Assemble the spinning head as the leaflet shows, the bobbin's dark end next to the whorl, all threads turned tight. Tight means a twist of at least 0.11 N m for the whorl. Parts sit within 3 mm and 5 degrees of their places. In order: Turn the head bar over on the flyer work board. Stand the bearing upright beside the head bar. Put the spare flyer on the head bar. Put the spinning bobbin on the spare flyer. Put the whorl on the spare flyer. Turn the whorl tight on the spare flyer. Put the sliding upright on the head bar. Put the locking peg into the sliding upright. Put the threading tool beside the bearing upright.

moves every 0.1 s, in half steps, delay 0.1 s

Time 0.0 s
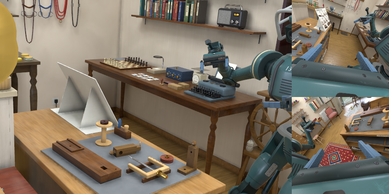C516 R590581683486538408407527525110e636608778 L627585572441525577578494562110e700633548

hold
L497506493499500498500
L492516484496498495500
L483530468491496493500
L476546449487494488500
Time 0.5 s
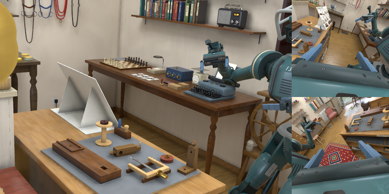C516 R590581683486538408407527525110e636608778 L625588569441528575577494563110e700633547

L470560432483492483500
L463572422479490480500
L460578415477488479500
L461580410477488479500
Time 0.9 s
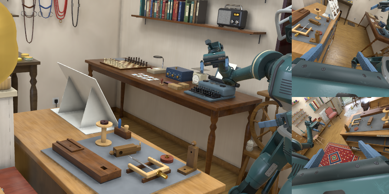C516 R590581683486538408407527525110e636608778 L618602554441546567572493569110e701628543

L461580410475488480500
L459578411475488480500
L459578411475486480500
L461578410476486482500
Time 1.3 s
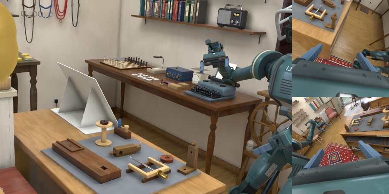C516 R590581683486538408407527525110e636608778 L609620534445566552565494576110e699620537

L464570418478488483500e463478487
L467560427481488484500e460486492
L475546445485490489500
L483532462489494494500
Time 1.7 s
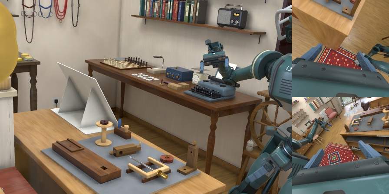C516 R590581683486538408407527525110e636608778 L602635517451579537558498582110e692615533

L489516478492496497500
L495506493
hold
hold
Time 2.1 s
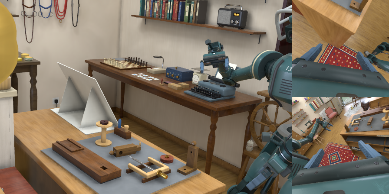C516 R590581683486538408407527525110e636608778 L600638513452582532556500583110e689614533

hold
B502499499
B509497497
B518494494
B526491492
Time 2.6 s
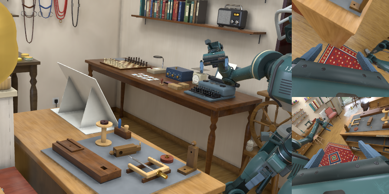C516 R589581684486538408407527526110e635608778 L599637514452582532556500583110e687614533

B534489489
B541486487
B548483484
B553481482
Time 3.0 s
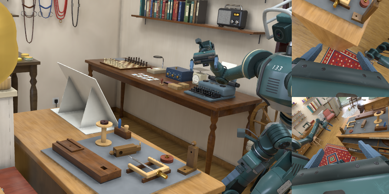C516 R575581688483538409408527529110e624608781 L579638518453582534559500581110e668614535

L498500501 B557480481
B561479480
B563478480
B564478479
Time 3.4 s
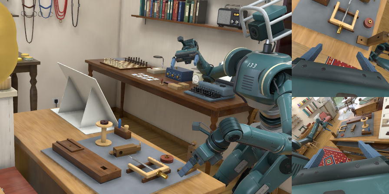C516 R550581698477538410410527534110e604608788 L544638527455582536563500577110e634614539

B564478479
B563478479
B560478480
B557480481
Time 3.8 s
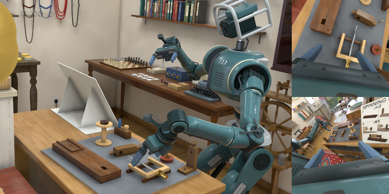C516 R523581710472538412412527540110e583608796 L505638540458582539568500573110e596614546

B552482483
B547484485
B540486487
B533489489
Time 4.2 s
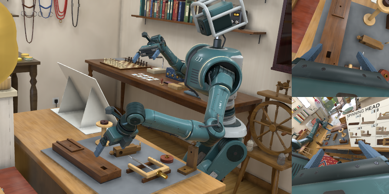C516 R501581721467538413415528544110e565608804 L474638553460582541572500569110e565614554

B525491491
B517494494
B509497497
hold
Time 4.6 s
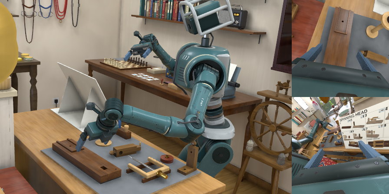C516 R490582728465538414416528547110e557608809 L459638560461582542574500567110e550614559

hold
hold
hold
L498502501
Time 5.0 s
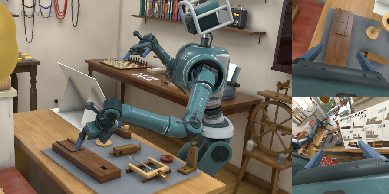C516 R490581728465538414416527547110e557608809 L458638561461582542574500567110e549614559

L496514501
L491530504501498502500
L485550510
L478560515501498502500
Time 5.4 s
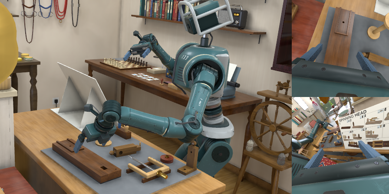C516 R490581728465538414416527547110e556608809 L457641561461582542574500568110e549615559

L477556519
L479544519
L488528513
L493514509
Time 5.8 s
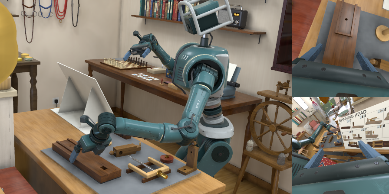C516 R490581728465538414416527547110e556608809 L453653565460581542573501568110e546620563

hold
hold
L499500498500500500470
hold
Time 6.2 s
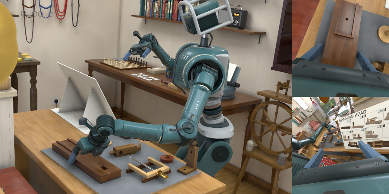C516 R490581728465538414416527547110e556608809 L452655566460581542573501568110e546620564

hold
hold
L500500500
hold
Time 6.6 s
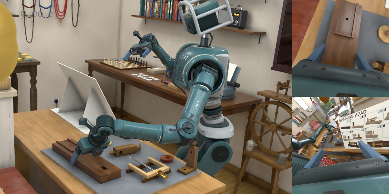C516 R490581728465538414416527547110e556608809 L452655566460581543573500568090e546620564

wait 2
L500492500
L500482500
L503462501499498498500
L505440502501496497500e496486491
L513418506502488493500e503480486
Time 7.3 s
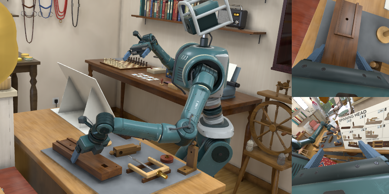C516 R489581728465538414416527547110e556608809 L452652566461582541572499569090e546620563

L528406511504476483500e510474481
L543404516505462474500
L551412521506450466500
L554422522504438460500
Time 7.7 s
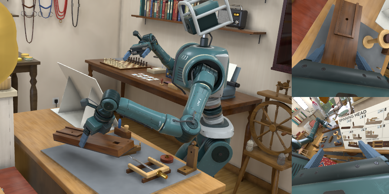C516 R489581728465538414416527547110e556608809 L459634569466588534552487585090e547614560

L550428519503432458500e504438471
L546442514501428459500e508418465
L542450508498426462500e503424473
L533460502495424465500e492434484
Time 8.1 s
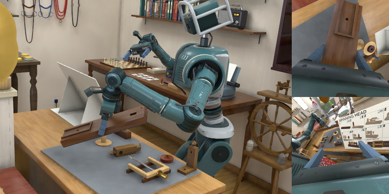C516 R489581728465538414416527547110e556608809 L470622573481596519493479598090e548602554

L527468498491422467500e488450492
L524476495487420471500e481456496
L516484492482420475500e481466501
L510492487479420480500e480472503
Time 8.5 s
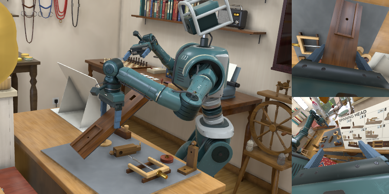C516 R489581728465538414416527547110e556608809 L475618572499600503434497575090e545590552

L505500485476422482500e474468506
L501508480473422485500e473474508
L493512477469424491500e469472510
L487522473466426494500e465472514
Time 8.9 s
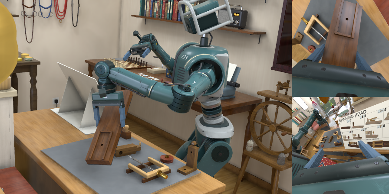C516 R489581728465538414416527547110e557608809 L476621568516598488404518520090e539585553

L482528470462426495500e456474519
L474540465459428499500e448484527
L468550461456432502500e443506535
L464558462458442503500
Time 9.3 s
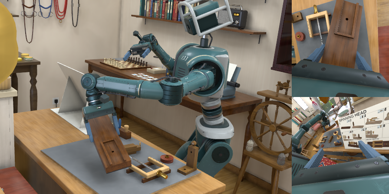C516 R489581728465538414416527547110e556608809 L471631560531591473411518458090e529580558

L467566465465452503500
L473564474473464502500
L480552482479478502500
L491532493488490502500
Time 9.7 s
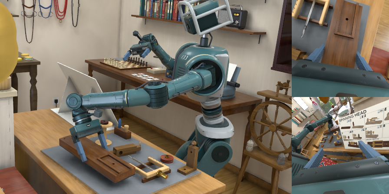C516 R489581728465538414416527547110e556608809 L465647552541584465432503427090e517587568

L497516499
L499502503
hold
hold
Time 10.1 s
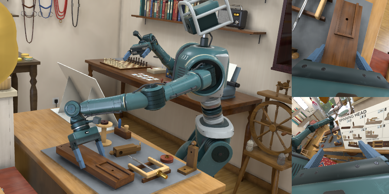C516 R489581728465538414416527547110e556608809 L464652551541583463434500425090e515590571

L501490502499500498500
hold
L499490503497500497500
L500490504
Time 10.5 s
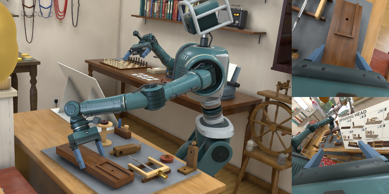C516 R489581728465538414416527547110e556608809 L464652551542583463434500425090e515590571

hold
L501490502500498500500
hold
hold
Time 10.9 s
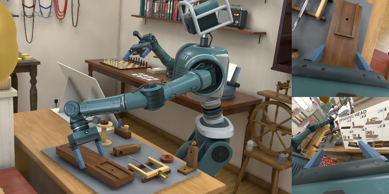C516 R489581728465538414416527547110e556608809 L464652552542583463435500424090e514590571

hold
hold
L501488502
L501486504
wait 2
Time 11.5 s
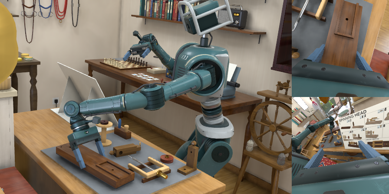C516 R489581728465538414416527547110e556608809 L464651552542583463435500424090e514590571

hold
L501492502
hold
L501496502
L499498503
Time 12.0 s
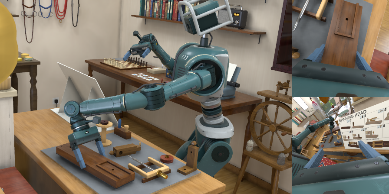C516 R489581728465538414416527547110e556608809 L464652552542583463435500424090e514590571

L499500503
L501500502
L501502502
L501504502
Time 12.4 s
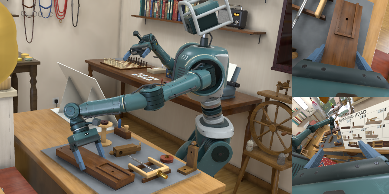C516 R489581728465538414416527547110e556608809 L464653552543582462434500425090e514591572

L501504502
L501490502500500500500
hold
hold
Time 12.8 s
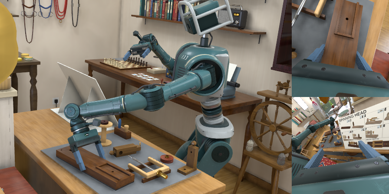C516 R489582728465538414416527547110e557608809 L464654552542582462434499425090e514591572

hold
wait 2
L502498499502500499520
hold
L503500501
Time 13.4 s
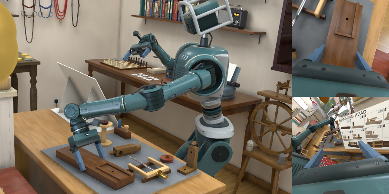C516 R489581728465538414416527547110e556608809 L464654552543582463434500425093e514591572

L501504502500500500500
hold
hold
L500498500
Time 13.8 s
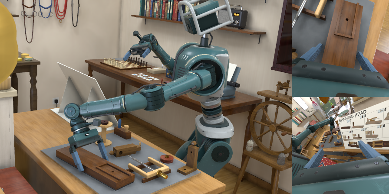C516 R490581728465538414416527547110e557608809 L464654552543583463434500424110e514591572

L502490499
L500480500
L501466504503504501500
L500454511508512503500
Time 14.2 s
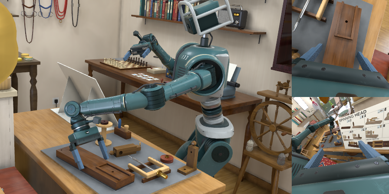C516 R490581728465538414416527547110e556608809 L464651552542583463434500425110e514590571

L502442523513522506500
L503434535520536507460
L504430550526550511500
L505428562530562516500
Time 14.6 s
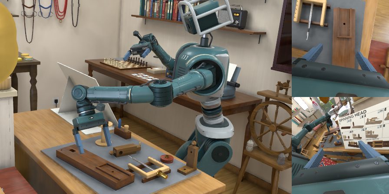C516 R490581728465538414416527547110e556608809 L465638558530589465419504442102e521584564

L504426571529572519500
L503424574525576520500
L504424576519578523500
L504424576514580525500
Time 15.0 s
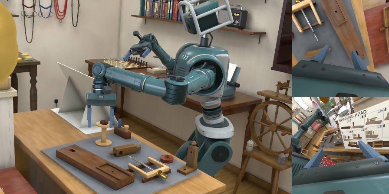C516 R490581728465538414416527547110e556608809 L466621574498597475400496494070e533579556

L504422576509578529500
L504420576503578531500
L504420576497576531500
L504426571493570533500
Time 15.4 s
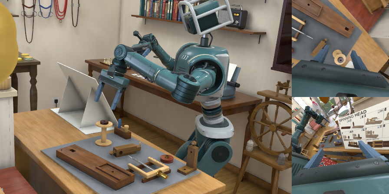C516 R490581728465538414416527547110e556608809 L467603590465593489417475551070e541576552

L505434562493562531500e523486493
L504446550492548524500
L500462534494532517500
L500478522496520512500
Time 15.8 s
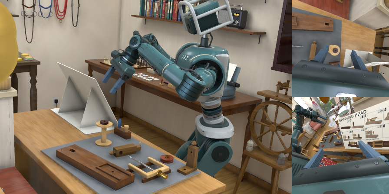C516 R490581728465538414416527547110e556608809 L468590603445583502452466581070e545573551

hold
L501498502
hold
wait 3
L497502499
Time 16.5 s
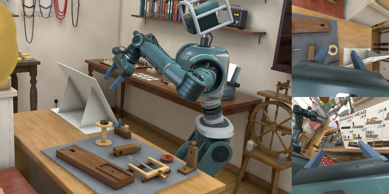C516 R490581728465538414416527547110e556608809 L468588605442581505458465584070e546573550

hold
L499502498
hold
hold
hold
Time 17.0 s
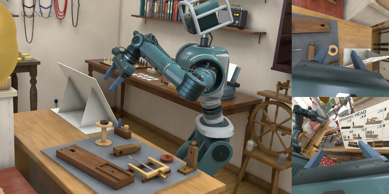C516 R490581728465538414416527547110e556608809 L468588605442581505458465584070e546573550

B498503504
B494509513
B489516524
B484523533
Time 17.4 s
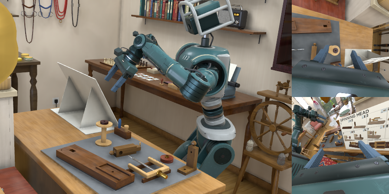C516 R490582724467537413415528545110e555608807 L472588600442581503456466583070e549573548

L501500497 B481527540
B479530544
B479530545
B480528543
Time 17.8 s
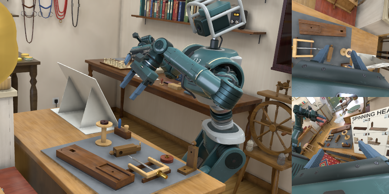C516 R494581699478538410410527533110e549608792 L492588574442581496446465577070e573573534

B483524537
B487519528
B492512518
B496505508
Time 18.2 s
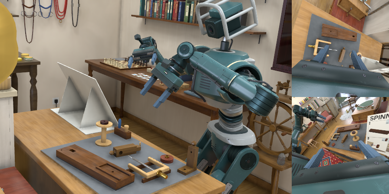C516 R501581680487538408407527524110e545608777 L511588555442581490438465571070e598573523

hold
hold
hold
hold
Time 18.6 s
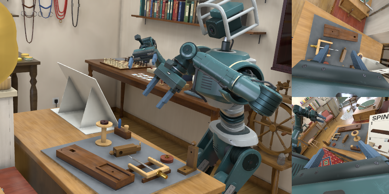C516 R501581679488538408407527523110e544608775 L512588555443581489438465570070e602573522

hold
hold
L494512507502502493486
L485528517503504486500
L474550527508506476500
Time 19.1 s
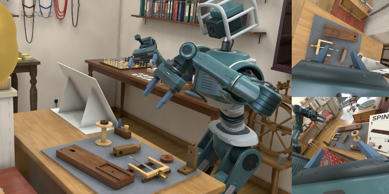C516 R501581679488538408407527523110e544608775 L512589555444582490438466570065e600573522

L466568539510508466500
L459582548512512459500
L454592554515514456500
L451594556516514453500
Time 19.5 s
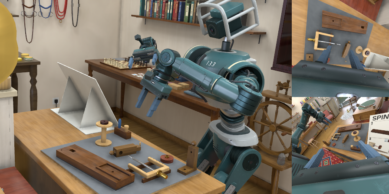C516 R501581679488538408407527523110e544608775 L504603563466594499435477573056e584575525

L451592556516514453500
L453590557517514455500
L455588556517514455500
L457580549516512459500
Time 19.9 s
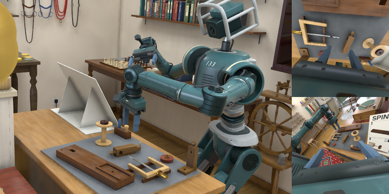C516 R501581679488538408407527523110e544608775 L493624576502599514438491578056e560581537

L460568541515510466500
L473548530510508475500
L482530520507506484500
L490514508
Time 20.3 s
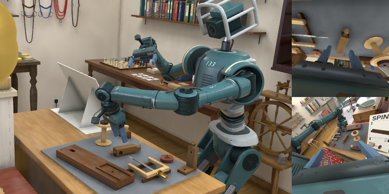C516 R501581679488538408407527523110e544608775 L485639585531592523443498582056e542588556

L496506501500500500500
L499500498
hold
hold
hold
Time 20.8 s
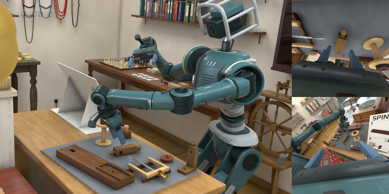C516 R501581679488538408407527523110e544608775 L484641586533591524444499583056e540589559

hold
L505510502
L510522505
L516538509
L520548512
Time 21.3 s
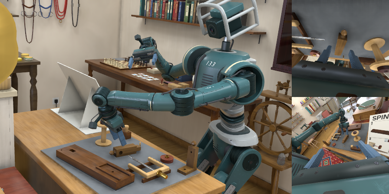C516 R501581679488538408407527523110e544608775 L485643587533591524444499583056e540590559

L520548514
L517540511
L511526506
L506514504
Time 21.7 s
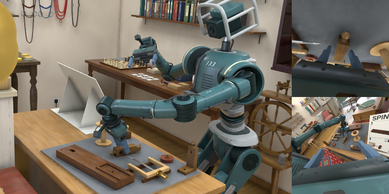C516 R501581679488538408407527523110e544608775 L489653589533591524444499583056e543595557

L503506501498500501500
hold
hold
L500498500500500500464
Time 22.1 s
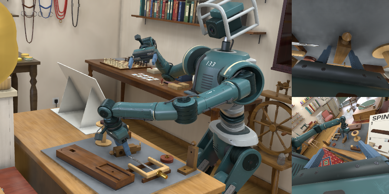C516 R501581679488538408407527523110e544608775 L490655590533592523444499583056e544596556

hold
hold
hold
hold
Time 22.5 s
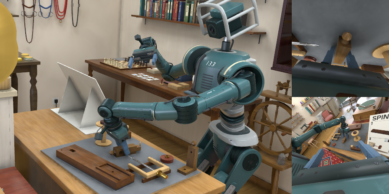C516 R501581679488538408407527523110e544608775 L490655590533592523444499583033e544596556

hold
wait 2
L500494500
L500484500
L497468499
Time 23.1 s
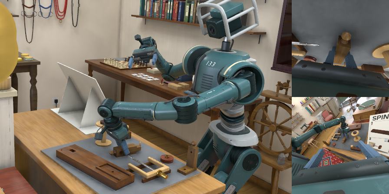C516 R501581679488538408407527523110e544608775 L490655590533592523444499583030e544596556

L495458498496500501500
L486454497490498508500
L477452492484498513500
L465454488477496519500
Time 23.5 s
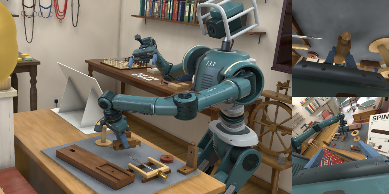C516 R501581679488538408407527523110e544608775 L488646589530593520443501582030e543591555

L456460485471494526500
L450468483467494530500
L445472480465494533500
L443474481465494533500
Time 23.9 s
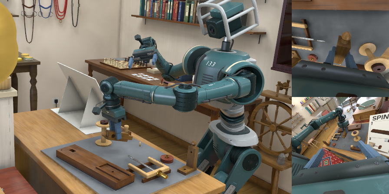C516 R501581679488538408407527523110e544608775 L479637586512599500439507579030e542584555

L445476480466494535500
L445478480465494537500
L443478481467496536500
L443480481467496536500
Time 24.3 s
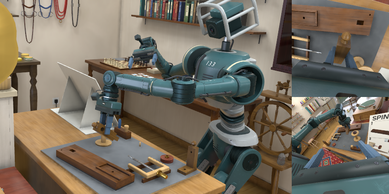C516 R501581679488538408407527523110e544608775 L467632581486596474433511574030e540578558

L446484482469494538500e486488520
L447486484469496538500e490492519
L446486482469496538500e486498525
L448490482470496539500
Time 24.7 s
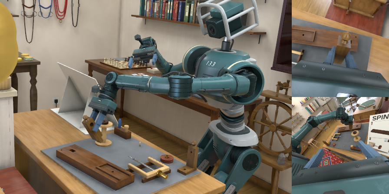C516 R501581679488538408407527523110e544608775 L455628577463579451428508569030e537576563

L449494483470498539500
L454498486474498534500
L461498489479498528500
L474500493485500521500
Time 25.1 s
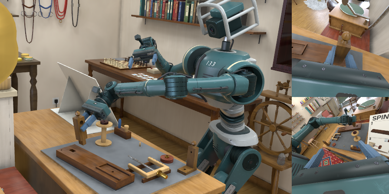C516 R501581679488538408407527523110e544608775 L443626574445553435425502566030e534578569

L486500497491500514500
L493498498
hold
L500500500
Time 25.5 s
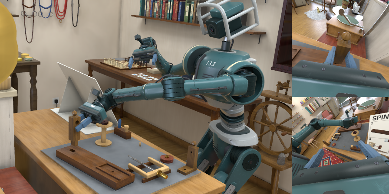C516 R501581679488538408407527523110e544608775 L439625573440541431424499565030e533581572

hold
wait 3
L499506498498500501500
L497512497
L495516498498502501500
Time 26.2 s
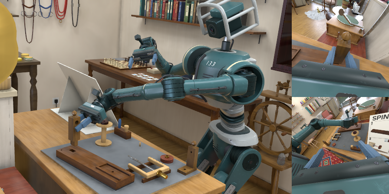C516 R501581679488538408407527523110e544608775 L439626572440541431424499565030e533581572

L495518498e497504508
L497518497499500503500e497498510
L499516498e498498507
L500516500e497504508
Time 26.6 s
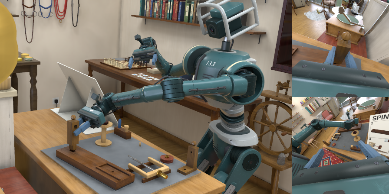C516 R501581679488538408407527523110e544608775 L438630572439540431425499566030e532582574

L500516500
L500518500
L500520500
L500520500
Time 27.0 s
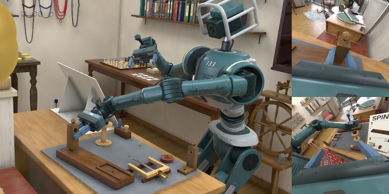C516 R501581679488538408407527523110e544608775 L438633572439540431425499566030e532584575

L500518500
L500512500
L500506500
hold
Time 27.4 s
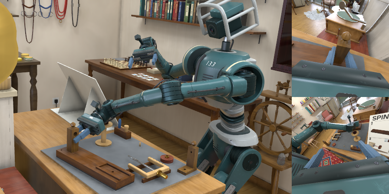C516 R501581679488538408407527523110e544608775 L438637572439539431425499566030e532586576

L500508500
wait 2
L500504500
L500502500502500499523
hold
L500500500500500500500
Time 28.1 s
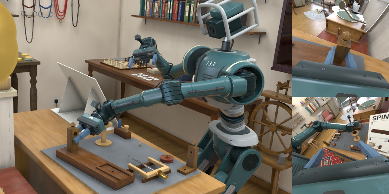C516 R501581679488538408407527523110e544608775 L438637572439540431425499566036e532586576

hold
hold
L504496505
L511492513
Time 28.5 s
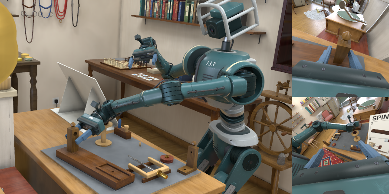C516 R501581679488538408407527523110e544608775 L438637572439540431425499566053e532586576

L521486520
L531482529502496499500
L546478540508490499500
L561476547513486499500
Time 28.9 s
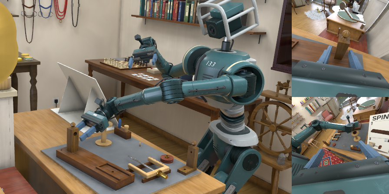C516 R501581679488538408407527523110e544608775 L442634576440540431424498565053e532583575

L578474547521476498500
L590476544527466498485
L595480536531458497500e500476494
L599486522531452497500e504458494
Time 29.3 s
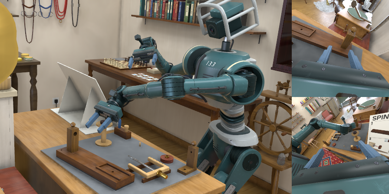C516 R501581679488538408407527523110e544608775 L459629587452552429414490551051e533580572

L596492504531446497500e508454486
L593500485531442497500e514456475
L585508465528440495500e519458467
L576514447526438494500e525458460
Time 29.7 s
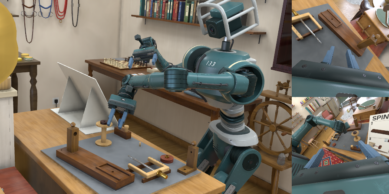C516 R501581679488538408407527523110e544608775 L480627588480569431402483512038e534570568

L566518432521438494500e531474452
L556524418517440494500e534500444
L543530406513444490500
L531530402512450491500
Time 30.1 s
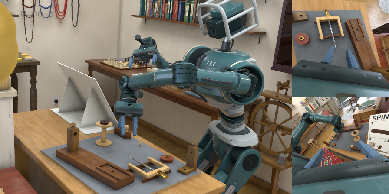C516 R501581679488538408407527523110e544608775 L494631574511580442407488465038e541565558

L521528410506460493500
L513524424504468494500
L507518446502478495500
L503512464501488497500
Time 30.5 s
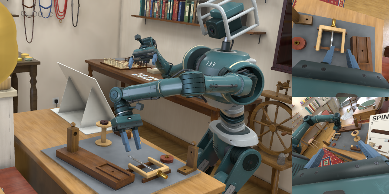C516 R501581679488538408407527523110e544608775 L500638554533583454423496437038e547571549

L502504482500494500500
hold
L500500500
hold
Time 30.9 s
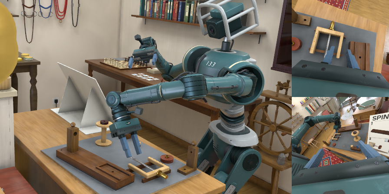C516 R501581679488538408407527523110e544608775 L500639549537583457427497432038e547572548

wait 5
L498500501
hold
hold
hold
L505510496
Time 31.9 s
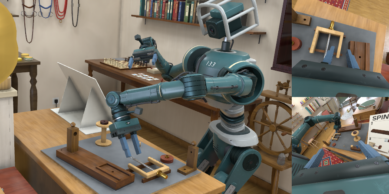C516 R501581679488538408407527523110e544608775 L500639549537583457427497432038e547572548

L512524487
L519540478
L523550472
L524548474499500498500
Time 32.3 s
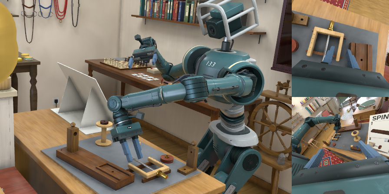C516 R501581679488538408407527523110e544608775 L502644547537583457427497432038e549574547

L520542479
L511528485
L507516491
hold
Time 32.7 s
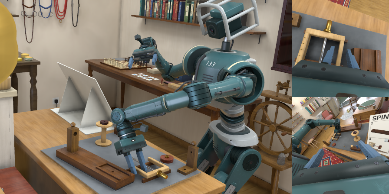C516 R501581679488538408407527523110e544608775 L506653542538582457427498432038e551578544

hold
L500500500500500500469
hold
hold
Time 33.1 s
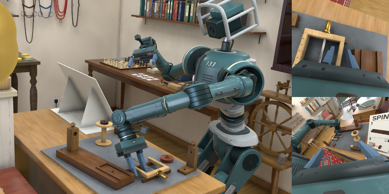C516 R501581679488538408407527523110e544608775 L507654541537582457427498432033e551579544

hold
hold
hold
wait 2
L500492500
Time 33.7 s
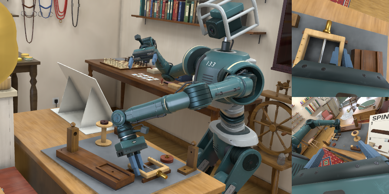C516 R501581679488538408407527523110e544608775 L507654541538582457427498432013e551579544

L500482500
L498468501503502501500
L497458503506508500500
L491452505514520497500
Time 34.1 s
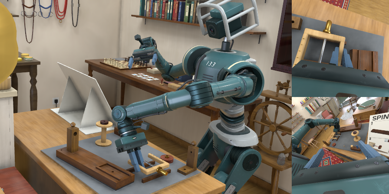C516 R501581679488538408407527523110e544608775 L507649542536583457426498433013e552577543

L484452508522532496500
L475460514530548495500
L470470518539562496500e513476490
L466476522542572497500e517480489
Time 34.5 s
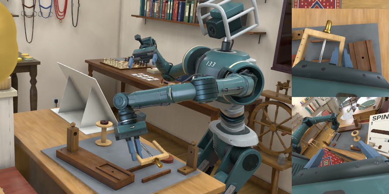C516 R501581679488538408407527523110e544608775 L503640544527589464409511459013e555572540

L464478523540576499500
L464482523537580503500
L463484521533582507500
L463488521530582510500
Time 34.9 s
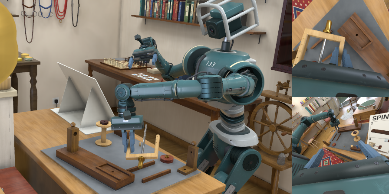C516 R501581679488538408407527523110e544608775 L495635549510598480403514522013e559569538

L464488523527584513500
L464490523522584519500
L464490523519584523500
L464492523514584525500
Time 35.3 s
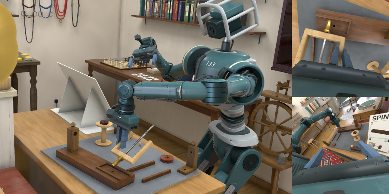C516 R501581679488538408407527523110e544608775 L486633554491600498436495577013e563571535

L463494521509584529500
L464496523507582534500e512516491
L464496523504580537500e512518491
L465500520499580541500e510520492
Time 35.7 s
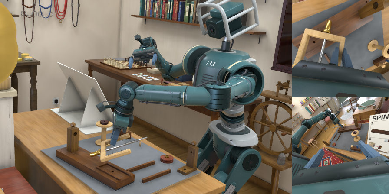C516 R501581679488538408407527523110e544608775 L478632559473595516497482598013e566575533

L465504520495576543500
L469504519494566541500
L474502516495554536500
L481502512496540527500
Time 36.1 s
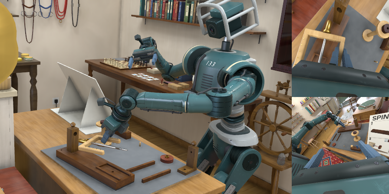C516 R501581679488538408407527523110e544608775 L471633563458585532552494585013e567581532

L488502507496526519500
L495502504497512510500
hold
hold
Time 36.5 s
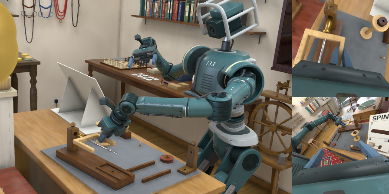C516 R501581679488538408407527523110e544608775 L469633565454581537566503575013e568584532

hold
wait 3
L496500501
L493500505499500498500
L488500509
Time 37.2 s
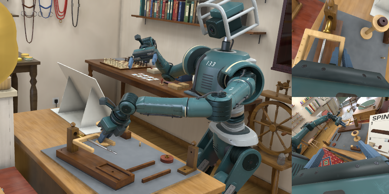C516 R501581679488538408407527523110e544608775 L468633565455581537566502575013e567584532

L487498510
L488500509500500500500
L490500508
L491500505
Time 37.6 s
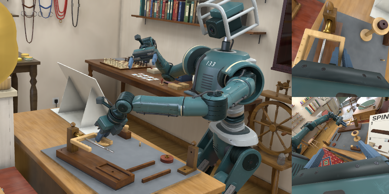C516 R501581679488538408407527523110e544608775 L466633567456582537566502575013e564584534

L495498504500500500500
hold
hold
hold
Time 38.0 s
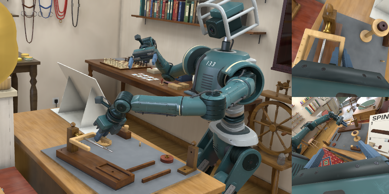C516 R501581679488538408407527523110e544608775 L465633567456582537566502575013e563584535

hold
L497500503
L493500505
L488500509
L484500515
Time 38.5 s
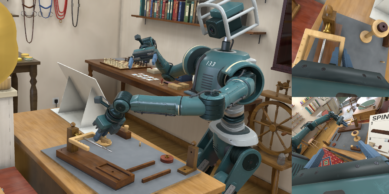C516 R501581679488538408407527523110e544608775 L464633568456582537566502575013e562584535

L482500515
L482500515
L487500511
L490500508
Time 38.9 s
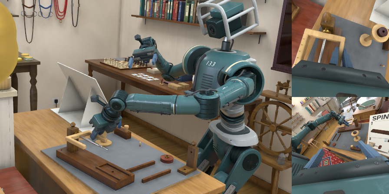C516 R501581679488538408407527523110e544608775 L460633572456582537566502575013e559584538

hold
hold
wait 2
L500502500503500501500
L500502500503500503500
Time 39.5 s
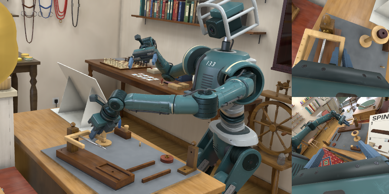C516 R501581679488538408407527523110e544608775 L459633572456582537566502575013e557584539

L500502500503500503518
L500502500
L500500500501500502500
hold
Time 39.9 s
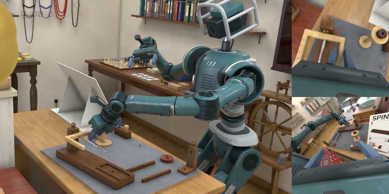C516 R501581679488538408407527523110e544608775 L459634572454580539566501575027e558585538

L502500499
L505494496
L508486493
L513476489
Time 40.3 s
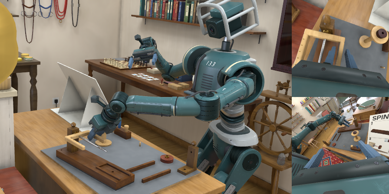C516 R501581679488538408407527523110e544608775 L459633572453579539566502575031e559585538

L518468486499502498500
L521464494495506498500
L520464507489512498532
L516470530477524496500
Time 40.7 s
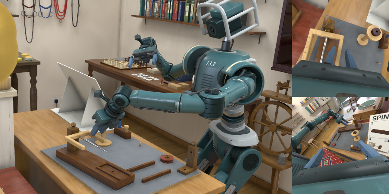C516 R501581679488538408407527523110e544608775 L463627570455580539567502574031e562582535

L509478557467534493500
L504488582461546489500
L500494599456556485500e418458577
L498494606457562482500e415458595
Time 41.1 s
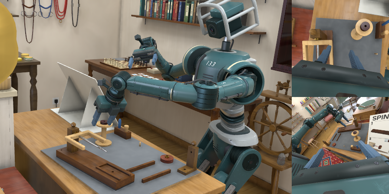C516 R501581679488538408407527523110e544608775 L466622581468590529584513553062e554576541

L497492604460562481500
L499494592467554481500
L500496577474546482500
L498496555482534488500
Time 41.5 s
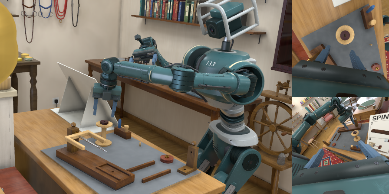C516 R501581679488538408407527523110e544608775 L465620604490599509599509507063e537568564

L499498537488522492500
L500500517494510496500
hold
hold
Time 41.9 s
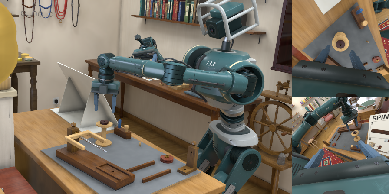C516 R501581679488538408407527523110e544608775 L465620613499600500599501488063e532567577

L500500500
hold
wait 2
L500510500
L500522500
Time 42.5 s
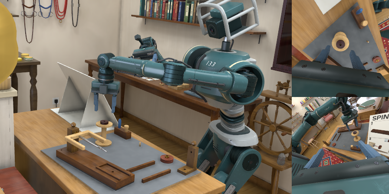C516 R501581679488538408407527523110e544608775 L465620613498600500599501488063e532567577

L501536502
L501546502
L501544502
L501538502
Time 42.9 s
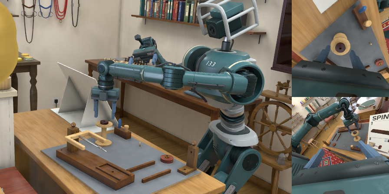C516 R501581679488538408407527523110e544608775 L465628613499600500599501488063e531571577

L500524500
L500514500
hold
hold
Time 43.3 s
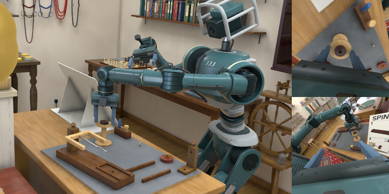C516 R501581679488538408407527523110e544608775 L465633613499600500599501488063e531574577

L500500500500500500463
hold
hold
hold
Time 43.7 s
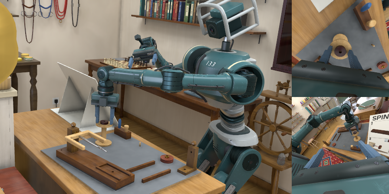C516 R501581679488538408407527523110e544608775 L465633613499600500599501488046e531574577

hold
hold
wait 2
L500492500
L502482499
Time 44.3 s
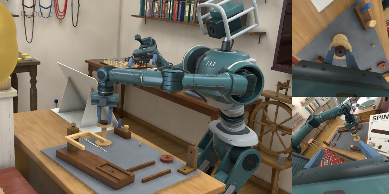C516 R501581679488538408407527523110e544608775 L465633613499600500599501488034e531574577

L507472495501498504500
L515468488507494506500
L529470476513490512500
L543474462520484518500
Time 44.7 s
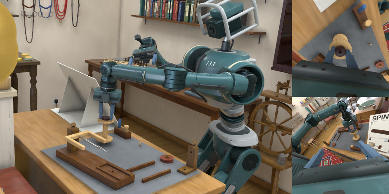C516 R501581679488538408407527523110e544608775 L467627611495600503599506491034e533571572

L555484449528478523500
L562494438534474527500
L563500431539474528500
L560502427541474527500
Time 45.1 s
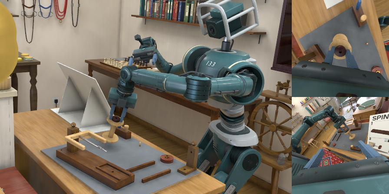C516 R501581679488537408407527523110e544608775 L480624599473594522596525511034e550572545

L557504424542474526500e647532415
L551506422545476523500
L546508420547478522500
L541508418547480522500
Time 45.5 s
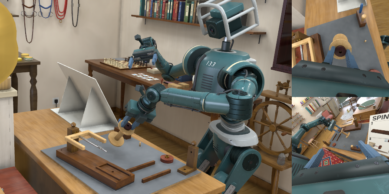C516 R501581679488537408407527523110e544608775 L492626582450575544586534539034e582580526

L537508419544484519500
L530508422543486518500
L526510423543488516500e562518504
L523510420540488515500e547520505
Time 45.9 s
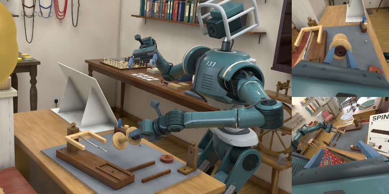C516 R501581679488538408407527523110e544608775 L500628565435549558575529560034e607584522

L521512421543490516500e530522506
L518514414547492516500
L516516404550494517500
L512516410545494517500
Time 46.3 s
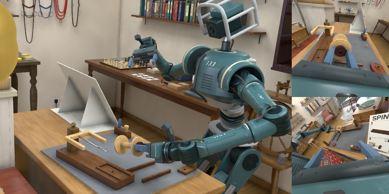C516 R501581679488538408407527523110e544608775 L505631545427520565568515572034e613589523

L507516424537496513500
L503512447527498509500
L501508470517500506500
L499504487510502503500
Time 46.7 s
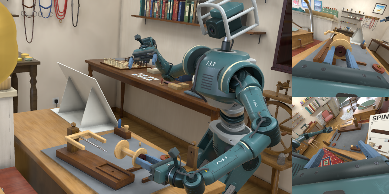C516 R501581679488538408407527523110e544608775 L506634530424497565565503576034e607600525

hold
hold
hold
hold
hold
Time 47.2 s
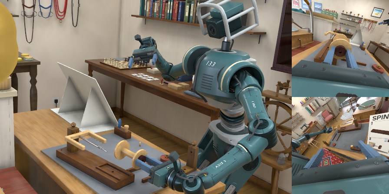C516 R501581679488538408407527523110e544608775 L506634529425494566566501575034e605602526

hold
L491500493
L483502485
L474504476
L467504470499500498500
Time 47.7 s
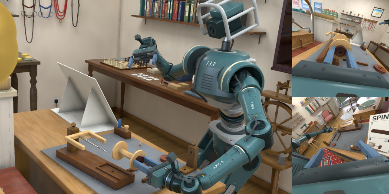C516 R501581679488538408407527523110e544608775 L504634527425494566566501575034e603603526

L466502474
L472502483
L480502497
L483500506
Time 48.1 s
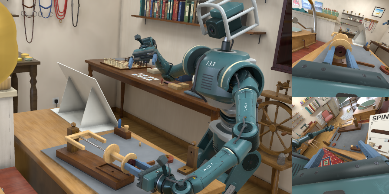C516 R501581679488538408407527523110e544608775 L497635522425495566566501575034e593607529

L485498512
L487498511
L489500511
L490500508
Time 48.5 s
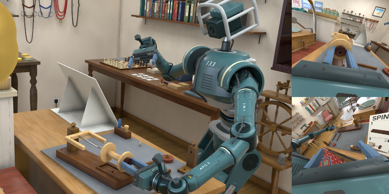C516 R501581679488538408407527523110e544608775 L494634525425495566566501575034e591608530

L492498507
L495498504
hold
hold
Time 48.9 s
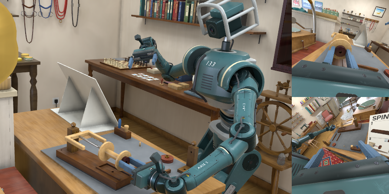C516 R501581679488538408407527523110e544608775 L493634526425495566566501575034e591608530

L497500503
L494500507
L489498511
L484498515
L481498518
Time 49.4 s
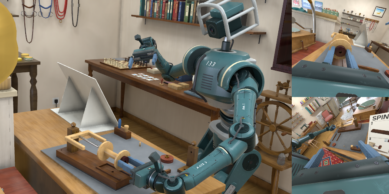C516 R501581679488538408407527523110e544608775 L491634527425495566566501575034e590608530

L477498519
L471498524
L465498531
L459498537
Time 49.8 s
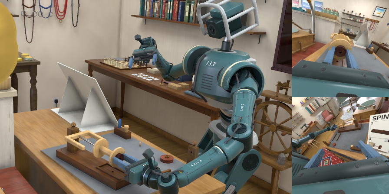C516 R501581679488538408407527523110e544608775 L486634532425495566566501575034e588609531

L457498538
L457496538
L457496538
L457498538
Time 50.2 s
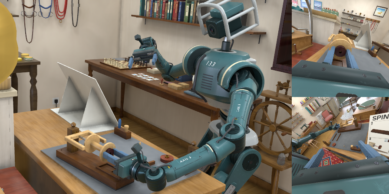C516 R501581679488538408407527523110e544608775 L477633540425495566566501575034e582610533

L460498535
L467498530e474498510
L474498523
L482498515
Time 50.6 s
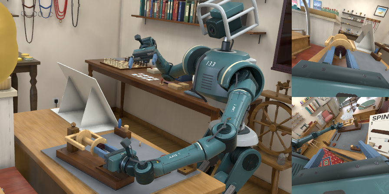C516 R501581679488538408407527523110e544608775 L468633548425495566566501575034e576611536

L489500511
L495500504
hold
hold
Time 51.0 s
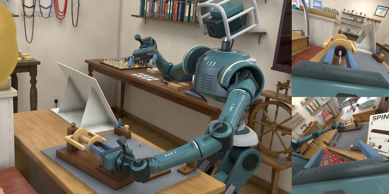C516 R501581679488538408407527523110e544608775 L465633550425495566566501575034e574611537

L500500500500500500522
hold
L498500501
hold
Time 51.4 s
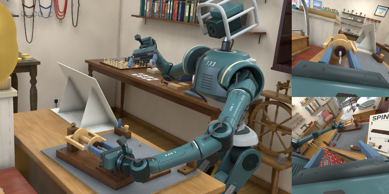C516 R501581679488538408407527523110e544608775 L465633550425495566566501575051e574611537

L500500500
hold
L502496499
L506490498
L510478498
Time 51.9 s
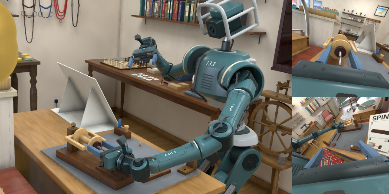C516 R501581679488538408407527523110e544608775 L465632550425495566566501575056e574611537

L516466496
L522460496497500499500
L530458499495500498500
L536464505488502496522
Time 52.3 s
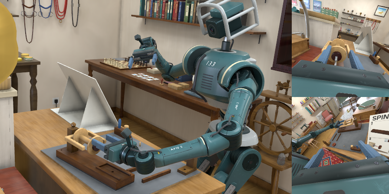C516 R501581679488538408407527523110e544608775 L469624550425496566566502575056e580608533

L542480514477502492500
L548498524466504490500
L553516531456506487500
L559526535450506483500
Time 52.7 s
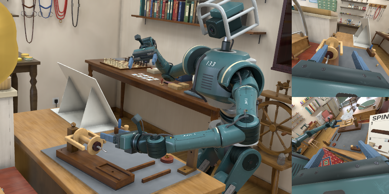C516 R501581679488538408407527523110e544608775 L479622553426515566568512573078e591599526

L561530536449508483500
L563530536448514482500
L563530536449516479500
L563530536449518479500
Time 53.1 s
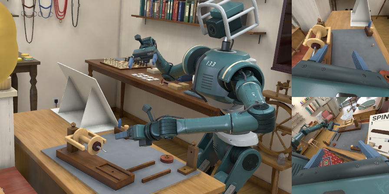C516 R501581679488538408407527523110e544608775 L493628561435549558575529559078e601588523

L564530533451520478500
L564530531451520478500
L564528531453522478500
L565526530456524474500
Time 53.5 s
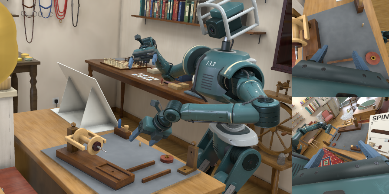C516 R501581679488538408407527523110e544608775 L507635569453578542587534535078e603583522

L565526530458526474500e466488500
L565524530459528473500
L565522529461528470500
L562520527465526471500
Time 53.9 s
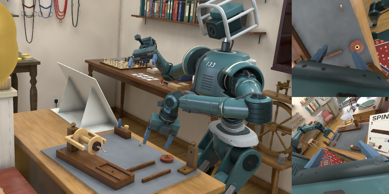C516 R501581679488538408407527523110e544608775 L521640576477595521597522508078e597581523

L554516524470522473500
L542512520477518479500
L527508513485514484500
L516506507492508490500
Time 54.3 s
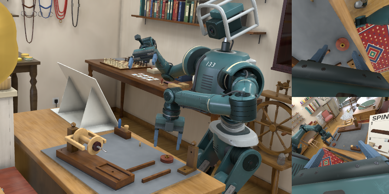C516 R501581679488538408407527523110e544608775 L532643581496600502599504490078e585580525

hold
L503500501
L501500502
hold
hold
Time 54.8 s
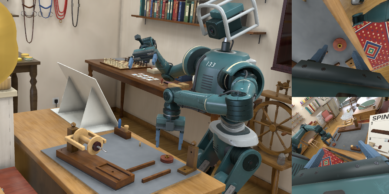C516 R501581679488538408407527523110e544608775 L533644581499600500599501487078e583581525

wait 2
L500510500
L499522498
L497536499
L496546500
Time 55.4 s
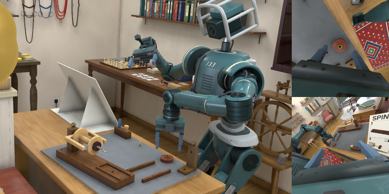C516 R501581679488538408407527523110e544608775 L533646581499600500599501487078e582581526

L498544501
L500536500
L500524500
L500514500
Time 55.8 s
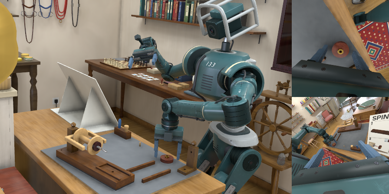C516 R501581679488538408407527523110e544608775 L532656581499600500599501487078e581585526

L500506500
hold
L500500500500500500466
hold
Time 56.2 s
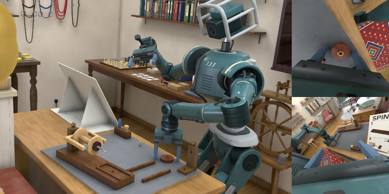C516 R501581679488538408407527523110e544608775 L532658581499600500599501487078e581586526

hold
hold
hold
hold
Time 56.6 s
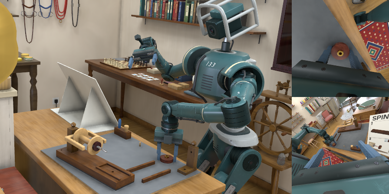C516 R501581679488538408407527523110e544608775 L532658581499600500599501487053e581586526

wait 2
R497506486499504496462 L500492500
R491512471498508490500 L500482500
R485520450498512484500 L497472497503498501500
R478528431496516478500e461484483 L492466495506496504500
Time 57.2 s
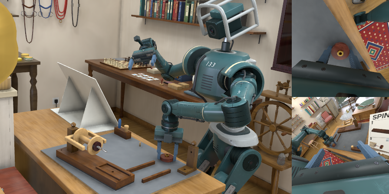C516 R500583676487537408408531526101e543607775 L532656581499600500599501487053e581585526

R471536413493522471500e443512458 L482464488511490511500
R467542399491526467500e429536433 L471466481517486517500
R469544392491528465500e429550416 L459476473526480522500
R469544392491528465500e436556402 L453486467534474527500
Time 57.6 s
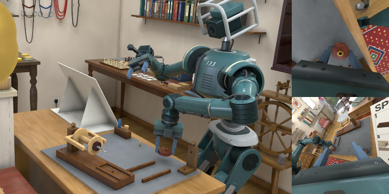C516 R494591658481537409422550537072e531608767 L529648579491599508599509495053e588582524

R467542393491526465500 L450488464539472530500
R467542393489526466500 L447488463539472530500
R467544393487528466500 L444488461541474527500
R467546393487528466500 L446486461544476526500
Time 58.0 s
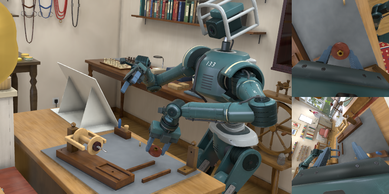C516 R487600634473536411446571545072e519620744 L518645571467589530594528520053e602582522

R464544392487528466500 L447484458546476525500
R464544392484528465500 L447484458547478522500
R467546393483526466500 L447484458549480522500
R467546393483526466500 L448484460549482522500
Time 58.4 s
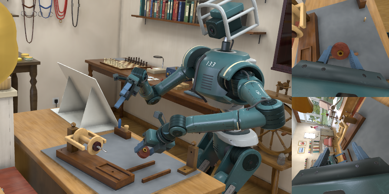C516 R480610610465535413476586545072e519631718 L506641562445567550582533546053e607584522

R467544393483526468500 L450482459550484519500
R468544395483526468500 L449480457552486518500
R471540408485524472500 L450480455553488520500
R477534423486520475500 L453480456553492520500
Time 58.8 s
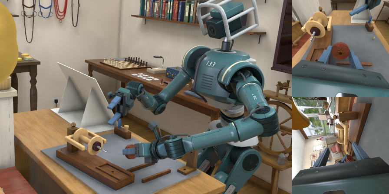C516 R473620586458534416506593535072e525635693 L495638552431536563572522566053e603591523

R483526444488516481500e519488443 L457480461547494516500e449546518
R488518464493510488500e506486470 L465484466539496513500e452536519
R495510482e499492487 L475488475529498508500
R498502494497502499500e499498496 L483494485519498505500
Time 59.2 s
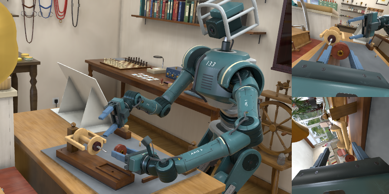C516 R469625573453534418523594526072e529632680 L486634543426503567567506574053e592602527

L491496493510498503500
hold
hold
hold
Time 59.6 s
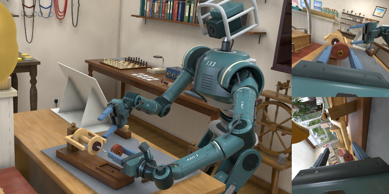C516 R469626572453533418523594525072e529632679 L484633541425495566566500575053e589605529

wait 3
R496504495
R489508489502502499500e489486494
R484512481e481478490
R479514474499502498500e483476485
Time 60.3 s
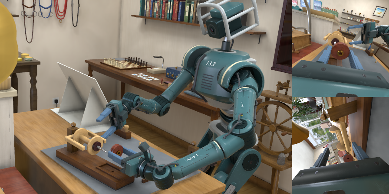C516 R467627571452534419524594525072e528631679 L484633541425495566566500575053e589605529

R481512473499502498500e485474482
R484510476e482472488
R489508483e487478490
R494506490e495488491
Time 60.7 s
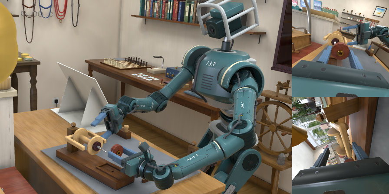C516 R463630565452534419525594525072e524625675 L484633541425495566566500575053e589605529

R498502494
hold
hold
R501500502500500500460
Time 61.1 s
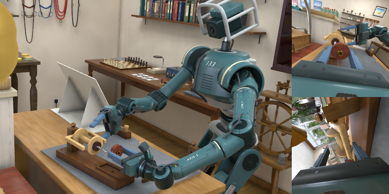C516 R463630564452534419525594525072e523623674 L484633541425495566566500575053e589605529

R500500500500500500460
R500500500500500500460
R500498500500500500460
R500500500500500500460
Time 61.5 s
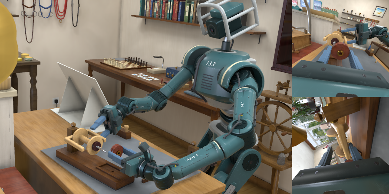C516 R463630564452534419525594525047e523623674 L484633541425495566566500575053e589605529

R498500501500500500464
R500500500
hold
hold
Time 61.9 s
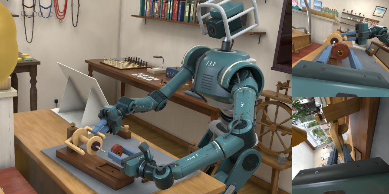C516 R463630564452534419524594525016e523623674 L484633541425495566566500575053e589605529

hold
hold
R503500501
R503498503
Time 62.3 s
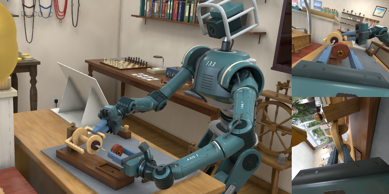C516 R463630564452534419524594525015e523623674 L484633541425495566566500575053e589605529

R504498505
R504498505
R503498503
hold
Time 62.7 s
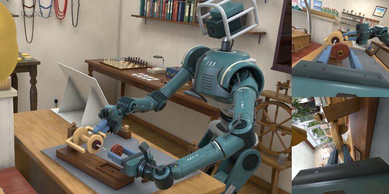C516 R463630565452534419524594525015e523624675 L483633541425495566566500575053e589605529

hold
L497498499
R501498504 L492496495499500498500
R501498504499498498500 L484494493497502497500
R500500504 L481492490496502495500
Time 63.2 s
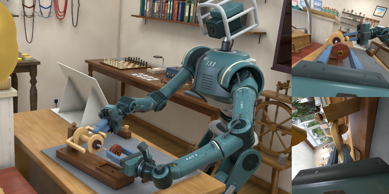C516 R463630565453534419524594525015e523624675 L482632540425496566566500575053e588605529

R500500504498498501500 L480494493497500497500
L482496498497500499500
R499500503499500498500 L488496502
L493498503
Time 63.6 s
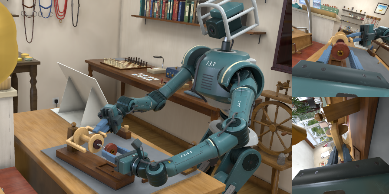C516 R463630566454534418524594525015e522624677 L478631539426499567567501574053e584604530

R498500501
hold
hold
L501498502
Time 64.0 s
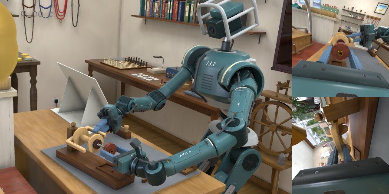C516 R463630566454534418524594525015e522624677 L477631540426499567567501574053e583604530

L500498504
L497498508
L493500509499500498500
L490500508
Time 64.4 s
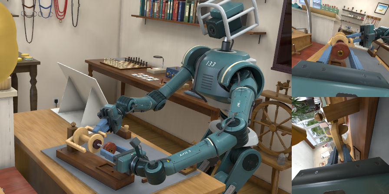C516 R463630566454534418524594525015e522624677 L477631541426500567567501574053e583604530

L494500507
L497500503
hold
hold
hold
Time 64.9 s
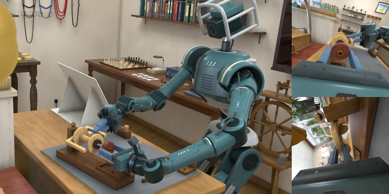C516 R463630566454534418524594525015e522624677 L476631542426500567567500574053e582604530

L496500501
L493500505
L491500510
L488498513
L484498515
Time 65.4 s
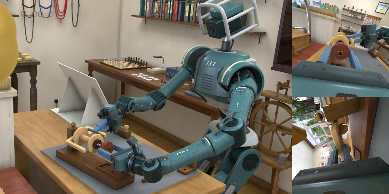C516 R463630566454534418524594525015e522624677 L475631543426500567567500574053e581604531

L482500515
L487500511
L492500507505500496500
L495500504532500473500
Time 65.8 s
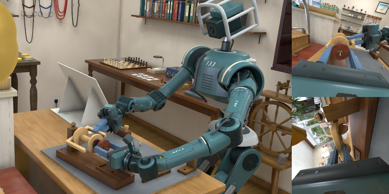C516 R463630566454534418524594525015e522624677 L471631546426500567567500574053e579605532

L497500503561500446500
L499502503573500433500
L498500501575500432500e492482497
L498500501577500432500
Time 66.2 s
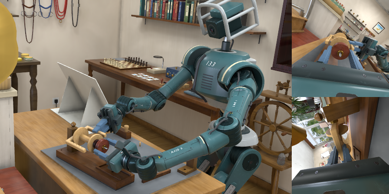C516 R463630566454534418524594525015e522624677 L470631547426500567558451565053e578604532

L498500501577500432500
L498500501575500432500
L499502503575500432500
L499500503575500432500
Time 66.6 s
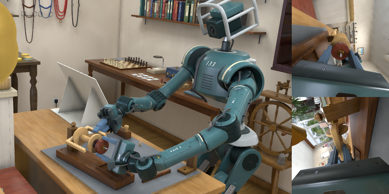C516 R463630566454534418524594525015e522624677 L470631547425499567519404520053e576601531

L500500500570500437500
L498500501542500460500
L497500503516500485500
L495500504
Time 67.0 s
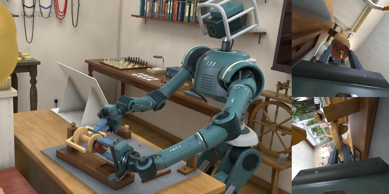C516 R463630566454534418524594525015e522624677 L470631547425500566477406474053e576599531

L495502504
L497500503
L497500503
hold
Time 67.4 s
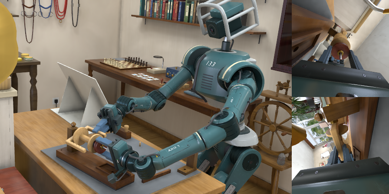C516 R463630566454534418524594526015e522624677 L469631548425500566476407472053e575599532

hold
hold
L501500502467500530500e500500500
L500500500431500561500
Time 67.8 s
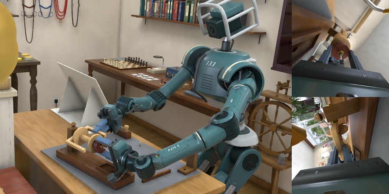C516 R463630566454534418524594526015e522624677 L469631548425500566479405475053e575600532

L498500501420500572500
L500500500420500572500
L500500500420500572500
L500500500420500572500
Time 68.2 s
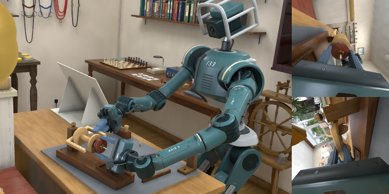C516 R463630566454534418524594525015e522624677 L469631548425500566531411534053e576602532

L500500500420500572500e503506501
L501498502420500572500
L501498502420500572500
L501498502420500572500
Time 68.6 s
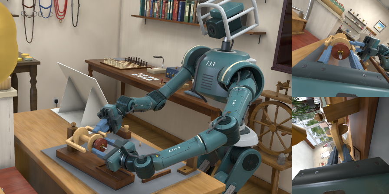C516 R463630566454534418524594525015e522624677 L469631548425500567564473572053e577604532

L500500500421500573500
L500500500421500573500
L500498500420500572500e503508503
L501498502425500568510
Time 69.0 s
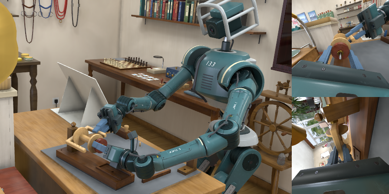C516 R463630566454534418524594526015e522624677 L469631548425500567557552564053e578608534

L501498502452500542508
hold
L499500498499500503500
L499500498507500495500
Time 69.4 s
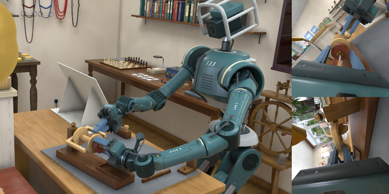C516 R463630566454534418524594525015e522624677 L469631548425501567540581544061e578609534

L500500500535500469500
L500500500564500443500
L500500500578500431500
L500500500580500428500
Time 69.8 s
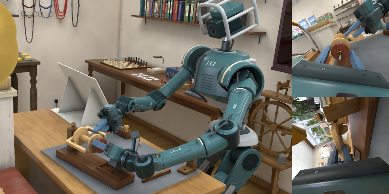C516 R463630566454534418524594525015e522624677 L468631548425500567559547566061e578608534

L500500500580500428500e495480493
L500502500580500428500
L500500500580500428500
L500500500580500428500
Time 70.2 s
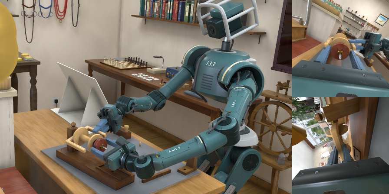C516 R463630566454534418524594525015e522624677 L468631548425500566563468571061e577605533

L500500500579500427500
L500500500579500427500
L500500500581500428500
L500500500580500428500e493484498
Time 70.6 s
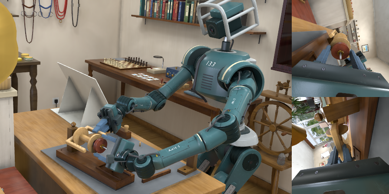C516 R463630566454534418524594525015e522624677 L468631548425500566527409530061e576602532

L500500500580500428500
L500500500575500432486
L500502500546500459500
L500500500
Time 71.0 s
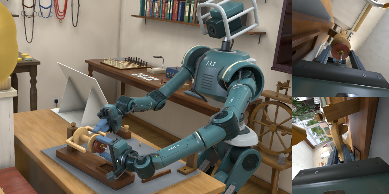C516 R463630566454534418524594525015e522624677 L468631548425500566478406475055e575599532

hold
L500500500493500505500
L500500500467500530491
L500500500436500557500
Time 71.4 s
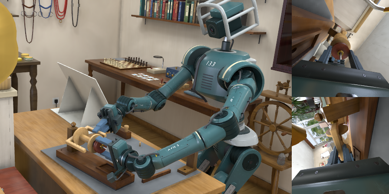C516 R463630566454534418524594525015e522624677 L468631548425500566480405478053e575599532

L500500500422500571500e503508501
L500500500420500572500
L500500500420500572500
L501500502420500572500
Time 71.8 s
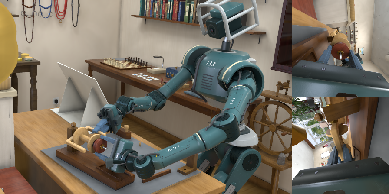C516 R463630566454534418524594525015e522624677 L468631548425500566530411535053e576601532

L500500500420500572500
L500500500421500573500
L500500500421500573500e503510503
L501498502420500572500
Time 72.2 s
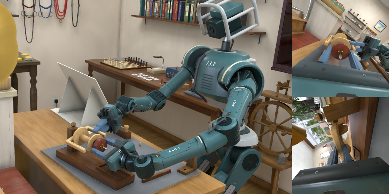C516 R463630566454534418524594526015e522624677 L468631548425500566564473572053e577605533

L501498502419500572500
L500498500419500572500
L500500500420500572500
L500500500427502567510
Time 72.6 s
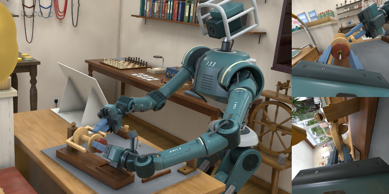C516 R463630566455534418524594525015e522624677 L468631548425501566556553564053e578607533

L500500500454502541508
L500500500484500515500
hold
hold
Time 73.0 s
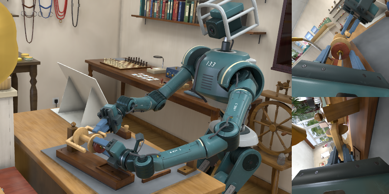C516 R463630566454534418524594525015e522624677 L468631548425500566539581544061e578609534

hold
L500500500535500469500e499488496
L500500500569500439500
L500498500580500428500
L501500502580500428500
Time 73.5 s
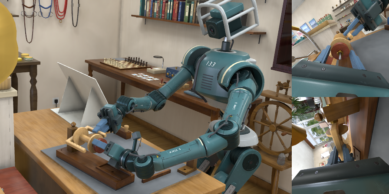C516 R463630566454534418524594525015e522624677 L468631548425500566555556562061e578608534

L500500500580500428500
L500500500580500428500
L500500500580500428500e494482496
L500500500581500428500
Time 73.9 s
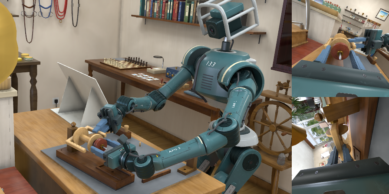C516 R463630566454534418524594525015e522624677 L468631548425500566565478573061e577605533

L500500500580500428500
L500502500580500428500
L500500500580500428500
L502500499580500428500
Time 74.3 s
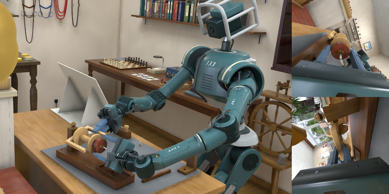C516 R463630566454534418524594525015e522624677 L468631548425500566533413537061e576602532

L502500499580500428500e492482497
L500500500575500432486
L498500501546500459500
L501500502516500485500
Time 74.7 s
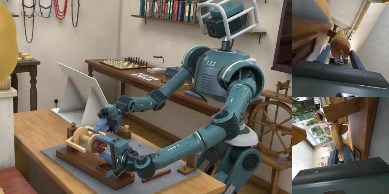C516 R463630566454534418524594525015e522624677 L469631548425500566482404479061e575599532

hold
L500500500493500505500
L500500500465502531492
L500502500434502558500
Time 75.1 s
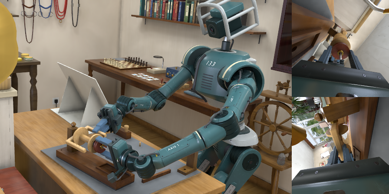C516 R463630566454534418524594525015e522624677 L469631548425500566477406474053e575599531

L500502500422500569500
L500500500420500572500
L500500500420500572500e504508500
L500500500420500572500
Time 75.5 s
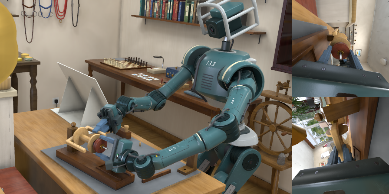C516 R463630566454534418524594525015e522624677 L468631548425500566524407527053e576602532

L500498500420500572500
L500498500419500572500
L500500500420500572500
L500500500421500573500
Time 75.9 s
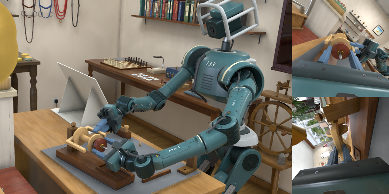C516 R463630566454534418524594525015e522624677 L468631548425501566562464570053e577604532

L500500500421500573500e504510505
L501498502420500572500
L501498502420500572500
L501500502425500568510
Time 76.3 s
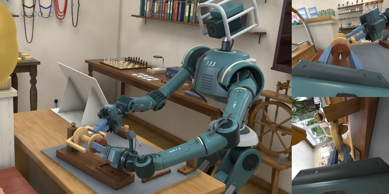C516 R463630566455534418524594525015e522624677 L468631548425501566560544567053e578607533

L500500500455500543508
hold
hold
L500500500506500493500
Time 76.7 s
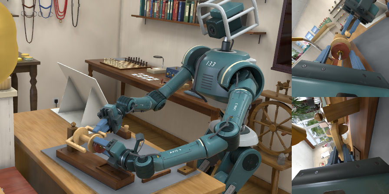C516 R463630566454534418524594525015e522624677 L468631548425500566539581545061e578609534

L500500500533500470500
L500498500564500443500
L500500500578500429500e495480493
L500500500580500428500
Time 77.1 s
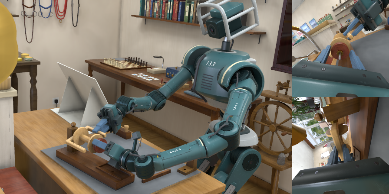C516 R463630566454534418524594525015e522624677 L468631548425500566555556562061e578608534

L500500500580500428500
L500500500581500428500
L500500500581500428500
L500500500580500428500
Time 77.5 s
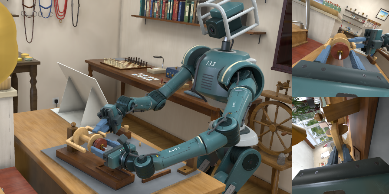C516 R463630566454534418524594525015e522624677 L468631548425500566565477573061e577605533

L500500500580500428500e494482496
L500500500580500428500
L500500500580500428500
L500500500580500428500
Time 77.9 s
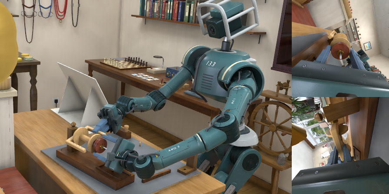C516 R463630566454534418524594525015e522624677 L468631548425500566533413537061e576602532

L500498500580500428500
L500500500575500432486
L500500500546500459500
hold
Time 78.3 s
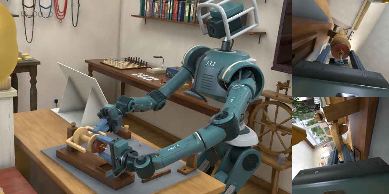C516 R463630566454534418524594525015e522624677 L468631548425500566481404479057e575600532

hold
L501500502500500500500
L501500502500500500493
L500502500500500500504
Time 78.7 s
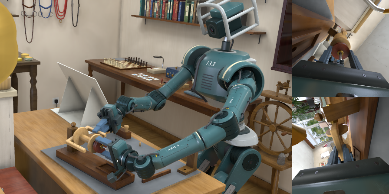C516 R463630566454534418524594526015e522624677 L468631548425500566476407472052e575599532

hold
hold
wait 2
L501500502465500531500e499498498
L501500502431500561500
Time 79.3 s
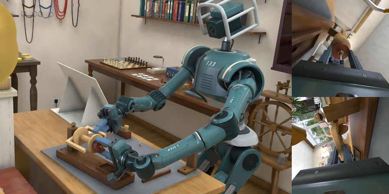C516 R463630566454534418524594526015e522624677 L468631548425500566476407472052e575599532

L498500501422500569500
L500500500420500572500
L500500500419500572500
L500500500420500572500
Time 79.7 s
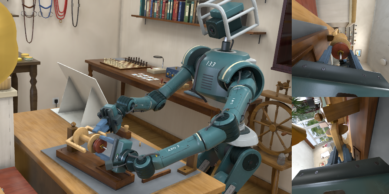C516 R463630566454534418524594526015e522624677 L468631548425500566524407528052e576601532

L500500500420500572500e503508503
L500500500420500572500
L501498502420500572500
L500498500419500572500
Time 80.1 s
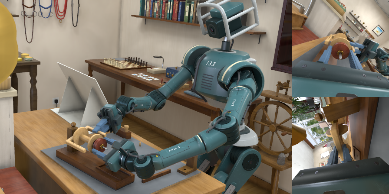C516 R463630566454534418524594526015e522624677 L468631548425500566562463570052e577604533

L500500500420500572500
L500500500421500573500
L500500500421500573500e501510504
L500498500425500568510
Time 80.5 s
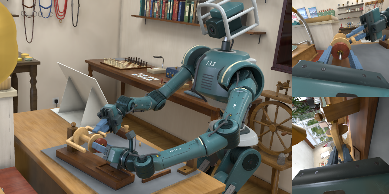C516 R463630566454534418524594526015e522624677 L468631548425500566560544567052e578608534

L500498500454500541509
hold
hold
L500500500507500495500
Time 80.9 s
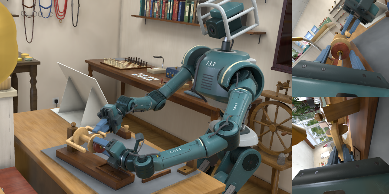C516 R463630566454534418524594525015e522624677 L468631548425500566539581544061e578609534

L501500502533500470500
L500500500564500443500
L500500500578500429500
L500500500580500428500
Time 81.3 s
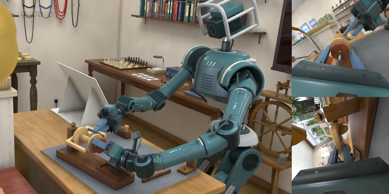C516 R463630566454534418524594525015e522624677 L468631549425500566555556562061e578608534

L500498500580500428500
L500500500581500428500
L500500500581500428500e494482496
L500502500580500428500
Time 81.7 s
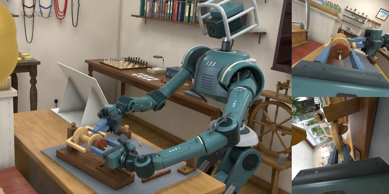C516 R463630566454534418524594525015e522624677 L468631549425500566565477573061e577605533

L500500500580500428500
L500500500580500428500
L500500500580500428500
L500500500580500428500
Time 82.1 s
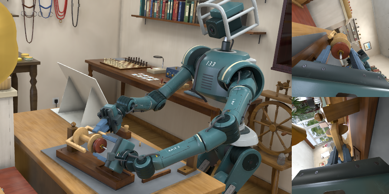C516 R463630566454534418524594525015e522624677 L468631549425500566533413537061e576602532

L500500500580500428500e492482497
L500498500575500432486
L500500500546500459500
L500500500516500485500
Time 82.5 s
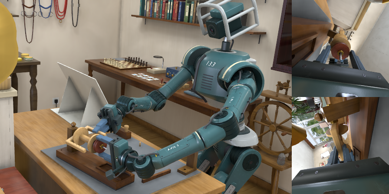C516 R463630566454534418524594525015e522624677 L468631549425500566482404479059e575599532

hold
L500500500493500505500
L500502500465500531492
L500502500435500559500
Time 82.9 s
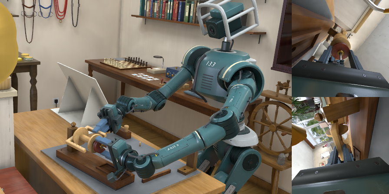C516 R463630566454534418524594525015e522624677 L468631548425500566477406474053e575599531

L500500500422500571500
L500500500420500572500
L501500502420500572500e503508501
L500500500420500572500
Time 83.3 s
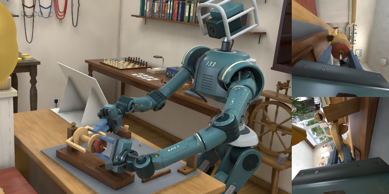C516 R463630566454534418524594525015e522624677 L468631549425500566525407528053e576602532

L500498500420500572500
L500500500420500572500
L501500502420500572500
L500500500420500572500
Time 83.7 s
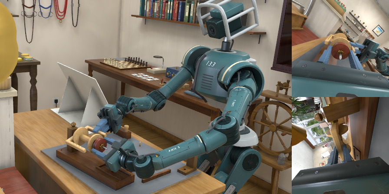C516 R463630566454534418524594525015e522624677 L468631549425500566562464570053e577604533

L500498500420500572500e503510503
L500498500419500572500
L501498502419500574500
L501500502425500568510
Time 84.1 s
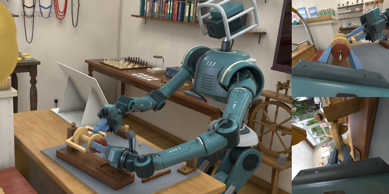C516 R463630566455534418524594525015e522624677 L468631548425501566560544567053e578607533

L500500500456500541508
L500500500486500514500
hold
hold
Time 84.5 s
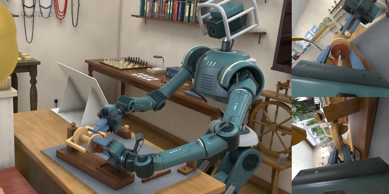C516 R463630566454534418524594525015e522624677 L468631549425500566539580544061e578609534

L499500498500500500500
hold
hold
hold
L501498502535500469500
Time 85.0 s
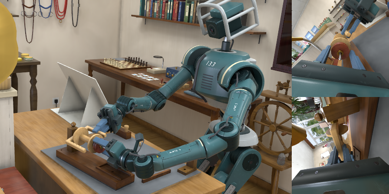C516 R463630566454534418524594525015e522624677 L468631549425500566539581544061e578610534

L501498502569500439500e495482493
L500500500578500429500
L499500498580500428500
L500502500581500428500
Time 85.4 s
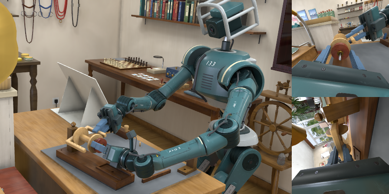C516 R463630566454534418524594525015e522623677 L468631549425500566564528572061e577607533

L500500500580500428500
L500500500580500428500
L501500502580500428500e493482494
L500500500580500428500
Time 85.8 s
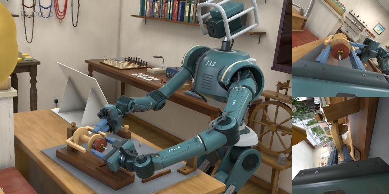C516 R463630566454534418524594525015e522624677 L468631549425500566557449564061e577604533

L500500500580500428500
L500500500580500428500
L500500500580500428500
L500500500580500428500
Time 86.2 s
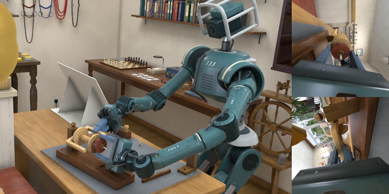C516 R463630566454534418524594525015e522624677 L468631549425500566514402516061e575601532

L500500500575500432486
L500500500546500459500
hold
L500502500502500499500
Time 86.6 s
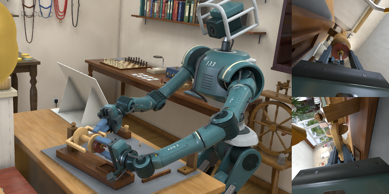C516 R463630566454534418524594526015e522624677 L468631549425500566476407473053e575599532

L500500500495500504500
L500500500467500530492e500498500
L500500500434500558500
L500500500422500569500
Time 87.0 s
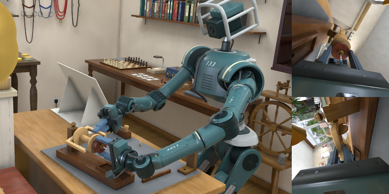C516 R463630566454534418524594526015e522624677 L468631549425500566491401490053e574599532

L500500500420500572500
L500500500420500572500
L500500500420500572500
L500500500420500572500e505508502
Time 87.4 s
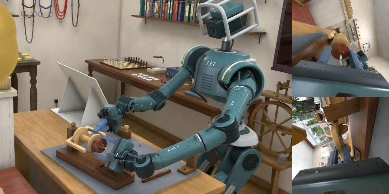C516 R463630566454534418524594525015e522624677 L468631549425500566542422547053e576602532

L500500500419500572500
L500500500420500572500
L500500500420500572500
L500500500420500572500
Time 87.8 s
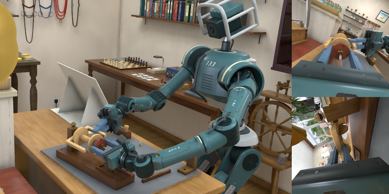C516 R463630566454534418524594525015e522624677 L468631549425500566566493575053e577605533

L500498500421500573500e501510504
L500498500421500573500
L500498500425500568510
L502498499454500541508
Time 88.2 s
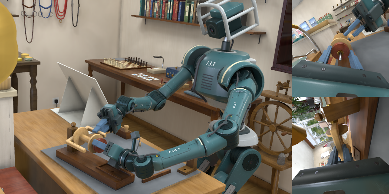C516 R463630566454534418524594525015e522624677 L468631549425500566549568555053e577608534

L502500499484500515500
hold
L500500500507500495500
L501500502535500469500
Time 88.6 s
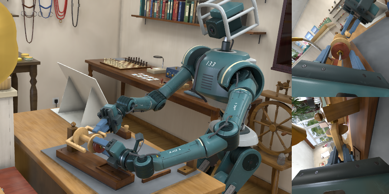C516 R463630566454534418524594525015e522624677 L468631549425500566540580545061e578609534

L499500503566500442500
L500500500576500430500
L500500500580500428500
L500498500580500428500e493482494
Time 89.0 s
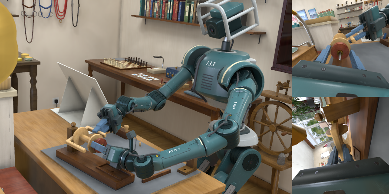C516 R463630566454534418524594525015e522624677 L468631549425500566564528572061e577607534

L500500500580500428500
L499500498580500428500
L500502500580500428500
L501500502580500428500
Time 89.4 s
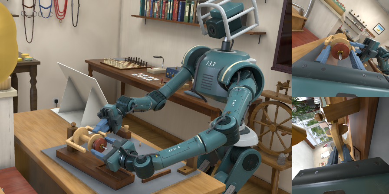C516 R463630566454534418524594525015e522624677 L468631549425500566557449564061e576604533

L500498500580500428500e494482496
L500500500580500428500
L500500500580500428500
L500502500581500428500
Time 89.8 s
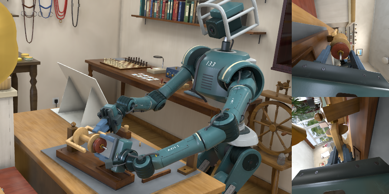C516 R463630566454534418524594525015e522624677 L468631549425500566514402516061e575601532

L500500500575500432486
L500500500546500459500
L500500500
hold
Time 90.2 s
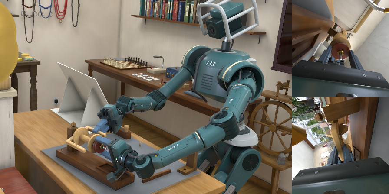C516 R463630566454534418524594526015e522624677 L468631549425500566476407472053e574599532

hold
L500500500500500500491
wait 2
L500500500465500531500
L500500500431500561500e503504501
L500500500422500569500
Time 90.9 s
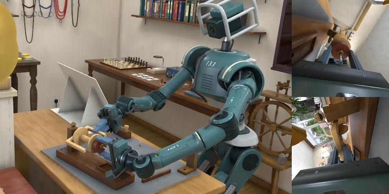C516 R463630566454534418524594525015e522624677 L468631549425500566491401490053e575600532

L500500500423500568500
L500500500436500557500
L500500500454500541500
L500500500470500527500
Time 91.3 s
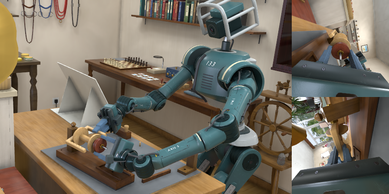C516 R463630566454534418524594525015e522624677 L468631549425500566535415540053e576602532

L500500500481500518500
L500500500486500514500
L500500500487500511500
L500498500487500511500
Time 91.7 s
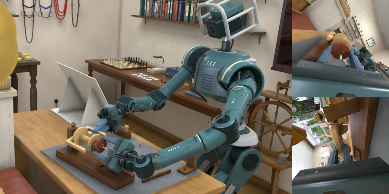C516 R463630566454534418524594525015e522624677 L468631549425500567546428552053e576603533

L502500499484500515500
L500500500474500523500
L500500500465500533500
L500498500461500537500e502500499
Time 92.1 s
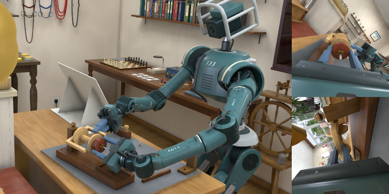C516 R463630566454534418524594525015e522624677 L468631549425500567556445563053e576604533

L500498500461500537500
L500498500461500537500
L502498499461500537500
L502500499461500537500
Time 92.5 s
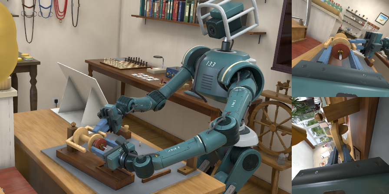C516 R463630566454534418524594525015e522624677 L468631549425500566566484574053e576604533

L500500500461500537500
L500500500461500537500
L500498500461500537500
L500498500459500537500
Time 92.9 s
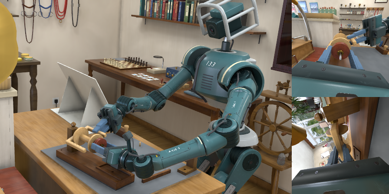C516 R463630566455534418524594525015e522624677 L468631549425500566564525572053e577606533

L502498499461500537500
R500500500500500500500 L500500500512500491500
hold
L500500500511500489500
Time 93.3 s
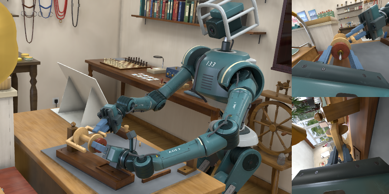C516 R463630566455534418524594525015e522624677 L468631549425500566562536570053e577608534

hold
hold
L500500500492500507500
L500500500484500515500
L500500500479500519500
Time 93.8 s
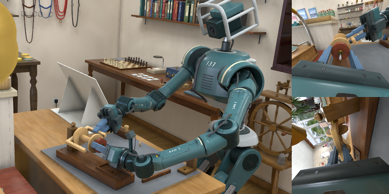C516 R463630566455534418524594525015e522624677 L468631549425500566562537569053e577608534

L500500500479500519500
L500500500487500511500
hold
L500500500498500501500
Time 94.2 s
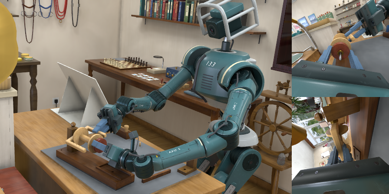C516 R463630566454533417524594525015e522624677 L468631549425500566557552564053e577608534

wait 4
L502500499
hold
hold
L502500499498500501515
hold
L500500500
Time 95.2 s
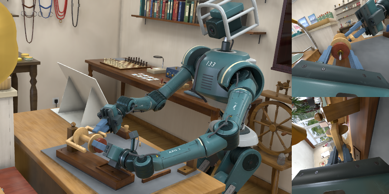C516 R463630566455533417524594525015e522624677 L468631549425500566556553564054e578608534

hold
L500498500
L507498495
L515498488
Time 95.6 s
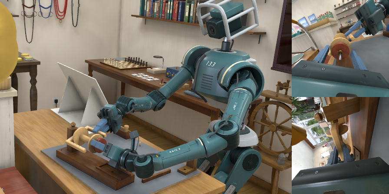C516 R463630566455534418524594525015e522624677 L468631549425500566556553563068e578608534

L524496480
L534494476497502499490
L548494479492506497500
L557496487486512492500
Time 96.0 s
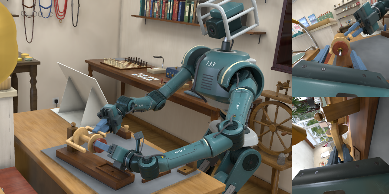C516 R463630566455534418524594525015e522624677 L473630545425501567557553563064e582607531

L566498500480520486500
L572498513473526485500e540448476
L577500522468530483500
L578502525467532481500
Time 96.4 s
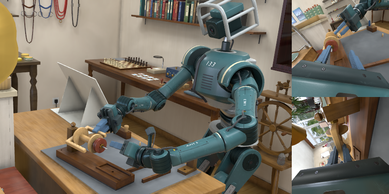C516 R463630566455534418524594525015e522624677 L487630544436518574569556546058e591598526

L579502527467534481500
L581502527467534481500
L582500524469536480500
L582500524469538480500
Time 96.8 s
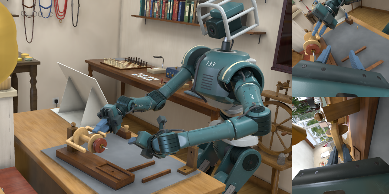C516 R463630566455534418524594525015e522624677 L505630550459546579584553513058e599589523

L581498522469538480500
L583498521471538479500
L583498519472540479500
L583496519474540478500
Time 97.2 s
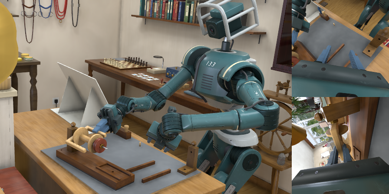C516 R463630566455534418524594525015e522624677 L523630555489568572590538478058e604585522

L582496518474540478500
L579494516476540477500
L570494516479536480500e497492499
L559494514483530483500e496492500
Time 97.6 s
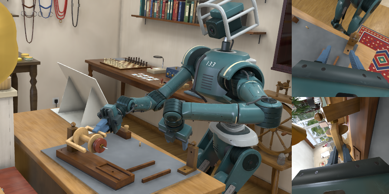C516 R463630566455534418524594525015e522624677 L541630559521580556583515447058e605583522

L544494509488522485500e496496500
L528496506492514490500e496498500
L512498504497508497500
hold
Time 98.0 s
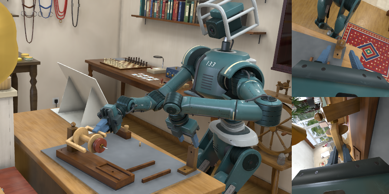C516 R463630566455534418524594525015e522624677 L551629561538582543574501433058e604581522

L500500500
hold
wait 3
L504508505
L509520512
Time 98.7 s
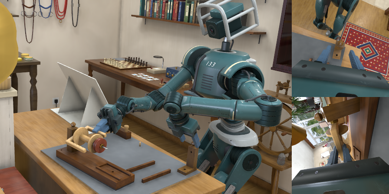C516 R463630566455534418524594525015e522624677 L552629561538582542573501432058e604581522

L515532518499498498500
L519540523
L519540521
L517534517
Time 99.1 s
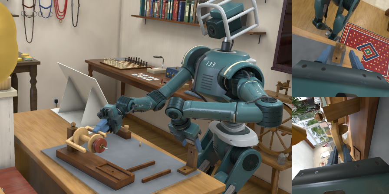C516 R463630566455534418524594525015e522624677 L555635564539582542574500432058e606583522

L511522511
L505512507
hold
hold
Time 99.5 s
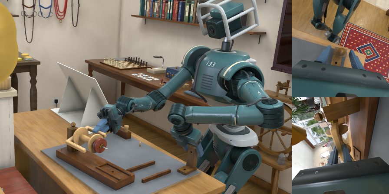C516 R463630566455534418524594525015e522624677 L557641567539582542574500432058e607583522

L500500500500500500466
hold
hold
hold
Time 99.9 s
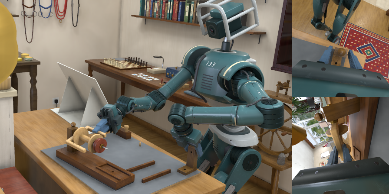C516 R463630566455534418524594525015e522624677 L557641567539582542574500432046e607583522

hold
hold
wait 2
L500492500
L500482500
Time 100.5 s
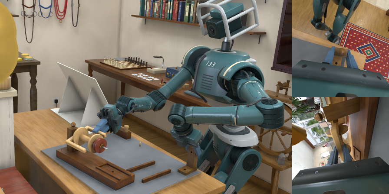C516 R463630566455534418524594525015e522624677 L557641567539582542574500432034e607583522

L490470497498494501500
L477460492496486501500
L452456482493474503500
L432458475488462502500
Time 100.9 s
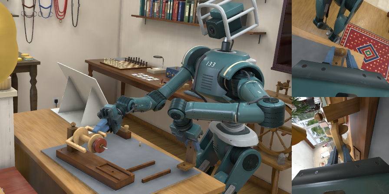C516 R463630566455534418524594525015e522624677 L555635566536583543577500436034e607582522

L408464467486448503500
L390472461487436505500
L383482457490430506500e464492501
L379488454492428507500
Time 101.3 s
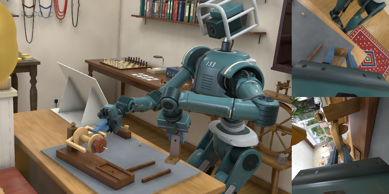C516 R463630566454534418524594525015e522624677 L536627559517588545595497470034e601582522

L377492453497426508500
L377498453500426506500
L377506453505426507500
L379510454510428509500
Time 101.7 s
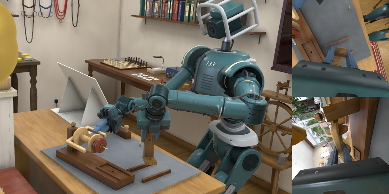C516 R463630566454534418524594525015e522624677 L509624549488589545597501525034e591581523

L394514458512436508500
L411514464511448506500
L436512473508462505500
L459510482506474504500
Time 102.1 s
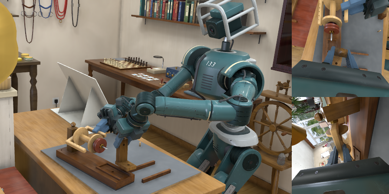C516 R463630566454534418524594525015e522624677 L486626540463583541575501566034e581584526

L479508491e493496503
hold
hold
hold
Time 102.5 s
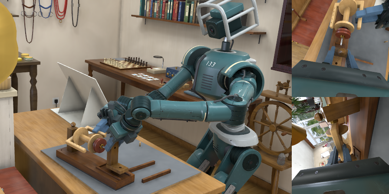C516 R463630566455534418524594525015e522624677 L480628537457582538567500575034e578584527

hold
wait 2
L496502500505498496500
L491506499510498492500
L489510498512498491500
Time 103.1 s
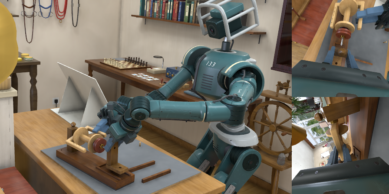C516 R463630566454534418524594525015e522624677 L480628537458581540566497575034e577584527

L490510497510498492500
L495510498507500495500
L497508499
L497506499
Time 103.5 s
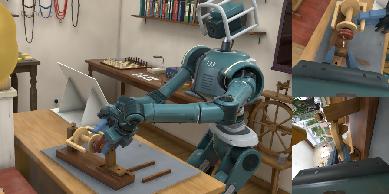C516 R463630566455534418524594525015e522624677 L478630537462580546565489575034e572586530

L497502499
L500500500496500501500
L503500501493500505500
L505502502490500508500
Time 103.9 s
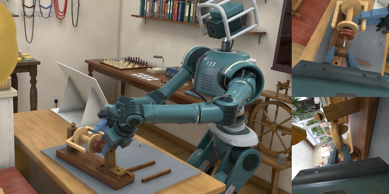C516 R463630566455534418524594525015e522624677 L478631537461581544565490575034e572586530

L506504504489500511500
L506504504490500508500
L504504505494500507500
L501504504497500503500
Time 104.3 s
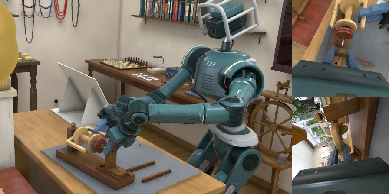C516 R463630566455534418524594525015e522624677 L479632538456581538565500576034e577586528

L503504501
hold
hold
L499502503
L495502504
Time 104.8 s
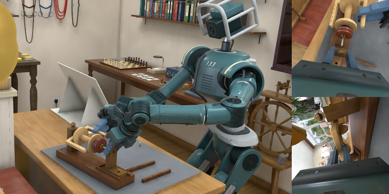C516 R463630566455534418524594525015e522624677 L479632538455581538566501576034e578586527

L490502508
L489502511
L489502511
L487502511
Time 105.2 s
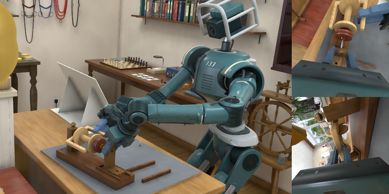C516 R463630566455534418524594525015e522624677 L477632540455581538565501576034e577586528

L487502511
L487502511
L489502511
L489502511
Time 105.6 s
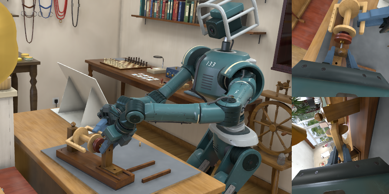C516 R463630566454534418524594525015e522624677 L475632542455581538565501576034e574586529

L492502507
L495502504
hold
hold
hold
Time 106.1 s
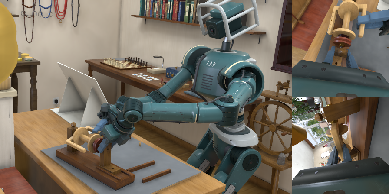C516 R463630566454534418524594525015e522624677 L473632543455581538565501576034e573586530

L500500500
R500500500500500500510 L500500500500500500519
R500500500500500500504
hold
hold
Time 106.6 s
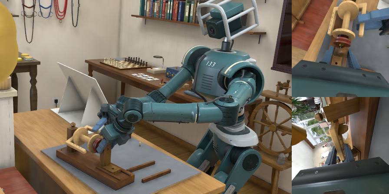C516 R463630566454534418524594525020e522624677 L473632543455581538565501576047e573586530

hold
hold
L502498499
R501506502 L505492496
R503510503 L508484493
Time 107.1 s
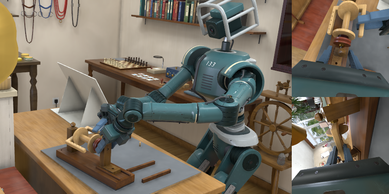C516 R463630566454534418524594525019e522624677 L473632543455581538566501576053e573586530

R503514503 L515474488
R503518501 L519464484
R501518502 L524454480
R500512500500500500519 L527450481500500500491
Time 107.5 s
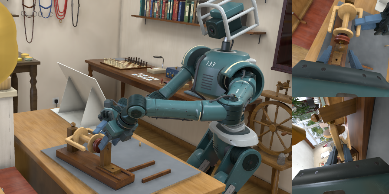C516 R464633566454534418524594525019e523625677 L477627541455581538565501576053e576584528

R500506500 L528460500
R503502501 L524472523
R505498507 L520488552500498500500
R508494514 L518502579500496500500
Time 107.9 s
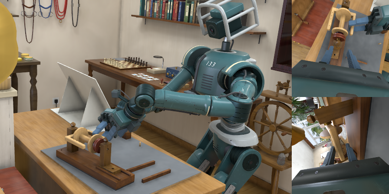C516 R464634566454534418524594525038e524626678 L482618541455581538565501576044e582581526

R513488529 L516514603
R517484543503500501500 L514522615499498498500
R518478562509500501500 L514524619e484496504
R518474579514500503500e487514565 L514524619502496499500
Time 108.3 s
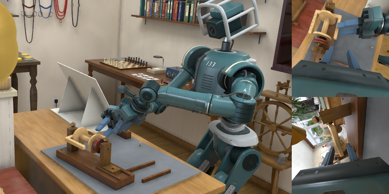C516 R467632572454534418523594526038e524630683 L486620562455581536563501577044e584582525

R515470595521500505500e479504573 L514522619
R513468605526500505500e473494575 L516524618500498500500
R508466610528500506500 L515524616500496500500
R508464615532498505500 L513524617
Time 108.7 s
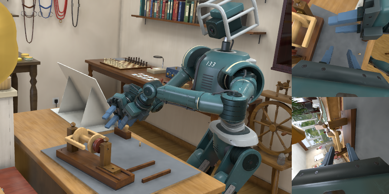C516 R470625593452544424521590539038e520632699 L489626588454581535562501579044e577581528

R509464617532498505500 L514524619
R507464617532498505500 L512524615500496500500
R508464619534498504500 L512520603
R508462619534496504500 L512516587
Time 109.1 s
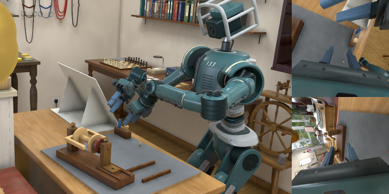C516 R472618618451559436517579559038e515626715 L491631615453581534560501580044e562585536

R509462617533494502500 L507512564502498499500
R507462617532496500500e483444573 L504508539
R508462619532496500500e490444573 L503504518
R509464617532494500500
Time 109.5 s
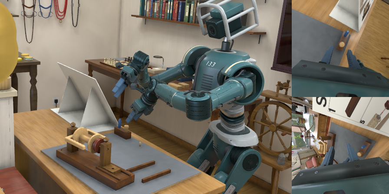C516 R474609645451571450513563577038e510616731 L493634629452581534559501581044e553588543

R508468604530494499500e503442568
R506470588523496500500e506436566
R503478563516496498500e508446555
R501486542512498498500e507458540
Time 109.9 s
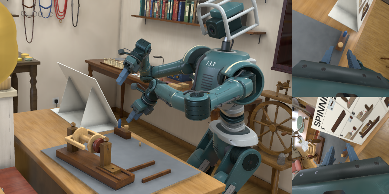C516 R476602667452580464509545589038e511604746 L493634630452581534559501581044e552588544

R500494522e505476518
R500498506e502492506
hold
hold
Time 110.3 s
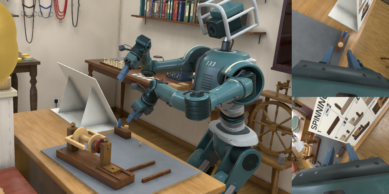C516 R476600673453582468509541591038e512598751 L493634630452581534559501581044e552588544

hold
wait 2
L495510504
L488520509
L482534515
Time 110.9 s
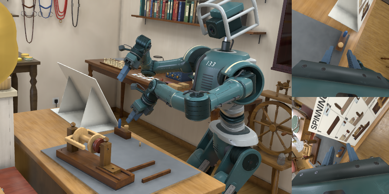C516 R476600673453582468509541591038e512598751 L493635630452581534559501581044e552589544

L477542519
L477542519497500499500
L482534514
L488522509500500500500
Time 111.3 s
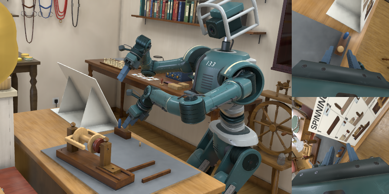C516 R476600673453582468509541591038e512598751 L488643634453582533559501581044e548593549

L493512505
hold
hold
L500500500500500500468
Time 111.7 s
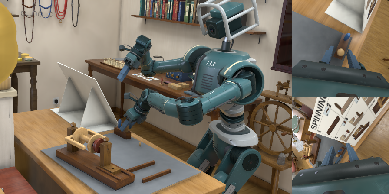C516 R476600673453582468509541591038e512598751 L486647635453582533559501581044e547595551

hold
hold
hold
hold
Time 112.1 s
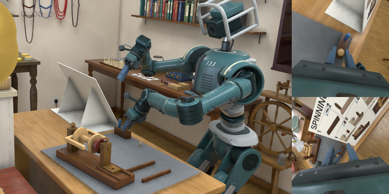C516 R476600673453582468509541591038e512598751 L486647635453582533559501581022e547595551

hold
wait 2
L500492500
L500480500
L500466500e495474498
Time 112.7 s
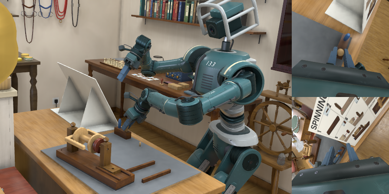C516 R476600673453582468509541591038e512598751 L486646635453582533559501581021e547595551

L502456499
L505448490
L510446477500498500500
L518452457
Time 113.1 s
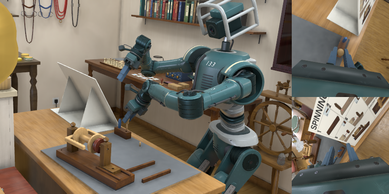C516 R476600673453582468509541591038e512598751 L487635634453582533559501581021e547589549

L524464435500498500500
L530474411500496500500
L532484395500494500500
L527490387500494500500e598486436
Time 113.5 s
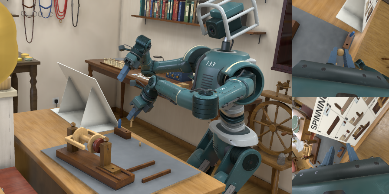C516 R476600673453582468509541591038e512598751 L493628617451581532556501583021e558585539

L521496382499494498500e598486447
L513498379499494498500e597488456
L507500379500494500500e590490467
L501502380500494500500
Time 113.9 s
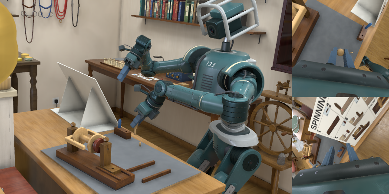C516 R476600673453582468509541591038e512598751 L497627591450582530552501585021e579582527

L496506379500494500500
L490508380500494500500
L483512378500494500500
L477514380500494500500
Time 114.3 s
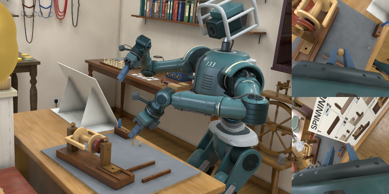C516 R476600673453582468509541591038e512598751 L496628564449581528548500588021e594582523

L470516385498494501500
L469518398498494501500
L470516417
L477512440500496500500
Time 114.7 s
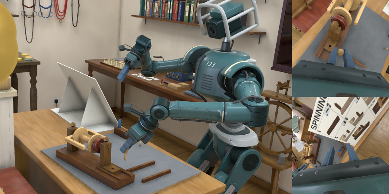C516 R476600673453582468509541591038e512598751 L490631540448581526545500589021e595583523

L483508462
L491502482
hold
L500500500498500501500
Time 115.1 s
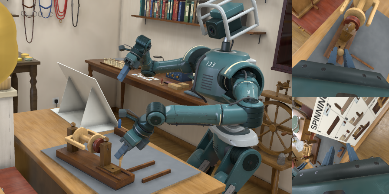C516 R476600673453582468509541591038e512598751 L487633533448581525544500590021e591584524

hold
hold
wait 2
L496500501e494494500
L490502506e490494502
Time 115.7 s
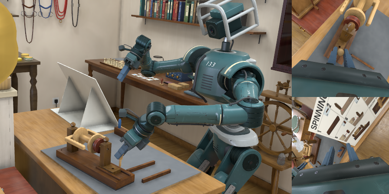C516 R476600673453582468509541591038e512598751 L487633533447581525544501590021e591584524

L480506510503500501500
L476508511
L478510511
L482510509
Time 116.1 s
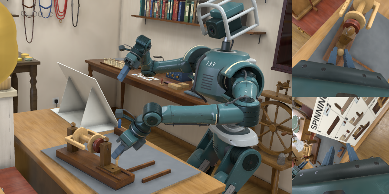C516 R476600673453582468509541591038e512598751 L484634534447581526544500590021e588584524

L491510505
L496506501
hold
hold
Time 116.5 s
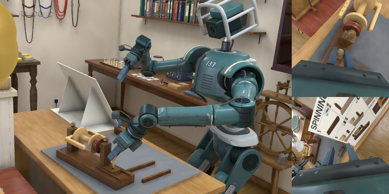C516 R476600673453582468509541591038e512598751 L481636536447581526544500590021e585585525

hold
L500502500
hold
L500506500
L500508500
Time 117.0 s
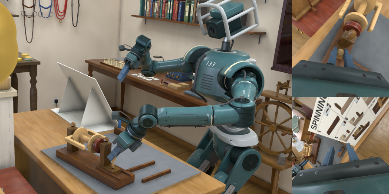C516 R476600673453582468509541591038e512598751 L481636536447581526544500590021e585585525

L500510500
L500512500
L500512500
L500512500
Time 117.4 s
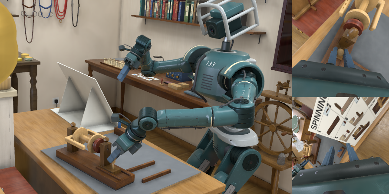C516 R476600673453582468509541591038e512598751 L481638536447581526544500590021e585586525

L500512500
L500510500
L500512500
L501512502
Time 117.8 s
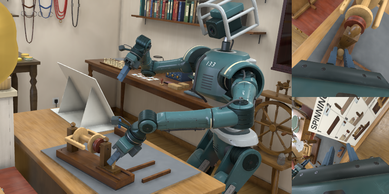C516 R476600673453582468509541591038e512598751 L481641536447581525544500590021e584587525

L500510500
L500512500502500499500
L500512500
L501508502
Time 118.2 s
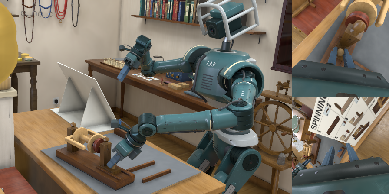C516 R476600673453582468509541591038e512598751 L481643536447581526543500590021e584588526

L501504502
L501504502
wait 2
L500502500
L500500500499500498514
hold
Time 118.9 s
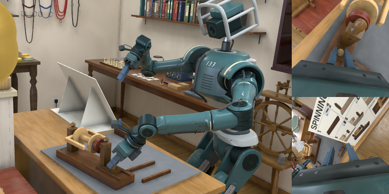C516 R476600673453582468509541591038e512598751 L481644536447581526544500590021e584588526

hold
hold
L502498499
L504492499
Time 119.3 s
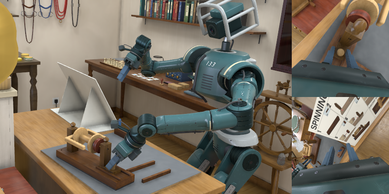C516 R476600673453582468509541591038e512598751 L481644536447581525543500590035e584588526

L507482497
L515472494500498500500
L524464495501492497500
L533464509500480494500
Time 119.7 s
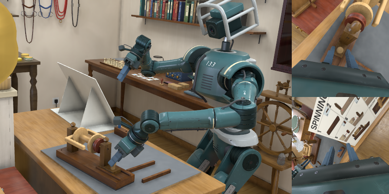C516 R476600673453582468509541591038e512598751 L484639535447581525542500591035e586586525

L541468523498466490500
L546482536498452488500
L545492545498444488500
L547498548498438490500
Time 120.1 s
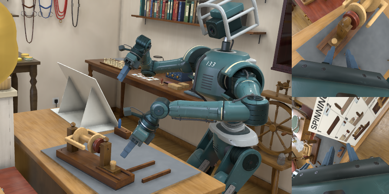C516 R476600673453582468509541591038e512598751 L493634541448585508514499599035e594582523

L548500552498434494500
L549500554497432497500
L552500557496428500500
L556500562493422503500
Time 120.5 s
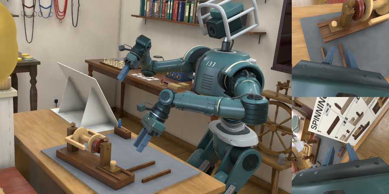C516 R476600673453582468509541591038e512598751 L504633553453587482465501594035e594581523

L557500564490422508500
L554498561490426513500
L548500552492436512500e409516537
L536500538493454509500e429500532
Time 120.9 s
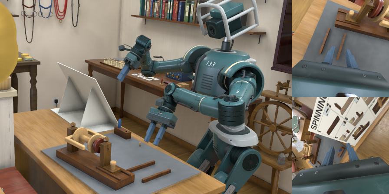C516 R476600673453582468509540591038e512598751 L516633566465581453420500560035e578586528

L522500524493472505500e452492521
hold
hold
hold
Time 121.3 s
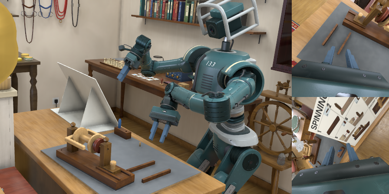C516 R476600673453582468509541591038e512598751 L520633571470578445411498545035e567585533

hold
B500500498
B499500491
B499501481
B498502469
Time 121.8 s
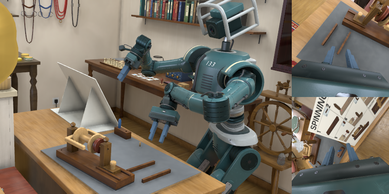C516 R476600674453582469510540591038e513598752 L519633571470578445411499546035e565585533

B497503458
B496504449
B496504441
B496504434
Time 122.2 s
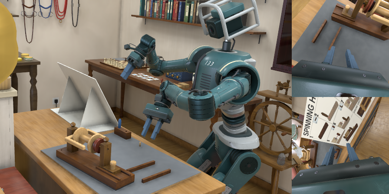C516 R480600689449582474521541589038e527598762 L510633581464578449418499557035e552585538

B495504429
B495505425
B495505424
B495505424
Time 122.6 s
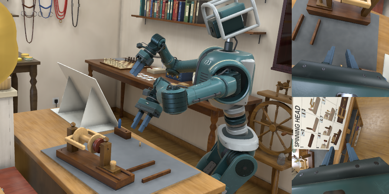C516 R492600713445582486540541582038e554598774 L498633602454578458432499573035e530585550

B495505426
B495505429
L502500499 B496504434
B496504441
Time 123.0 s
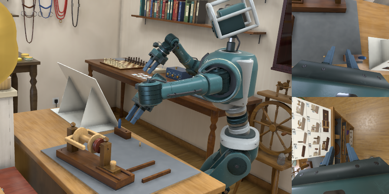C516 R510600735443582499557541571038e584598780 L491633625446578470450499587035e509585568

B497503450
B497502459
B498502469
B499501480
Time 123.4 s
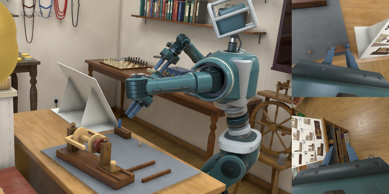C516 R526600747444582508568541561038e605598781 L489633642441578479465499594035e498585583

hold
hold
hold
hold
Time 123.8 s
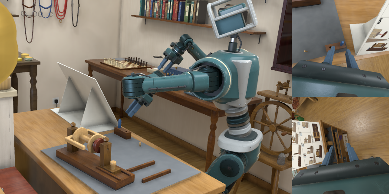C516 R529600750444582510570541559038e610598780 L489633646441578481468499595035e496585586

hold
L493508498
L484518498e501494491
L475530497e501490491
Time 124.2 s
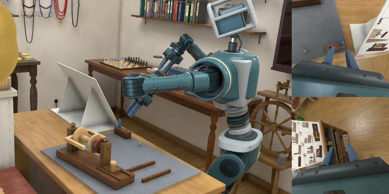C516 R529600750444582510570541559038e610598780 L488634646441578481468499595035e496585586

L469538497501502502500e503498490
L469538497e503506486
L475532497
L483522496
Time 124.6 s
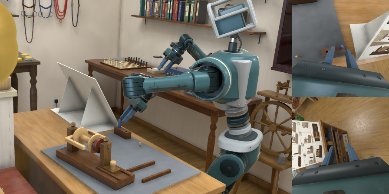C516 R529600750444582510570541559038e610598780 L482641645440578482469499595035e496585584

L490512497
hold
hold
L500500500502500499472
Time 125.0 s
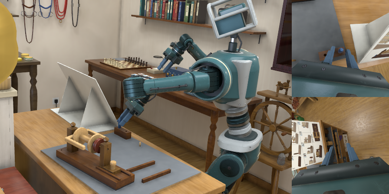C516 R529600750444582510570541559038e610598780 L479644645440578482469499595035e497586583

hold
L500500500500500500500
hold
hold
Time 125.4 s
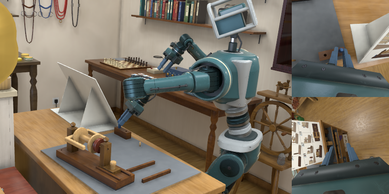C516 R529600750444582510570541559038e610598780 L479644645440578482469498595014e497586583

hold
hold
hold
L501490502
L500480500
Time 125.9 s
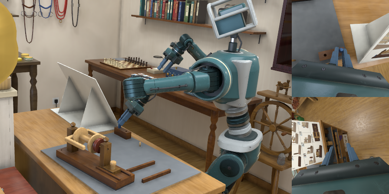C516 R529600750444582510570541559038e610598780 L479644645440578482469498595013e497586583

L499466498
L498456494500498500500
L487454484501492497500
L475460469501484497500
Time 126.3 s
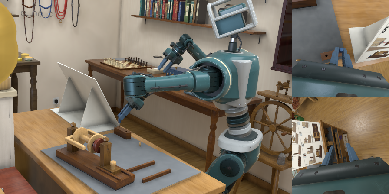C516 R529600750444582510570541559038e610598780 L479636644441578482468498595013e497583582

L456472448502472495500
L441488431503464492500e520488452
L429500416506456493500e522490453
L423504407504452494500e521494460
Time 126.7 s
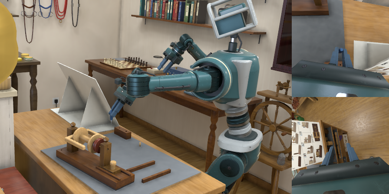C516 R529600750444582510570541559038e610598780 L468631631450582471447497585013e500580573

L422506404502450495500e515498473
L420508404501448497500
L420506404497448499500
L420506404496450500500
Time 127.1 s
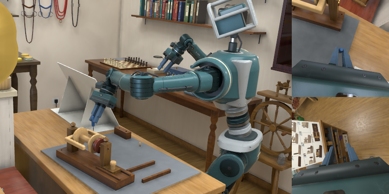C516 R529600750444582510570541559038e610598780 L451633609468584457418498558013e503579567

L421506406494450502500
L422506408493452503500
L429506416491456504500
L438504429491462504500
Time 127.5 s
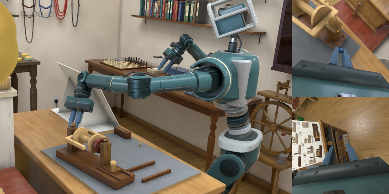C516 R529600750444582510570541559038e610598780 L434634588487582445403500523013e501581572

L455502451493474503500
L473500470494484502500
L486500486
hold
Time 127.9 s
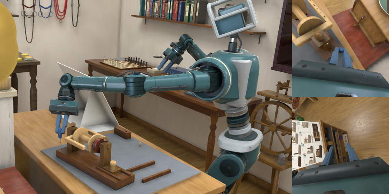C516 R529600750444582510570541559038e610598780 L425634578497580440400499504013e497582583

hold
hold
L500500500
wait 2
L503502497
L505504492499500503500
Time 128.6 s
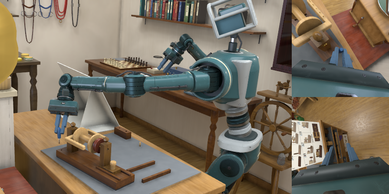C516 R529600750444582510570541559038e610598780 L425634578496580440400499505013e496583583

L509506486
L514508482499500503500
L515510483
L512512487
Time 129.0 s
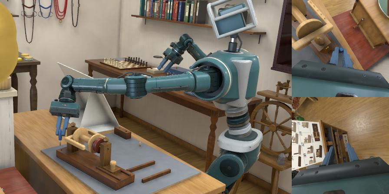C516 R529600750444582510570541559038e610598780 L427635575495579439400497505013e498583579

L505510492
L501506497
hold
L500502500
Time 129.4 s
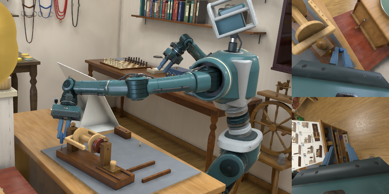C516 R529600750444582510570541559038e610598780 L429638573495579439400497505013e499583576

L500500500499500503500
L500500500
L500500500500500500500
hold
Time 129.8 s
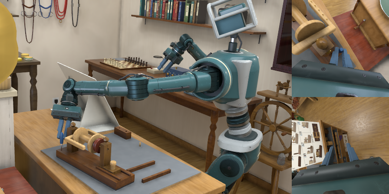C516 R529600750444582510570541559038e610598780 L429638573494579438400496505013e499583576

hold
L500502500
L500504500
L500506500
L500510500
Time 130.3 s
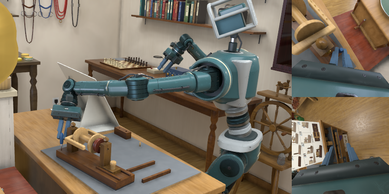C516 R529600750444582510570541559038e610598780 L429638573494579439400496505013e499584576

L500512500
L500510500
L500510500
L500510500
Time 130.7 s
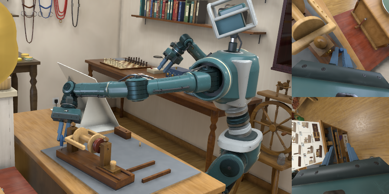C516 R529600750444582510570541559038e610598780 L429640573494579439400496505013e499585576

L500512500
L500512500
L500510500
L500510500
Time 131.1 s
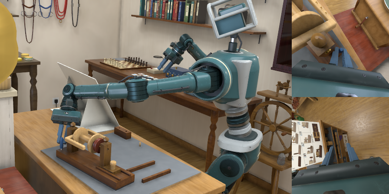C516 R529600750444582510570541559038e610598780 L429643573494579439400496505013e499586577

L500510500
L500506500
L500504500
hold
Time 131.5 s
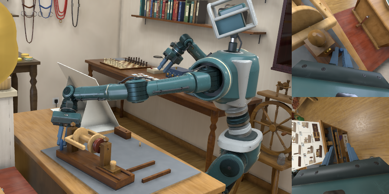C516 R529600750444582510570541559038e610598780 L429645573494579438400496505013e499586577

hold
L500502500500500500510
L499500503502500499506
L500494506e498490501
L502484510500500500500
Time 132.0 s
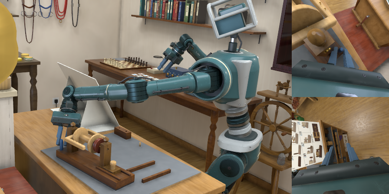C516 R529600750444582510570541559038e610598780 L428645574494579439400497505019e499586577

L501472519
L503462529
L510452537500504500500
L522446541500506500500
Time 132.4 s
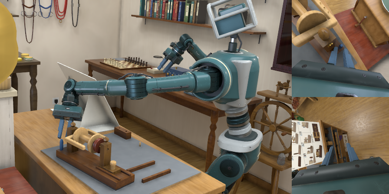C516 R529600750444582510570541559038e610598780 L429638579494579439400496505019e498583578

L540442538500512500500
L559442535499518498540
L578440534497524499540
L590440534497530499540
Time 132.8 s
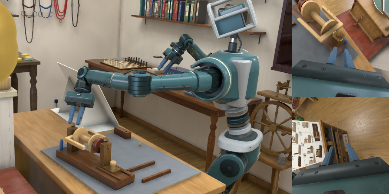C516 R529600750444582510570541559038e610598780 L440625587487579439401496517026e501579571

L591444529497530499540
L585448525497528499500e529468463
L578452525495526498500e524446474
L577454526495524498500e521438483
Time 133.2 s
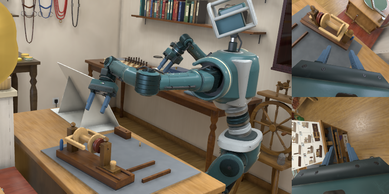C516 R529600750444582510570541559038e610598780 L459613594473577442408496539062e508574560

L566462522497520497500e519450488
L548474514497514499500e515460494
L528486506497508499500e509474496
hold
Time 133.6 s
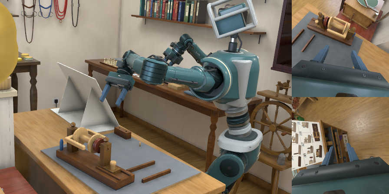C516 R529600750444582510570541559038e610598780 L472606598465575445414498551070e513563557

hold
hold
hold
hold
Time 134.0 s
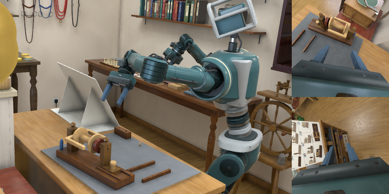C516 R529600750444582510570541559038e610598780 L472605598465575444414498552070e513561557

hold
hold
hold
hold
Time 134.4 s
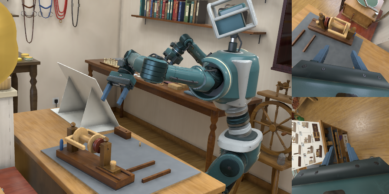C516 R529600750444582510570541559038e610598780 L472605598465575444414498552070e513561557

hold
hold
hold
hold
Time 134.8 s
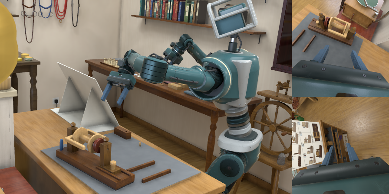C516 R529600750444582510570541559038e610598780 L472605598465575444414498552070e513561557

done
